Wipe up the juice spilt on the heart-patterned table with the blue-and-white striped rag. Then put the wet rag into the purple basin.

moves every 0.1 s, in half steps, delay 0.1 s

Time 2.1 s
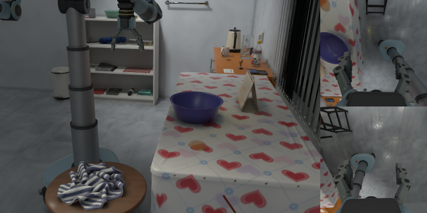C521 R310560568500600500401500514104e321529642 L467566587499600500401499513104e491531660

hold
L498494486496500501500
L491484462491498503500
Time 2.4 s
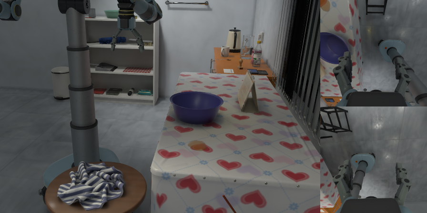C521 R310560569500600500401500514104e321529642 L467566586499600499401499513104e491531659

L485476440487498504500
L480468423484498504500
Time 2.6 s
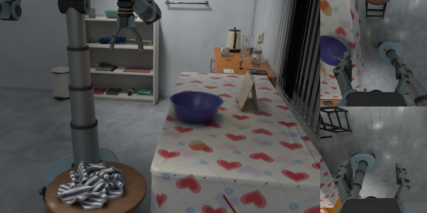C521 R310560568500600500401500514104e321529642 L465563580498600495401498512104e488531655

L479464413483496502500
L477464412483496502500
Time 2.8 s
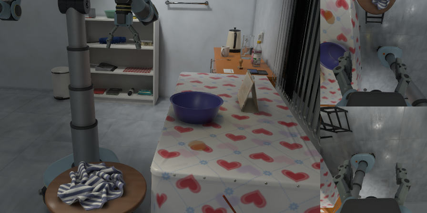C521 R310560568500600500401500514104e321529642 L463560571497599489401498511104e484532648

L477464412480496502500
L479462413479496501500
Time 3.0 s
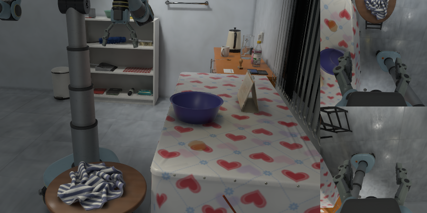C521 R310560568500600500401500514104e321529642 L461556561496598482401498510104e479531642

L479462413479496501500
L477462412477496499500
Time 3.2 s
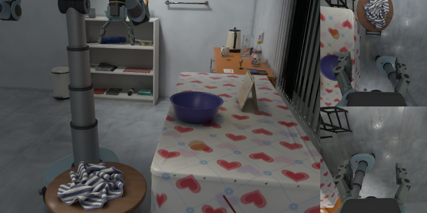C521 R310560568500600500401500514104e321529642 L458552552496597475400498509104e474530636

L477462412479496498500
L479462413479496498500
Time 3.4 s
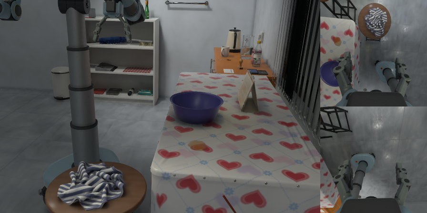C521 R310560568500600500401500514104e321529642 L457549544496595470400499508104e472530633

L481466422480496499500
L485472437482496501500
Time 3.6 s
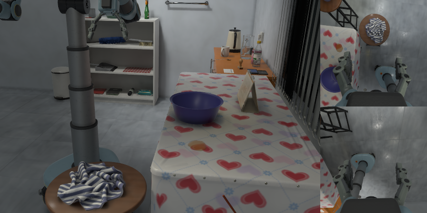C521 R310560568500600500401500514104e321529642 L454544533497592462400500506104e465527625

L490482460486498500500
R500498503 L496492484
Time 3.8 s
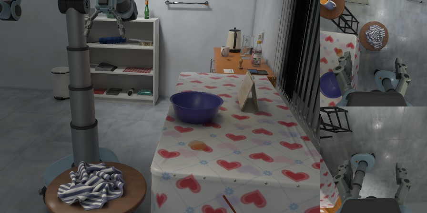C521 R310560568500600500401500514104e321529642 L453542528498590457400500505104e463526623

hold
hold
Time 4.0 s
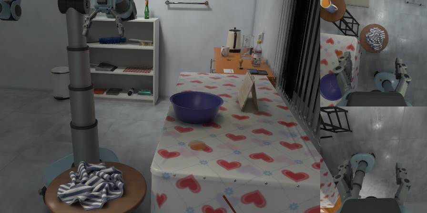C521 R310560568500600500401500514104e321529642 L452542528498590456400500505104e462526623

hold
hold
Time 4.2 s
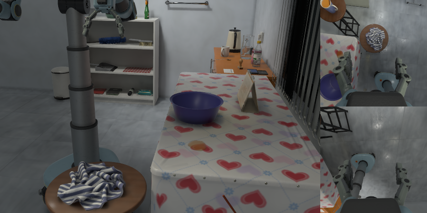C521 R310560569500600500401500514104e321529642 L452542528498590456400500505104e462526623

R500500500
R500504500 L500504500
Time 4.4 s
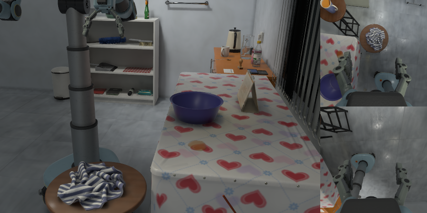C521 R310560568500600501401500514104e321529642 L452542528498590456400500505104e462526623

R500510500e500512500 L500512500e500510500
R501518501e500522500 L501520501e501522499
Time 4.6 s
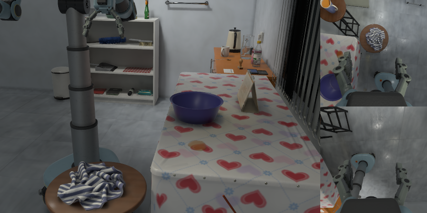C521 R310561568500600500401500514104e321529642 L452543528498590456400500505104e462527624

R501526501e500530500 L501526501e501530499
R500532500e500534500 L500530500e500534497
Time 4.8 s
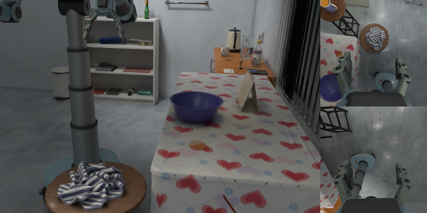C521 R310564568500600500401500514104e321533642 L453546528498590456400500505104e463530624

R500540500e500540500 L499538501e499540499
R499546501e499544501 L499546501e499544501
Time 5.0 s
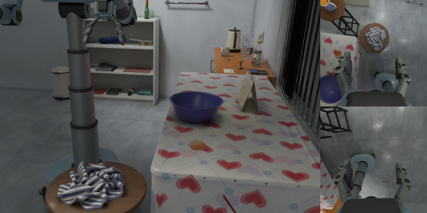C521 R310568568500600500401500514104e321537642 L453551528498590456400500505104e462534623

R499552501e500546503 L500552500e500546503
R500552500e500546503 L500552500e500546503
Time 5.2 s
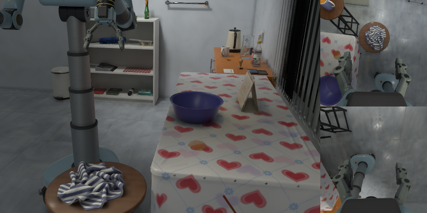C521 R310574568500600501401500514104e321542643 L452556528498590456400500505104e462539624

R501546501e501544501 L500546503e500544500
R501540501e500542500 L500540503e500542500
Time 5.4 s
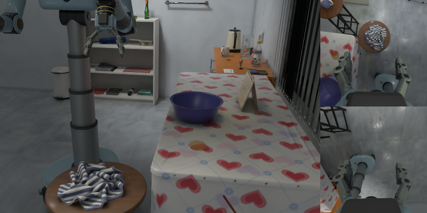C521 R310579568500600501401500514104e321547643 L452562528498590456400500505104e462544624

R500538500e500542500 L501540501e501540499
R500540500e500542500 L500540500e501542499
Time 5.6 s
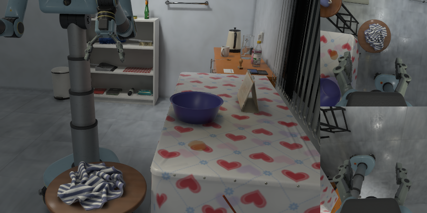C521 R310584568500600501401500514104e321551643 L453566528498590456400500505104e462548624

R500542500e500544500 L500542500e500542500
R500542500e500544500 L500540500e500542497
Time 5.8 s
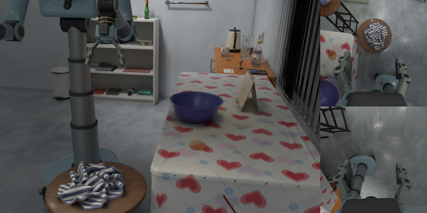C521 R310588568500600501401500514104e321556643 L453571528498590456400500505104e462553624

R499542501e500544500 L500542503e501542499
R499540501e500544500 L500540503e501542499
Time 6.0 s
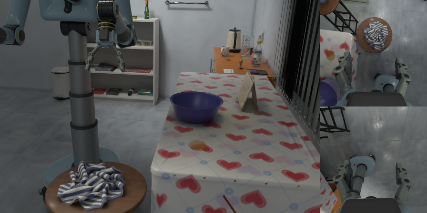C521 R310592568500600501401500514104e321558643 L453574528498590456400500505104e462555624

R501544501e500544500 L500542500e500542500
R501544501e500544500 L500540500e500542497
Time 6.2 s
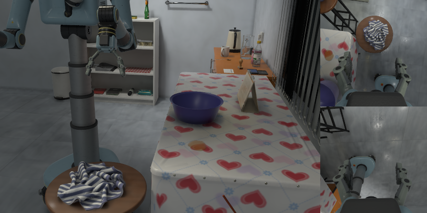C521 R310598568500600500401500514104e321565643 L453580528498590456400500505104e463562624

R501546501e500544500 L500544500e500542500
R500544503e500542500 L500542500e500542500
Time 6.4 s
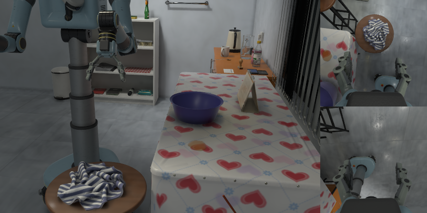C521 R310603568500600501401500514104e322570643 L453585528498590456400500505104e463567624

R500544503e500542500 L500540503e501540499
R500542503501500499500e499542499 L500536503e500540497
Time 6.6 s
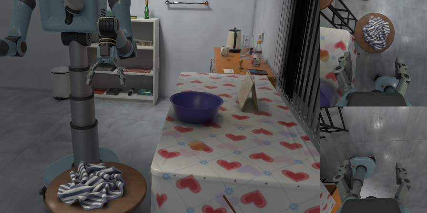C521 R310607569500600501401500514104e322575643 L452589528498590456400500505104e463572624

R500542503e500542497 L500538500e500542497
R499546501e501544499 L500542500e500542497
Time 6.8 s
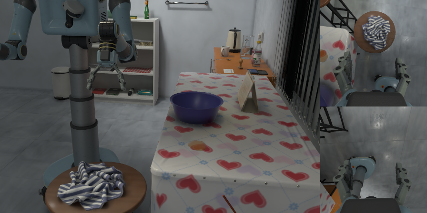C521 R310612569500600501401500514104e321579643 L452593528498590456400500505104e463576624

R500546503501500501500e501544499 L500540500e500542497
R500548503e501544499 L501540501e500542497
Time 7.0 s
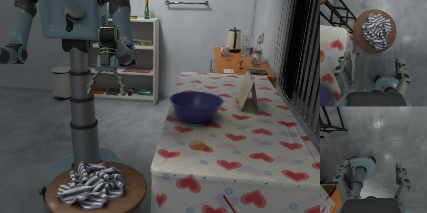C521 R310616569500600502401500514104e321582643 L452597528498590456400500505104e463578624

R501548501e500544500 L500542500e501542499
R500548503501500499500e500544500 L499542501e501542499
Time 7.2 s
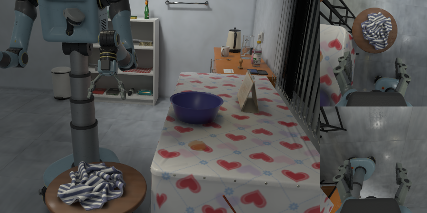C521 R310623569500600502401499514104e322589643 L453603528498590456400500505104e463585624

R500548503e500544500 L499540501e500542497
R500546503503500500500e500544500 L501538501e502542496
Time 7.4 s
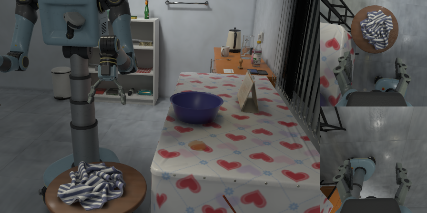C521 R310627569500600503401500514104e321591643 L452606528498590456400500505104e463588624

R501548504e501544499 L501540501e502542496
R501548504e500544500 L500540500e500542497
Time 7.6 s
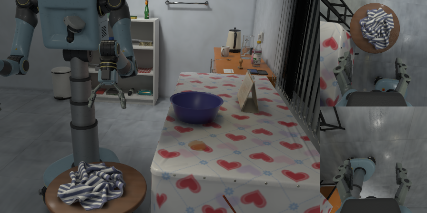C521 R310633570500600504401500514104e321598643 L453611528498590456400500505104e463595623

R501550504501500499500e500544500 L500540500e500542497
R500548503e499544499 L500538500e502542496
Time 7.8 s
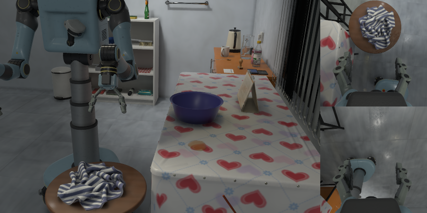C521 R310637570500600504401500514104e322601643 L452615528498590456400500505104e463597623

R500550503503500500500e500546500 L501540501e502544496
R501548504503500500500e501546499 L501538501e502544496
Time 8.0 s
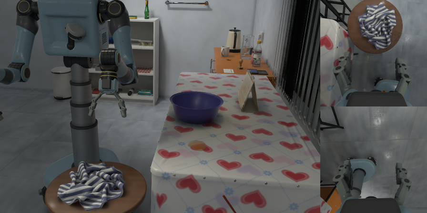C521 R310644570500600505401500514104e321608643 L453620528498590456400500505104e464604623

R501542504e500546497 L499532501e502542493
R500530503e500538497 L499522501e502534493
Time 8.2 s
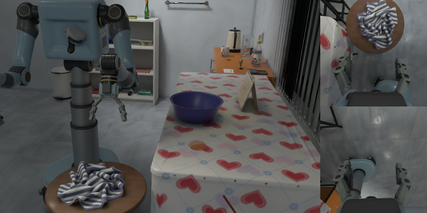C521 R311648571501600506401500514104e322610643 L453623528498590456400500505104e464607623

R500522503503500500500e499524499 L500516500e502522496
R500512503e500510500 Le501510499
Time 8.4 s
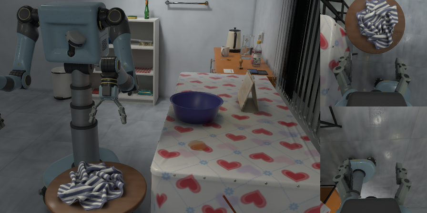C521 R311651571501600507401500514104e321616643 L452626528498590456400500505104e464612622

R501504501500500500500
hold
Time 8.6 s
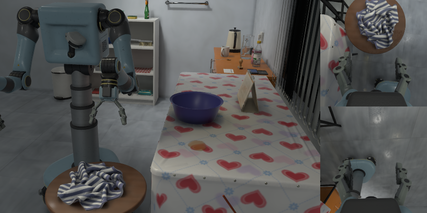C521 R311652571501600507401500514104e322616643 L453626528498590456400500505104e464612622

hold
hold
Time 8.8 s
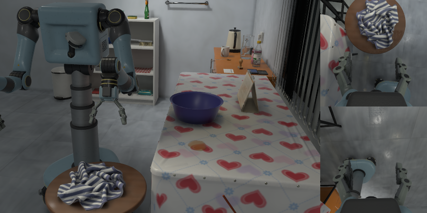C521 R311652571501600507401500514104e322616643 L453626528498590456400500505104e464612622

L494518476501500501500
L487536449
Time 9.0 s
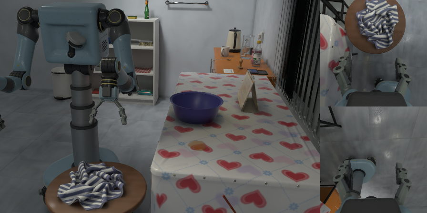C521 R311652571501600507401500514104e322616643 L452627526497590456400500505104e463611621

L481548427
L478554419
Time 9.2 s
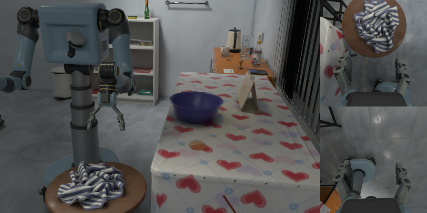C521 R311652571501600507401500514104e322616643 L451631520497590457400499505104e461610619

L479558416494498500500
L480560417492498500500
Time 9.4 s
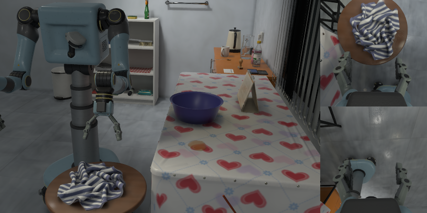C521 R311652571501600507401500514104e322616643 L448639509497590456400499505104e455605611

L483562423489500500500
L488564432486500500500
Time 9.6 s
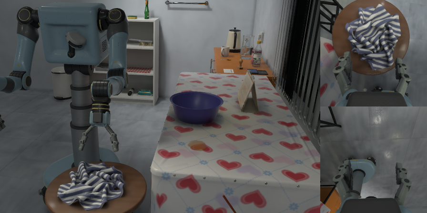C521 R311652571501600507401500514104e322616643 L446646501497589454400499505104e451600606

L492560447486500500500
L494550459487500501500
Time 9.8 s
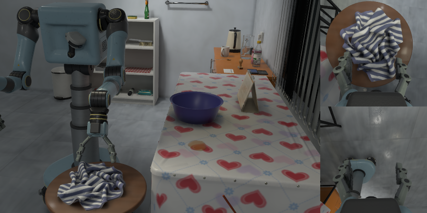C521 R311652571501600507401500514104e322616643 L445651496497587451400500505104e450598604

L497538470489500500500
L498530480492498500500
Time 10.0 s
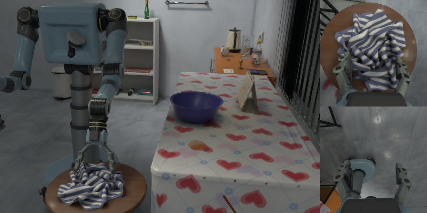C521 R311652571501600507401500514104e322616643 L445656492497585447400499505104e449594601

L499516490494498500500
L499504496497500500500
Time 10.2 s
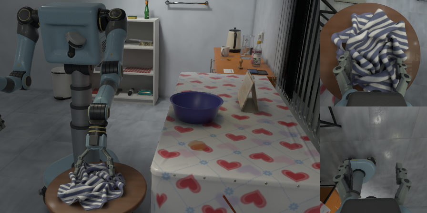C521 R311652571501600507401500514104e322616643 L445659490498583445400500504104e448590598

L500500500
L500498500500500500490
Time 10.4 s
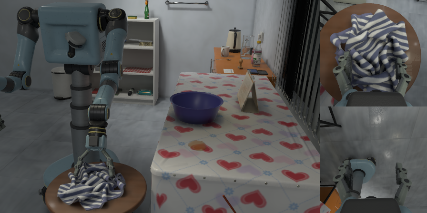C521 R311652571501600507401500514104e322616643 L445660490497583445400500505104e448590598

L500498500500500500490
L500500500500500500490
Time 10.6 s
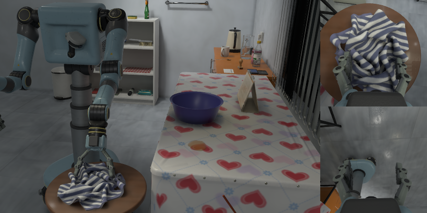C521 R311652571501600507401500514104e322616643 L445659490498583445400500505097e448590598

L500500500500500500490
L500498500499500501460
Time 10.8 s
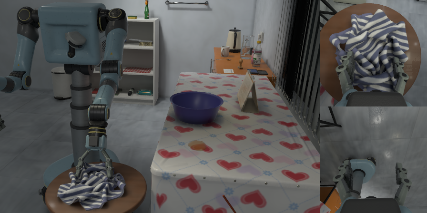C521 R311652571501600507401500514104e322616643 L445660490498583445400500505093e448590598

L499498501499500501460
L500500503500500500490
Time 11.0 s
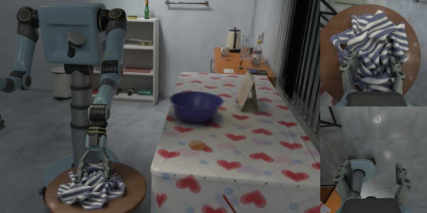C521 R311652571501600507401500514104e322616643 L445659489497583444400500504066e448590598

L500504503500500500490
L500504503500500500490
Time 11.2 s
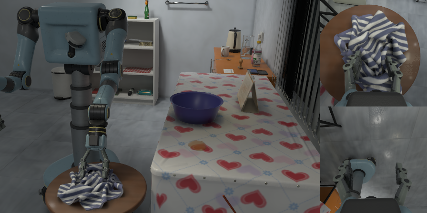C521 R311652571501600507401500514104e322616643 L445659490498583444400500505068e448590598

L501502501500500500490
R500500500 L499504501501500501490
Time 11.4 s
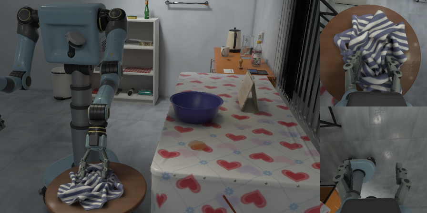C521 R311652571501600507401500514104e322616643 L445659490498583444400500504055e448591598

L499504501501500501490
L499504501501500501490
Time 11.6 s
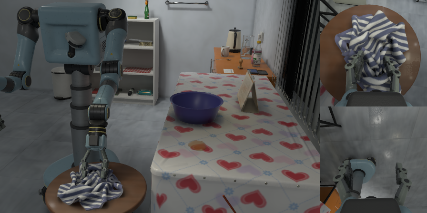C521 R311652571501600507401500514104e322616643 L445659490498583444400500504046e448590598

L500504503500500500490
L499504501500500500490
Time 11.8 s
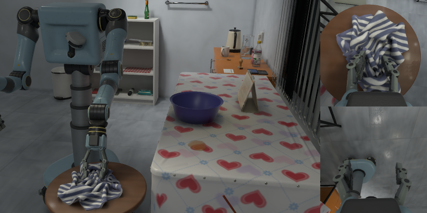C521 R311652571501600507401500514104e322616643 L445659489498583444400500504043e448590598

L499504501501500501490
L499504501501500501490
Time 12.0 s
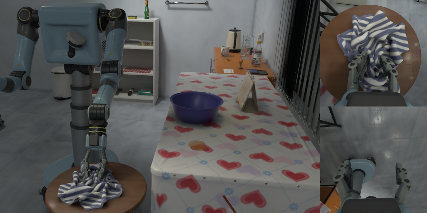C521 R311652571501600507401500514104e322616643 L445659489498583444400501504030e448590598

L500504503501500501490
L499504501500500503490
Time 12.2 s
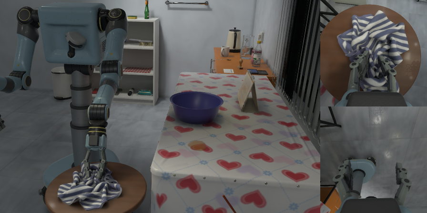C521 R311652571501600507401500514104e321616643 L445659490498583445400500504021e448590598

L499504501499500501490
L499504501500500500492
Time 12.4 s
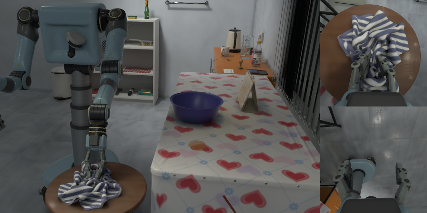C521 R311652571501600507401500514104e321616643 L445659489498583444400500504012e448590598

L499504501501500501494
L499504501501500501495
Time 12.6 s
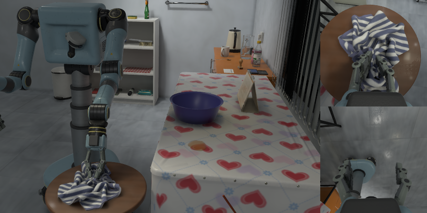C521 R311652571501600507401500514104e321616643 L445659489498583444400500504009e448590598

L500502503500500500495
hold
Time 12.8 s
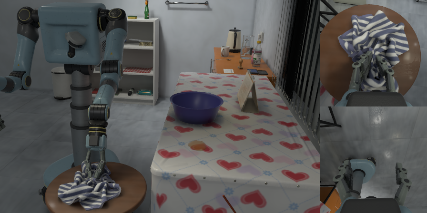C521 R311652571501600507401500514104e321616643 L445659490498583444400500504009e448590598

L499504501
hold
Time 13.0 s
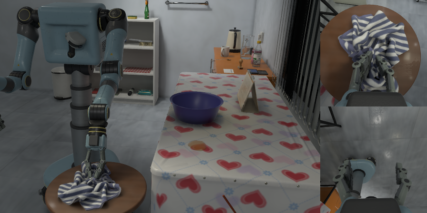C521 R311652571501600507401500514104e321616643 L445659489498583444400500504009e448590598

hold
L500474503507500502500
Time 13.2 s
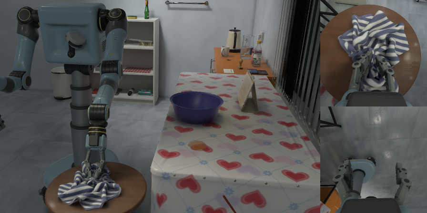C521 R311652571501600507401500514104e322616643 L445659489498583444400500504009e448590598

L501440501514500500500
L508412500516500499500
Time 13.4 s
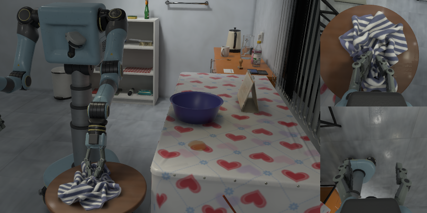C521 R311652571501600507401500514104e321616643 L445653490498586448400500504009e448589597

L516398502518500499500
L524394505520498498500
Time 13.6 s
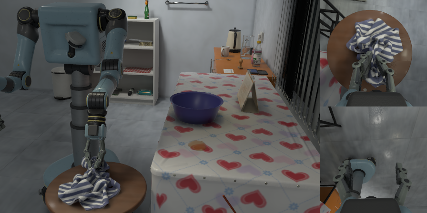C521 R311652571501600507401500514104e321616643 L446646490498588452400500504009e448588597

L528392507518498499500
L529394508518498499500
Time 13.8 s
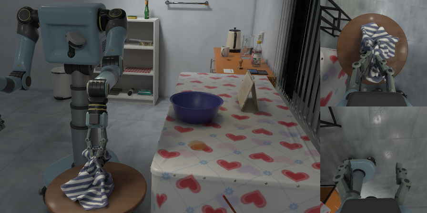C521 R311652571501600507401500514104e322616643 L449632490499592460400500503009e450582593

L532394508516498499500
L536394510514498498500
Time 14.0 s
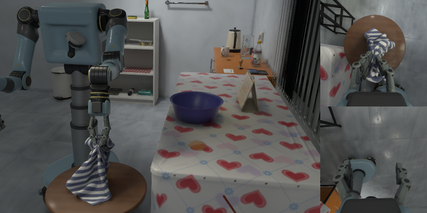C521 R311652571501600507401500514104e322616643 L452624491499593464400500503009e451578591

L542398513513498499500
L553404513510498499500
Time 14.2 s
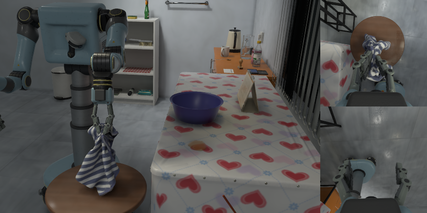C521 R311652571501600507401500514104e322616643 L457611492500595470400501502009e454569588

L566414518509498497500
L579428519509498497500
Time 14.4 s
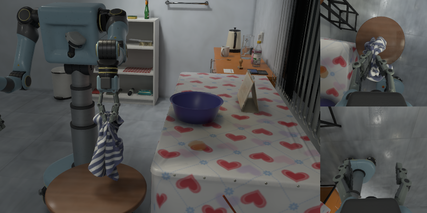C521 R311652571501600507401500514104e322616643 L462603493501596472400501502009e455567587

L588442524507498499500
L595458526506498497500
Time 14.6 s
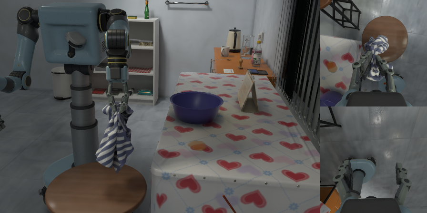C521 R311652571501600507401500514104e321616643 L473595496502597475400502501009e462560586

L601472526
L604486526502498496500
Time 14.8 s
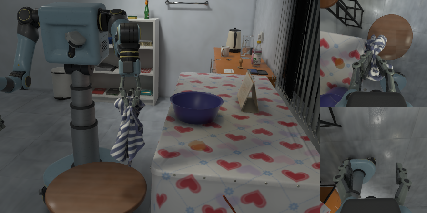C521 R311652571501600507401500514104e321616643 L484592499503597476400503501009e468558587

L605494527502496496500
L604502529
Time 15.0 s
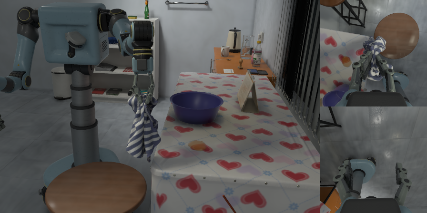C521 R311652571501600507401500514104e321616643 L495592501505597477400505500009e473557589

L604504529499498496500
L604508526496498496500
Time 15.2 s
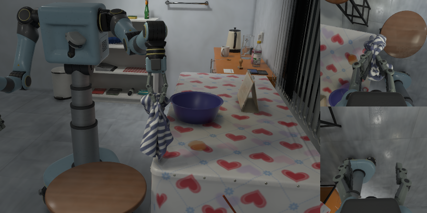C521 R311652571501600507401500514104e321616643 L503592504505597477400505499009e476557590

L601508526496498496500
L588506524496498496500
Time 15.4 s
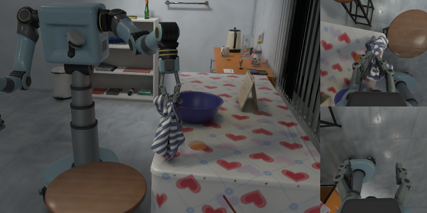C521 R311652571501600507401500514104e321616643 L515593506507597476400506498009e482557592

L573504519
L544502511
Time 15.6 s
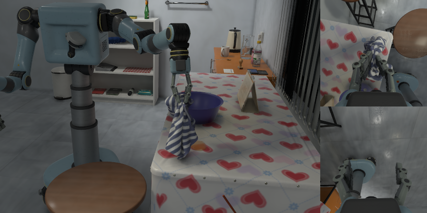C521 R311652571501600507401500514104e321616643 L524594509508596474400508498009e486556594

hold
hold
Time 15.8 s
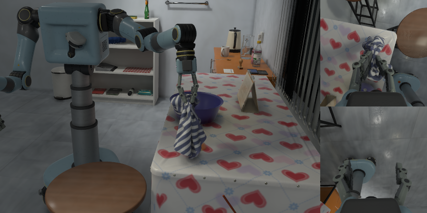C521 R311652571501600507401500514104e321616643 L528594510508596474400508498009e489554595

hold
hold
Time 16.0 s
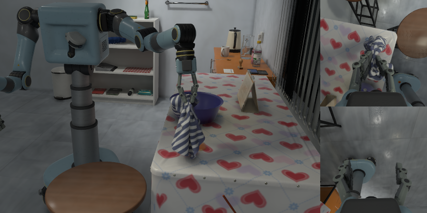C521 R311652571501600507401500514104e321616643 L527594510509596474400508498009e488554595

hold
hold
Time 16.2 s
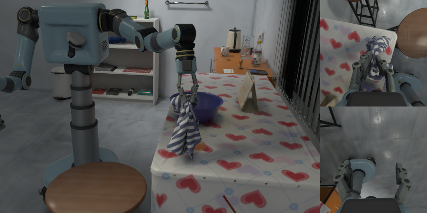C521 R311652571501600507401500514104e321616643 L527594510509596474400508498009e489554595

hold
hold
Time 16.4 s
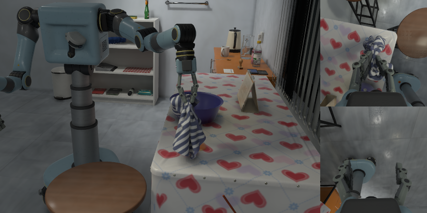C521 R311652571501600507401500514104e322616643 L527594510509596474400508498009e488554595

hold
hold
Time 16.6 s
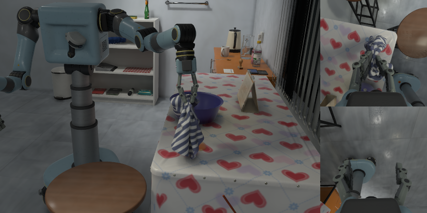C521 R311652571501600507401500514104e322616643 L527594510509596474400508498009e488554595

hold
hold
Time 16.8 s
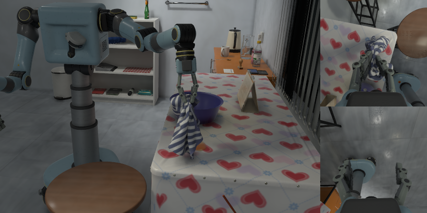C521 R311652571501600507401500514104e322616643 L527594510509596474400508498009e488554595

hold
hold
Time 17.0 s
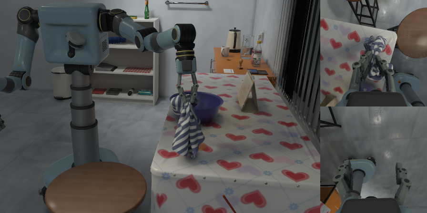C521 R311652571501600507401500514104e322616643 L527594510509596474400508498009e488554595

hold
hold
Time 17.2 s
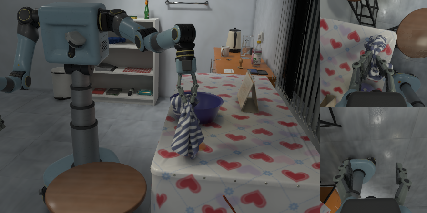C521 R311652571501600507401500514104e321616643 L527594510509596474400508498009e488554595

hold
hold
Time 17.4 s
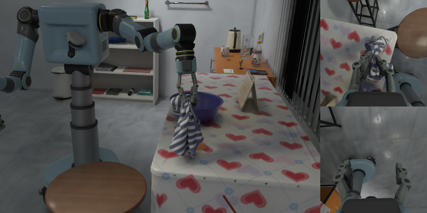C521 R311652571501600507401500514104e321616643 L527594510508596474400508498009e488554595

hold
hold
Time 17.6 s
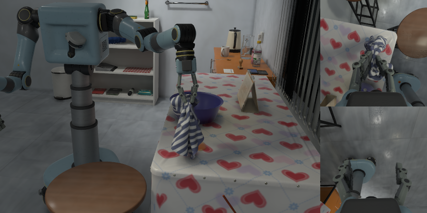C521 R311652571501600507401500514104e321616643 L527594510509596474400508498009e488554595

hold
hold
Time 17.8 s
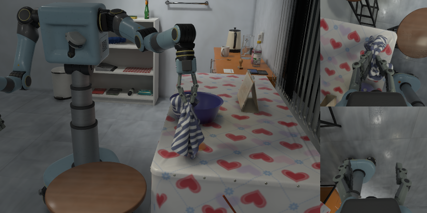C521 R311652571501600507401500514104e321616643 L527594510509596474400508498009e488554595

hold
hold
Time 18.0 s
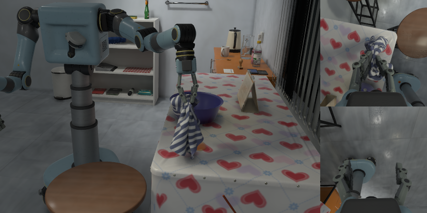C521 R311652571501600507401500514104e321616643 L527594510509596474400508498009e488554595

hold
hold
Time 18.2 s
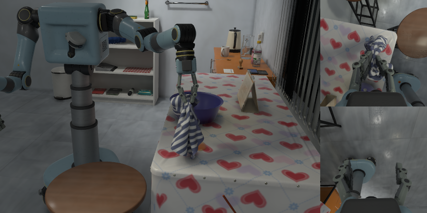C521 R311652571501600507401500514104e321616643 L527594510509596474400508498009e488554595

hold
hold
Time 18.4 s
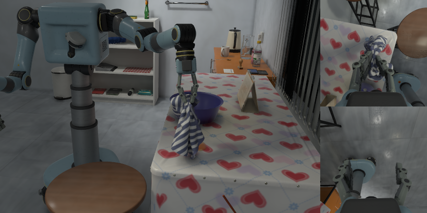C521 R311652571501600507401500514104e321616643 L527594510509596474400508498009e488554595

hold
hold
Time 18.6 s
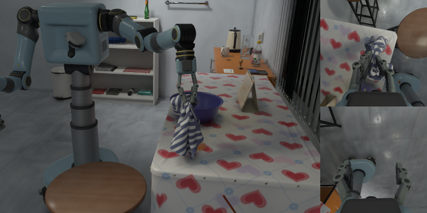C521 R311652571501600507401500514104e321616643 L527594510509596474400508498009e488554595

hold
hold
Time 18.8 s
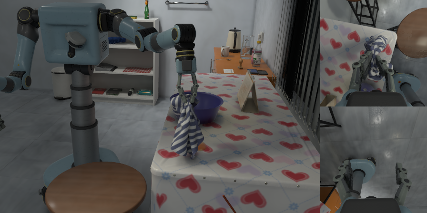C521 R311652571501600507401500514104e321616643 L527594510509596474400508498009e488554595

hold
hold
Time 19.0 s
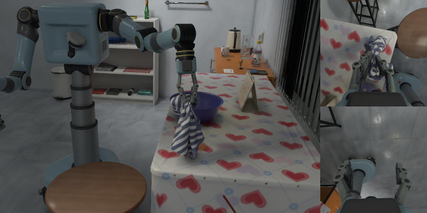C521 R311652571501600507401500514104e321616643 L527594510509596474400508498009e488554595

hold
hold
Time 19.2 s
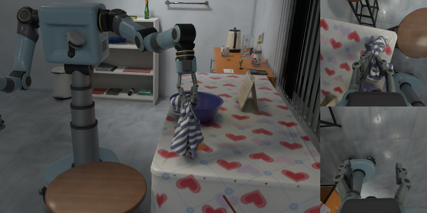C521 R311652571501600507401500514104e321616643 L527594510509596474400508498009e488554595

hold
hold
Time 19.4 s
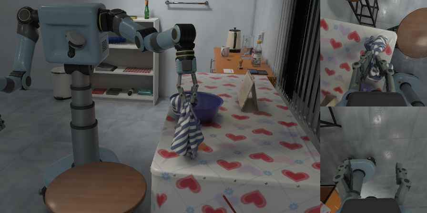C521 R311652571501600507401500514104e321616643 L527594510509596474400508498009e488554595

hold
hold
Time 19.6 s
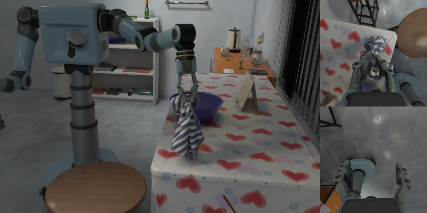C521 R311652571501600507401500514104e321616643 L527594510509596474400508498009e488554595

hold
hold
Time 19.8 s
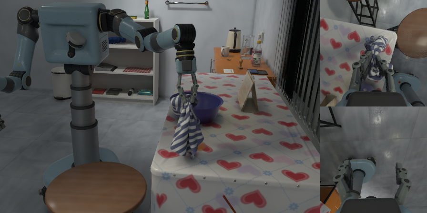C521 R311652571501600507401500514104e321616643 L527594510509596474400508498009e488554595

hold
hold
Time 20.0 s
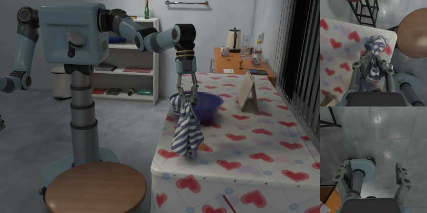C521 R311652571501600507401500514104e322616643 L527594510509596474400508498009e488554595

hold
L501528504
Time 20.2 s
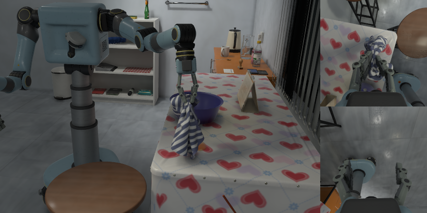C521 R311652571501600507401500514104e321616643 L527594510509596474400508498009e488554595

L503562509500498497500
L504590510
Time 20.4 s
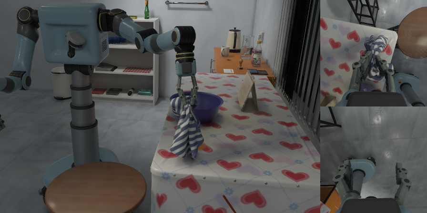C521 R311652571501600507401500514104e321616643 L527600510509596475400509497009e489559596

L505600511500500497500
L504606513502500496500
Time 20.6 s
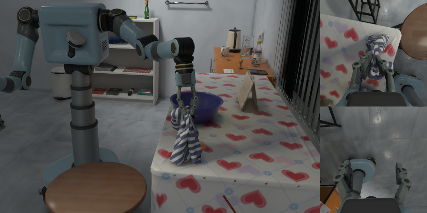C521 R311652571501600507401500514104e321616643 L528608511510596475401510497009e489562597

L502606514500498494500
L501602513500498494500
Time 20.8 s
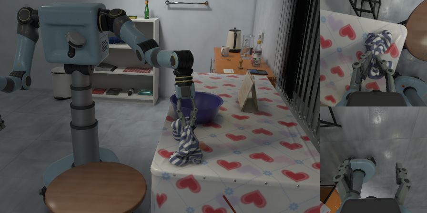C521 R311652571501600507401500514104e321616643 L528623513512596475401512497009e489571600

L504596513500498494500
L504582513500498494500
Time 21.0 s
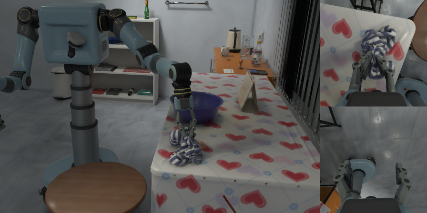C521 R311652571501600507401500514104e321616643 L529634514514596476401514496009e488574601

L504566516503498494500
L509540527509498495500
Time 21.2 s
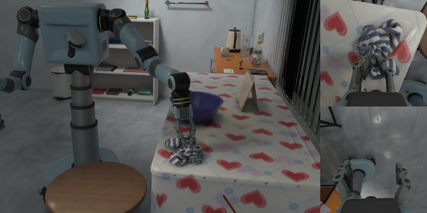C521 R311652571501600507401500514104e321616643 L529641516516596477401516495009e487576601

L519520540513498496500
L529516560520498498500
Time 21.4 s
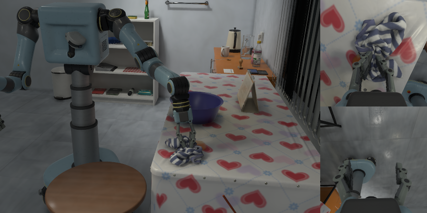C521 R310652571501600507401500514104e321616643 L531642519518596480402517495009e488578603

L539516573524496499500
L546516578526496498500
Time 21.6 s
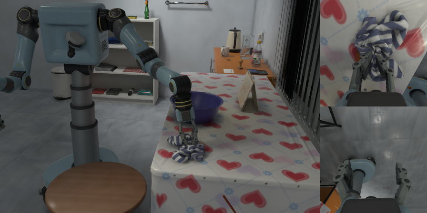C521 R310652571501600507401500514104e321616643 L533642524519597485402518496009e489579604

L551516578524496496500
L554516572523496495500
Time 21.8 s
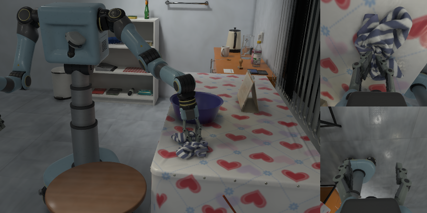C521 R310652571501600507401500514104e322616643 L539643533520598494402520496009e494580608

L556516565520496495500
L550516544511496495500
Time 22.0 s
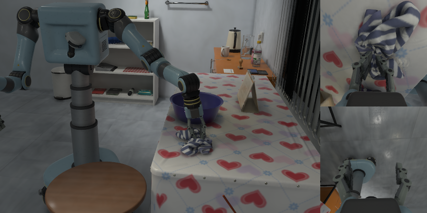C521 R310652571501600507401500514104e322616643 L545643539521598500402521496009e496579609

L536516515503498494500
L511514479493500496500
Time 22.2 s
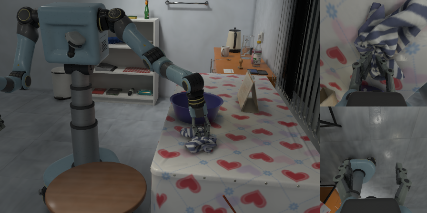C521 R310652571501600507401500514104e322616643 L548643541523597500403523496009e497578609

L487512449485502495500
L470510430480506497500
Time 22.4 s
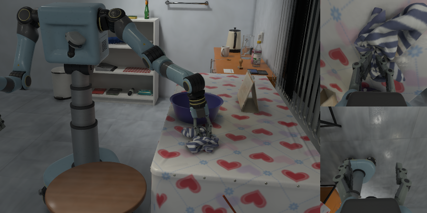C521 R311652571501600507401500514104e322616643 L548643537525597496403524495009e495577607

L457506425477506499500
L447506426479506501500
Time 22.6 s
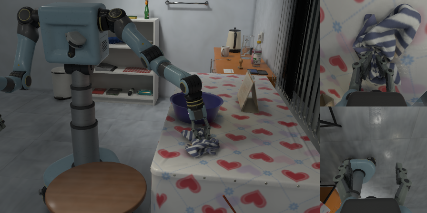C521 R311652571501600507401500514104e322616643 L544643529525596488403525495009e493576605

L443504430482506501500
L441504437486506502500
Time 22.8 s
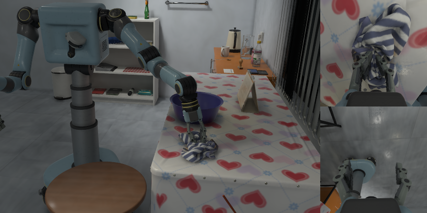C521 R310652571501600507401500514104e321616643 L538643521525595481403524496009e489576603

R501500499 L448504456490504504500
L468504489497502506500
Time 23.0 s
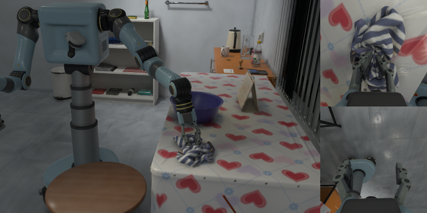C521 R310652571501600507401500514104e321616643 L533643516524594477403523496009e487576601

L494506522505500506500
L518508549513500507500
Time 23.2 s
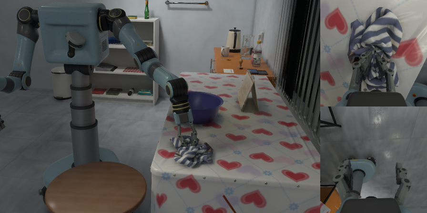C521 R311652571501600507401500514104e321616643 L532643518522595478402522497009e487579603

L539508565518498508500
L552508572520498506500
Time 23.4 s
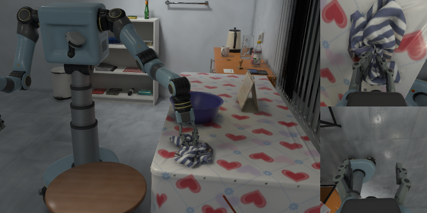C521 R310652571501600507401500514104e321616643 L535643524520597484402519498009e490579605

L554508572518496505500
L552508569518496505500
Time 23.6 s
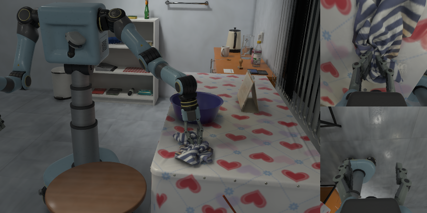C521 R311652571501600507401500514104e322616643 L541643531518598490402518498009e494578607

L547506568518496505500
L539494559517498503500
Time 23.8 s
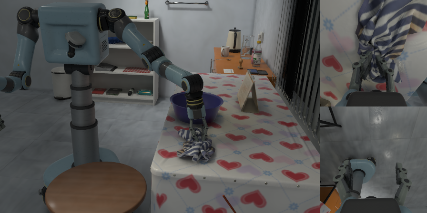C521 R311652571501600507401500514104e322616643 L546644538516599496401516497009e497577608

L530474546513498505500
L517440533508498506500
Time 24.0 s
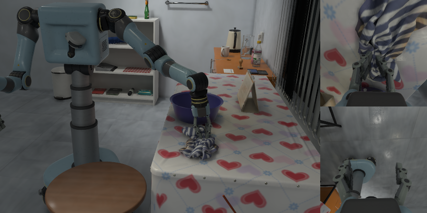C521 R311652571501600507401500514104e322616643 L549642543515599500401515497009e499576610

L503410527505498506500
L485404533505498506500
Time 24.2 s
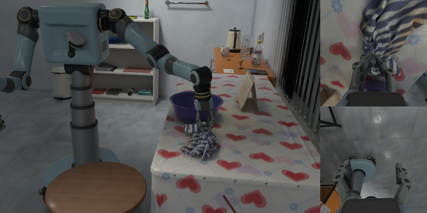C521 R311652571501600507401500514104e322616643 L550632545513599502401513497009e503576613

L472412543507500507500
L464436550507500507500
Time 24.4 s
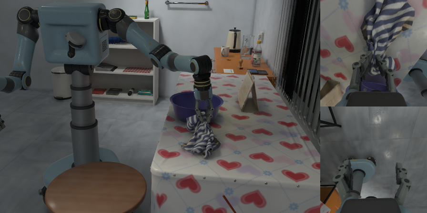C521 R311652571501600507401500514104e321616643 L548625548512599503401512497009e505577616

L463458548505500506500
L475480532504500504500
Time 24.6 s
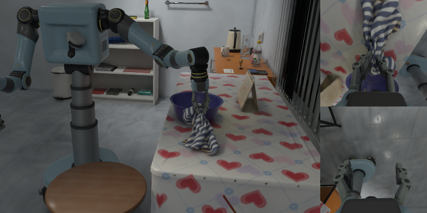C521 R311652571501600507401500514104e321616643 L543618555510599506401511497009e511578624

hold
hold
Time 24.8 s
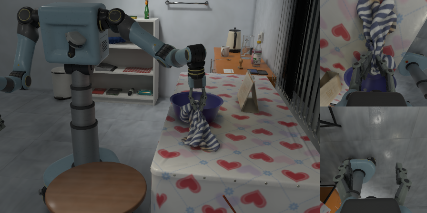C521 R311652571501600507401500514104e321616643 L542618556510599506401510497009e512578626

hold
L499498501
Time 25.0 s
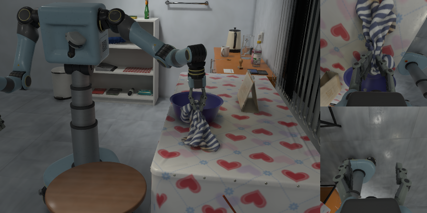C521 R311652571501600507401500514104e321616643 L542618556509599507400509497009e512578625

hold
hold
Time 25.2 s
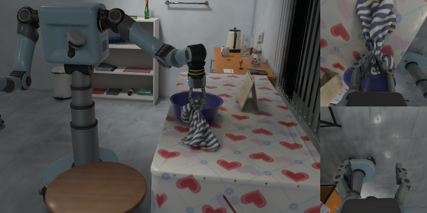C521 R311652571501600507401500514104e322616643 L542618556509599507400509497009e512578626

hold
hold
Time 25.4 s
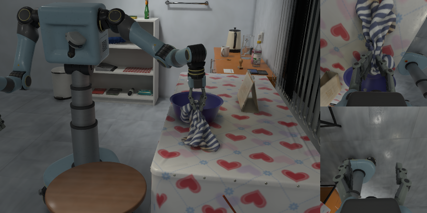C521 R311652571501600507401500514104e322616643 L542618556509599507400509497009e512578626

hold
R500492500e500492500 L500492500e500492500
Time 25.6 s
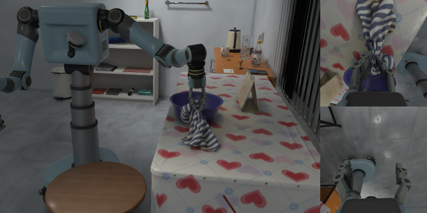C521 R311652571501600507401500514104e322616643 L542618556509599507400509497009e512578626

R500480500e500482500 L500480500e499482499
R500468500e500470500 L499468501e497470500
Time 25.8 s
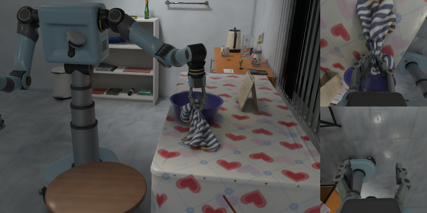C521 R311650571501600507401500514104e322614643 L542616556509599507400509497009e512576625

R499462501e499460501 L499460501e497462500
R499452501e499454501 L500452500499500501500e497456500
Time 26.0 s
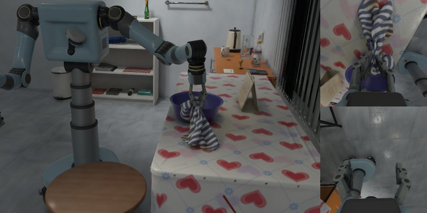C521 R311646571501600507401500514104e322610643 L542612556509599507400509497009e511572625

R499448501e500454500 L500448500e497454497
R500452500e500456500 L499452501e496456498
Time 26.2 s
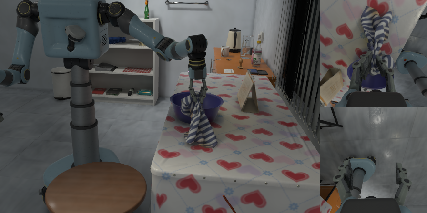C521 R311640571501600507401500514104e321605643 L542606556508599506400509497009e511567625

R500456500e500456500 L499456501e496458498
R500460500e501456501 L499460501e496460498
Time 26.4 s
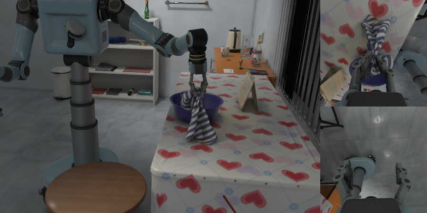C521 R311636571501600507401500514104e321603642 L542602556509599506400509497009e511565625

R500460500e500458503 L500458500e496458498
R501462501e500458503 L501460501e496460498
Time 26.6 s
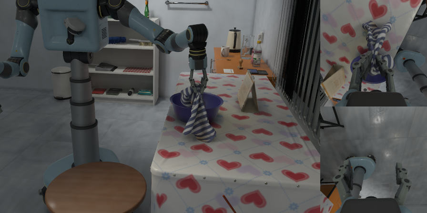C521 R311632571501600507401500514104e321598642 L542598556508599506400509497009e511561625

R501460501e500458503 L501458501e496458498
R499456501e500456503 L499458501e496458498
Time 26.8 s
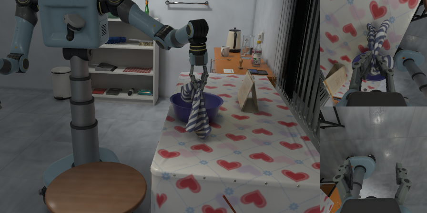C521 R311628571501600507401500514104e321593643 L542594556508599506400509497009e510556625

R499456501e499456501 L499456501e496456498
R499460501e500456503 L499458501e496458498
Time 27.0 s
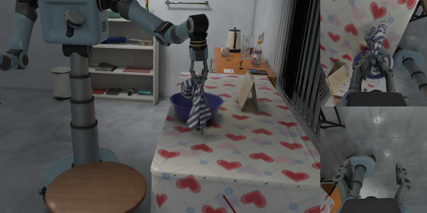C521 R311622571501600507401500514104e321586643 L542588556509599506400509497009e510549625

R500458500e501456501 L500456500500500500500e497456497
R500458500e501456501 L500458500e497456497
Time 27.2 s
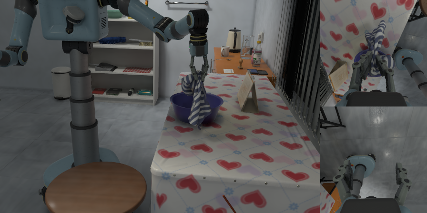C521 R311618571501600507401500514104e321581643 L542583556509599506400509497009e509545625

R501458501e501456501 L499456501e497456497
R500460503e500458503 L499458501e497458500
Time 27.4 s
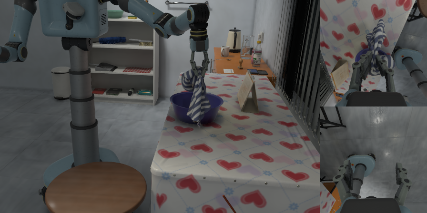C521 R311613571501600507401500514104e322577643 L542579556509599506400509497009e509540625

R499458501e499458501 L501458501e499458499
R499460501e500458500 L501460501e499458499
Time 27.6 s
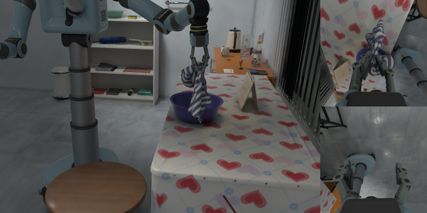C521 R311609571501600507401500514104e321572643 L542574556509599506400509497009e509535625

R500462500e501458501 L499462501e497458500
R501470501e501458504 L499468501e497462500
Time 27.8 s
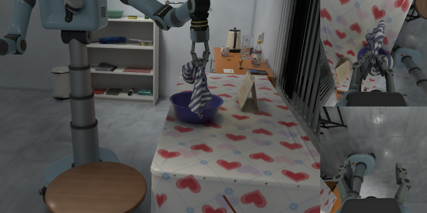C521 R311605571501600507401500514104e321567643 L542570556509599506400509497009e509531625

R501480501e500470503 L499478501e497472500
R500490500
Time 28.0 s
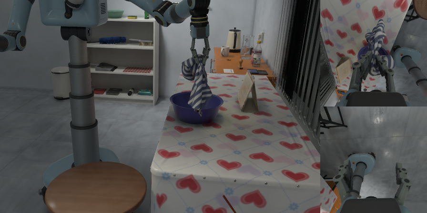C521 R311602571501600507401500514104e322564643 L542568556509599506400509497009e509528625

hold
hold
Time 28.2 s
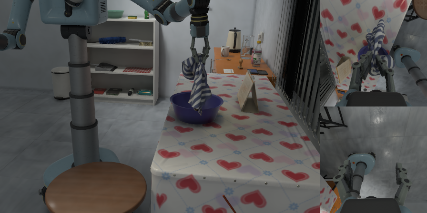C521 R311602571501600507401500514104e322563644 L542568556509599506400509497009e509527625

hold
hold
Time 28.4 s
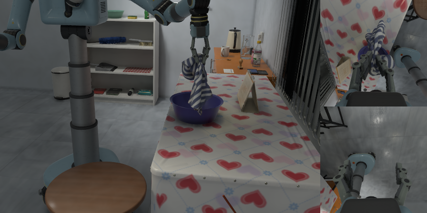C521 R311602571501600507401500514104e322564643 L542568556509599506400509497009e509528625

hold
hold
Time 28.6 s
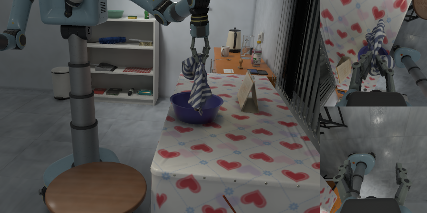C521 R311602571501600507401500514104e322564643 L542568556509599506400509497009e509528625

hold
hold
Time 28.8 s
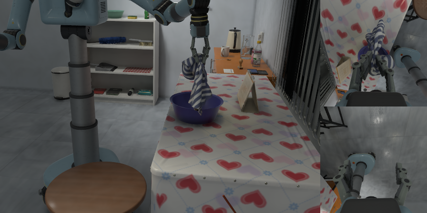C521 R311602571501600507401500514104e322564643 L542568556509599506400509497009e509528625

hold
hold
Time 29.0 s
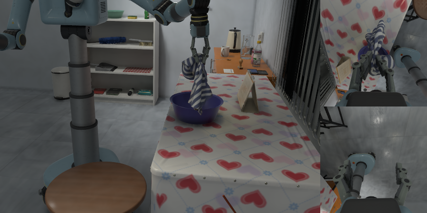C521 R311602571501600507401500514104e322564643 L542568556509599506400509497009e509528625

hold
hold
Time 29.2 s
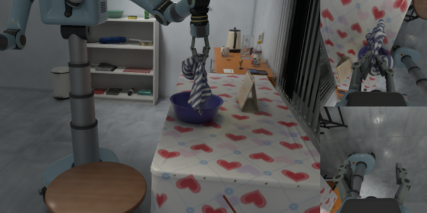C521 R311602571501600507401500514104e322564643 L542568556509599506400509497009e509528625

hold
hold
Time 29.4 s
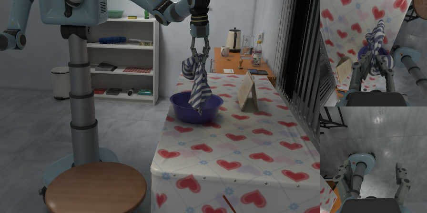C521 R311602571501600507401500514104e322564643 L542568556509599506400509497009e509528625

hold
hold
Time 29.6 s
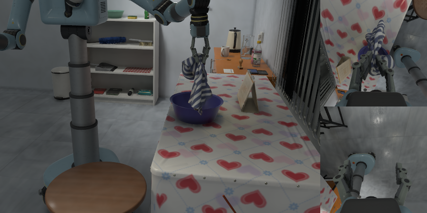C521 R311602571501600507401500514104e322564643 L542568556509599506400509497009e509528625

hold
hold
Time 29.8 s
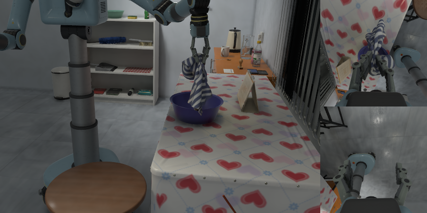C521 R311602571501600507401500514104e322564643 L542568556509599506400509497009e509528625

hold
hold
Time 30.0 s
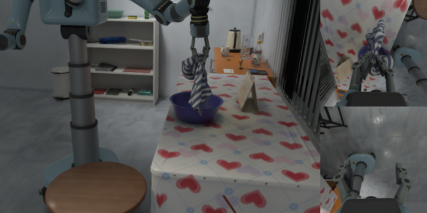C521 R311602571501600507401500514104e322564643 L542568556509599506400509497009e509528625

hold
hold
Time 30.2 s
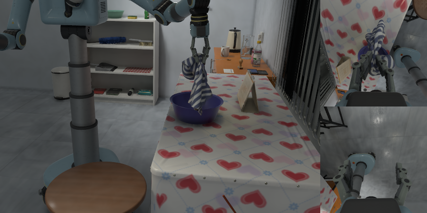C521 R311602571501600507401500514104e322564643 L542568556509599506400509497009e509528625

hold
L503498530503500503500
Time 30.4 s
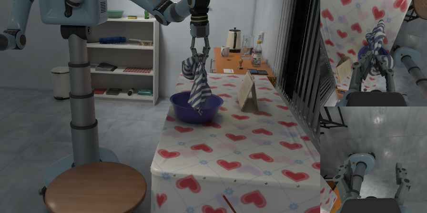C521 R311602571501600507401500514104e322564643 L542568556509599506400509497009e509528625

L507498560505500506500
R500498503 L510498584510500507500
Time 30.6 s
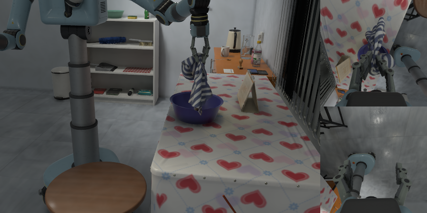C521 R311602571501600507401500514104e322564643 L542568562507599508400508497009e513528631

L511496597514500509500
L510494601518498510500
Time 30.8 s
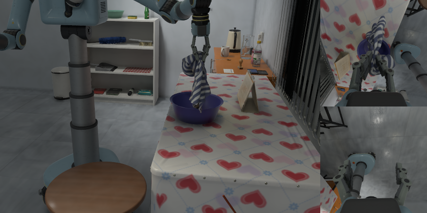C521 R311602571501600507401500514104e322564643 L544568572505599513400505498009e519525640

L508496599521498511500
L508506596525498509500
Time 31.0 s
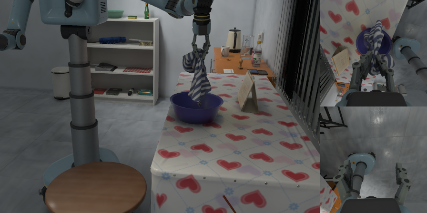C521 R311602571501600507401500514104e322564643 L544567580502598518400503497009e523522644

L508518591525498509500
L507544578521498508500
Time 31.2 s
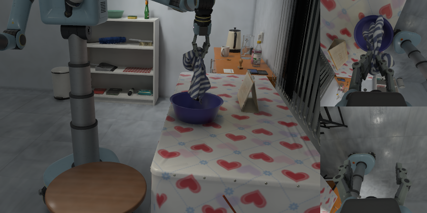C521 R311602571501600507401500514104e321564643 L546570592499596529400500497009e528513653

L505566561514498506500
L504584540
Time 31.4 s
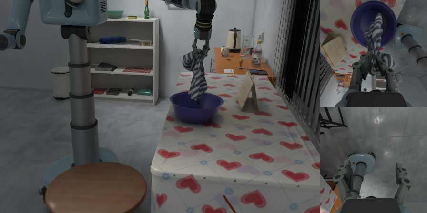C521 R311602571501600507401500514104e321564643 L546577599497594534400498496009e529511656

L501594521496500501500
L498600510492500500500
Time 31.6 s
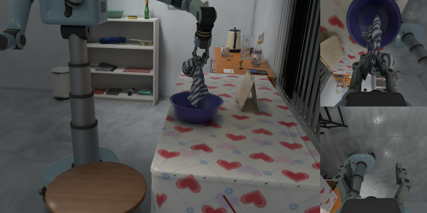C521 R311602571501600507401500514104e322564643 L546587601496594533400497496009e528516657

L498600504487498498500
L500600500484498498500
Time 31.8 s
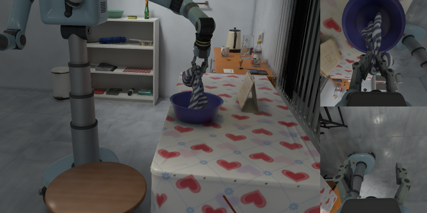C521 R311602571501600507401500514104e322564643 L546598602496595529400497495009e526523658

L500600500486500497500
L500598500486500497500
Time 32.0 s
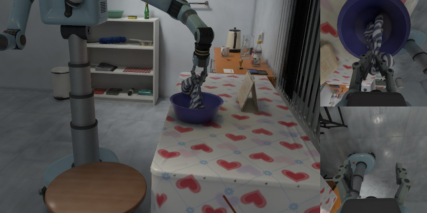C521 R311602571501600507401500514104e322564643 L546609602496597525400497495009e524529659

L500594500486500497500
L500582500489500497500
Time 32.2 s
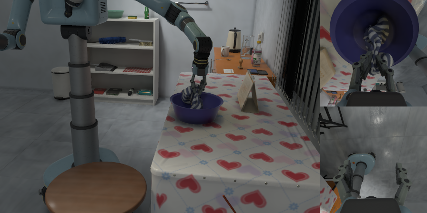C521 R311602571501600507401500514104e322564643 L546617602497598521400498495009e522532660

L500570500490500495500
L499556499492500497500
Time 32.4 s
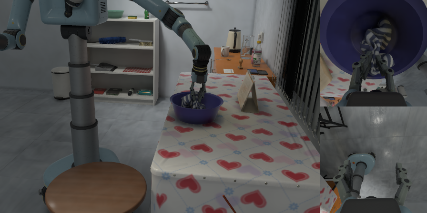C521 R311602571501600507401500514104e322564643 L546625602498598518400499495009e519538660

L499544499493500498500
L500524500
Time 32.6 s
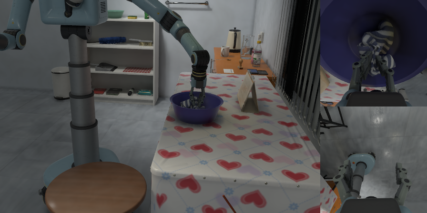C521 R311602571501600507401500514104e322564643 L546632602499599514400500495009e515543659

hold
hold
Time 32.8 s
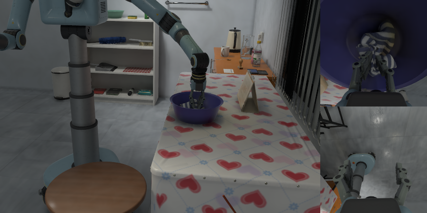C521 R311602571501600507401500514104e322564643 L546634602499599514400500495009e515543659

hold
hold
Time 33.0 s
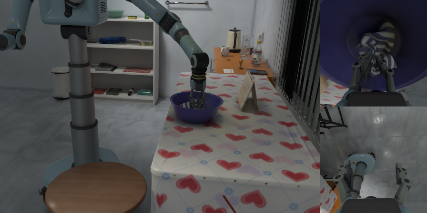C521 R311602571501600507401500514104e322564643 L546633602499599514400500495009e515543659

hold
L500498500
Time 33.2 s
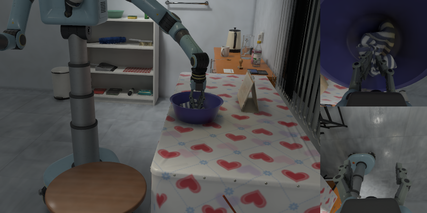C521 R311602571501600507401500514104e322564643 L546633602499599514400500495009e515543659

hold
hold
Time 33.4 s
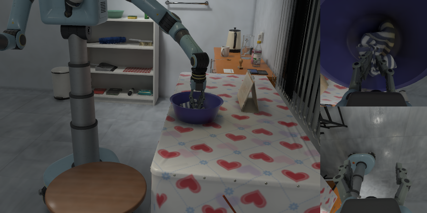C521 R311602571501600507401500514104e322564643 L546633602499599514400500495009e515543659

hold
L501498501500500500533
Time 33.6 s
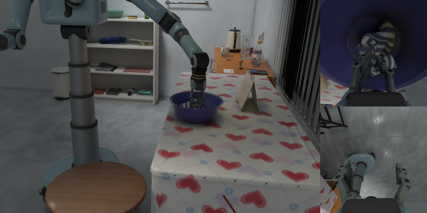C521 R311602571501600507401500514104e322564643 L546633602499599514400500495009e515543659

hold
hold
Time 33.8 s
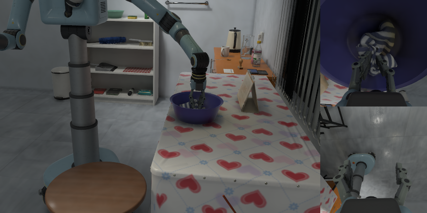C521 R311602571501600507401500514104e322564643 L546633602499599514400500495017e515543659

hold
hold
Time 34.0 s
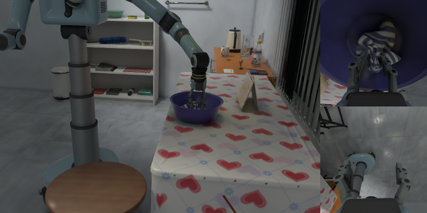C521 R311602571501600507401500514104e322564643 L546633602499599514400500495041e515543659

hold
L499486499501500501518
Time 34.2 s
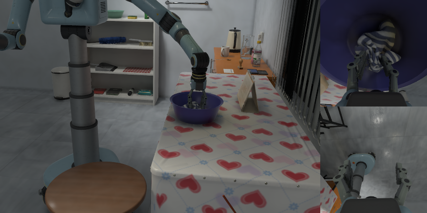C521 R311602571501600507401500514104e322564643 L546633602499599514400500495042e515543659

L500462497
L500434494504500502536
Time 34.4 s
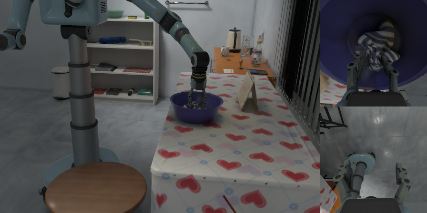C521 R311602571501600507401500514104e322564643 L546631602499599514400499495045e515542659

L500416494506500500500
L497406494507500502535
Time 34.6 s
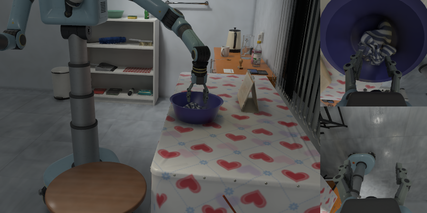C521 R311602571501600507401500514104e322564643 L546621601499599516400500495075e521535661

L490404495508500503500
L482406495508500503516
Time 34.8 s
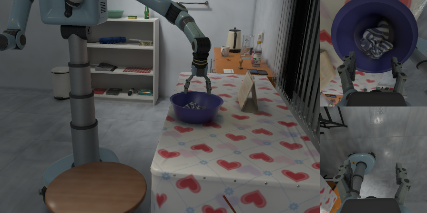C521 R311602571501600507401500514104e322564643 L546611600498598519400499495096e525528661

L470408495510500502500
L466418496510502502500
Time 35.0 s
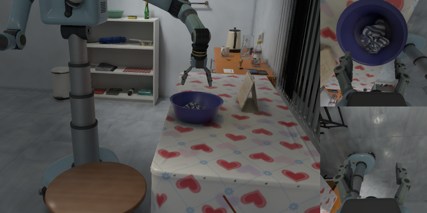C521 R311602571501600507401500514104e322564643 L544603600498598521400499495104e526524661

L468434498508502503500
L477456499506500503500
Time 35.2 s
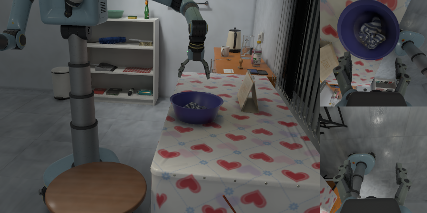C521 R311602571501600507401500514104e322564643 L539594599498597525400499496104e529514660

L490478501
hold
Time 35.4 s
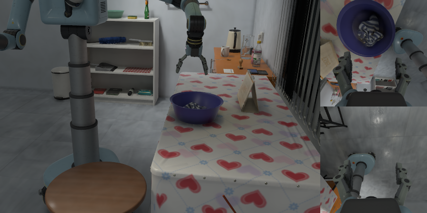C521 R311602571501600507401500514104e322564643 L538591599498597526400499496104e530511659

hold
hold
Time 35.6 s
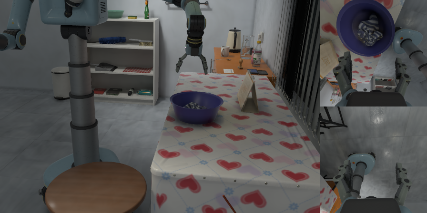C521 R311602571501600507401500514104e322564643 L538591599497597526400498496104e530511659

hold
hold
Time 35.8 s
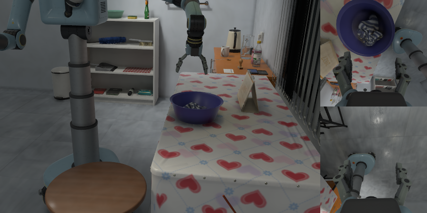C521 R311602571501600507401500514104e322564643 L538591599497597526400498496104e530511659

L500500500
hold
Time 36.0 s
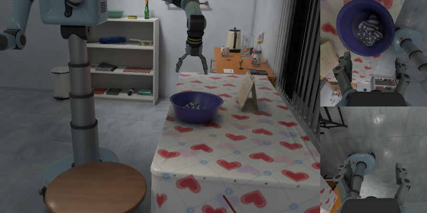C521 R311602571501600507401500514104e322564643 L538591599497597526400498496104e530511659

hold
hold
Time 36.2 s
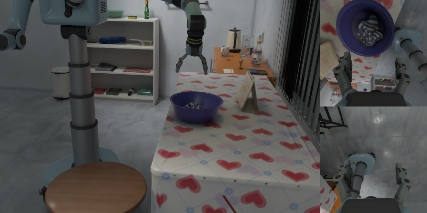C521 R311602571501600507401500514104e322564643 L538591599497597526400498496104e530512659

hold
hold
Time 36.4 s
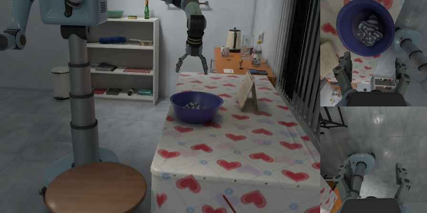C521 R311602571501600507401500514104e322564643 L538591599497597526400498496104e530512659

hold
hold
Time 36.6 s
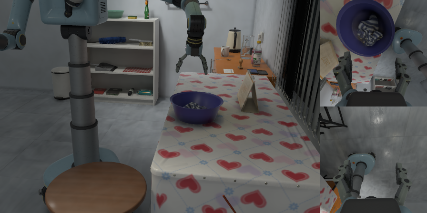C521 R311602571501600507401500514104e322564643 L538591599497597526400498496104e530512659

hold
hold
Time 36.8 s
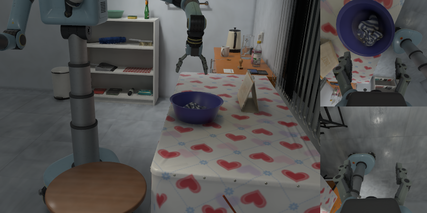C521 R311602571501600507401500514104e322564643 L538591599497597526400498496104e530512659

done
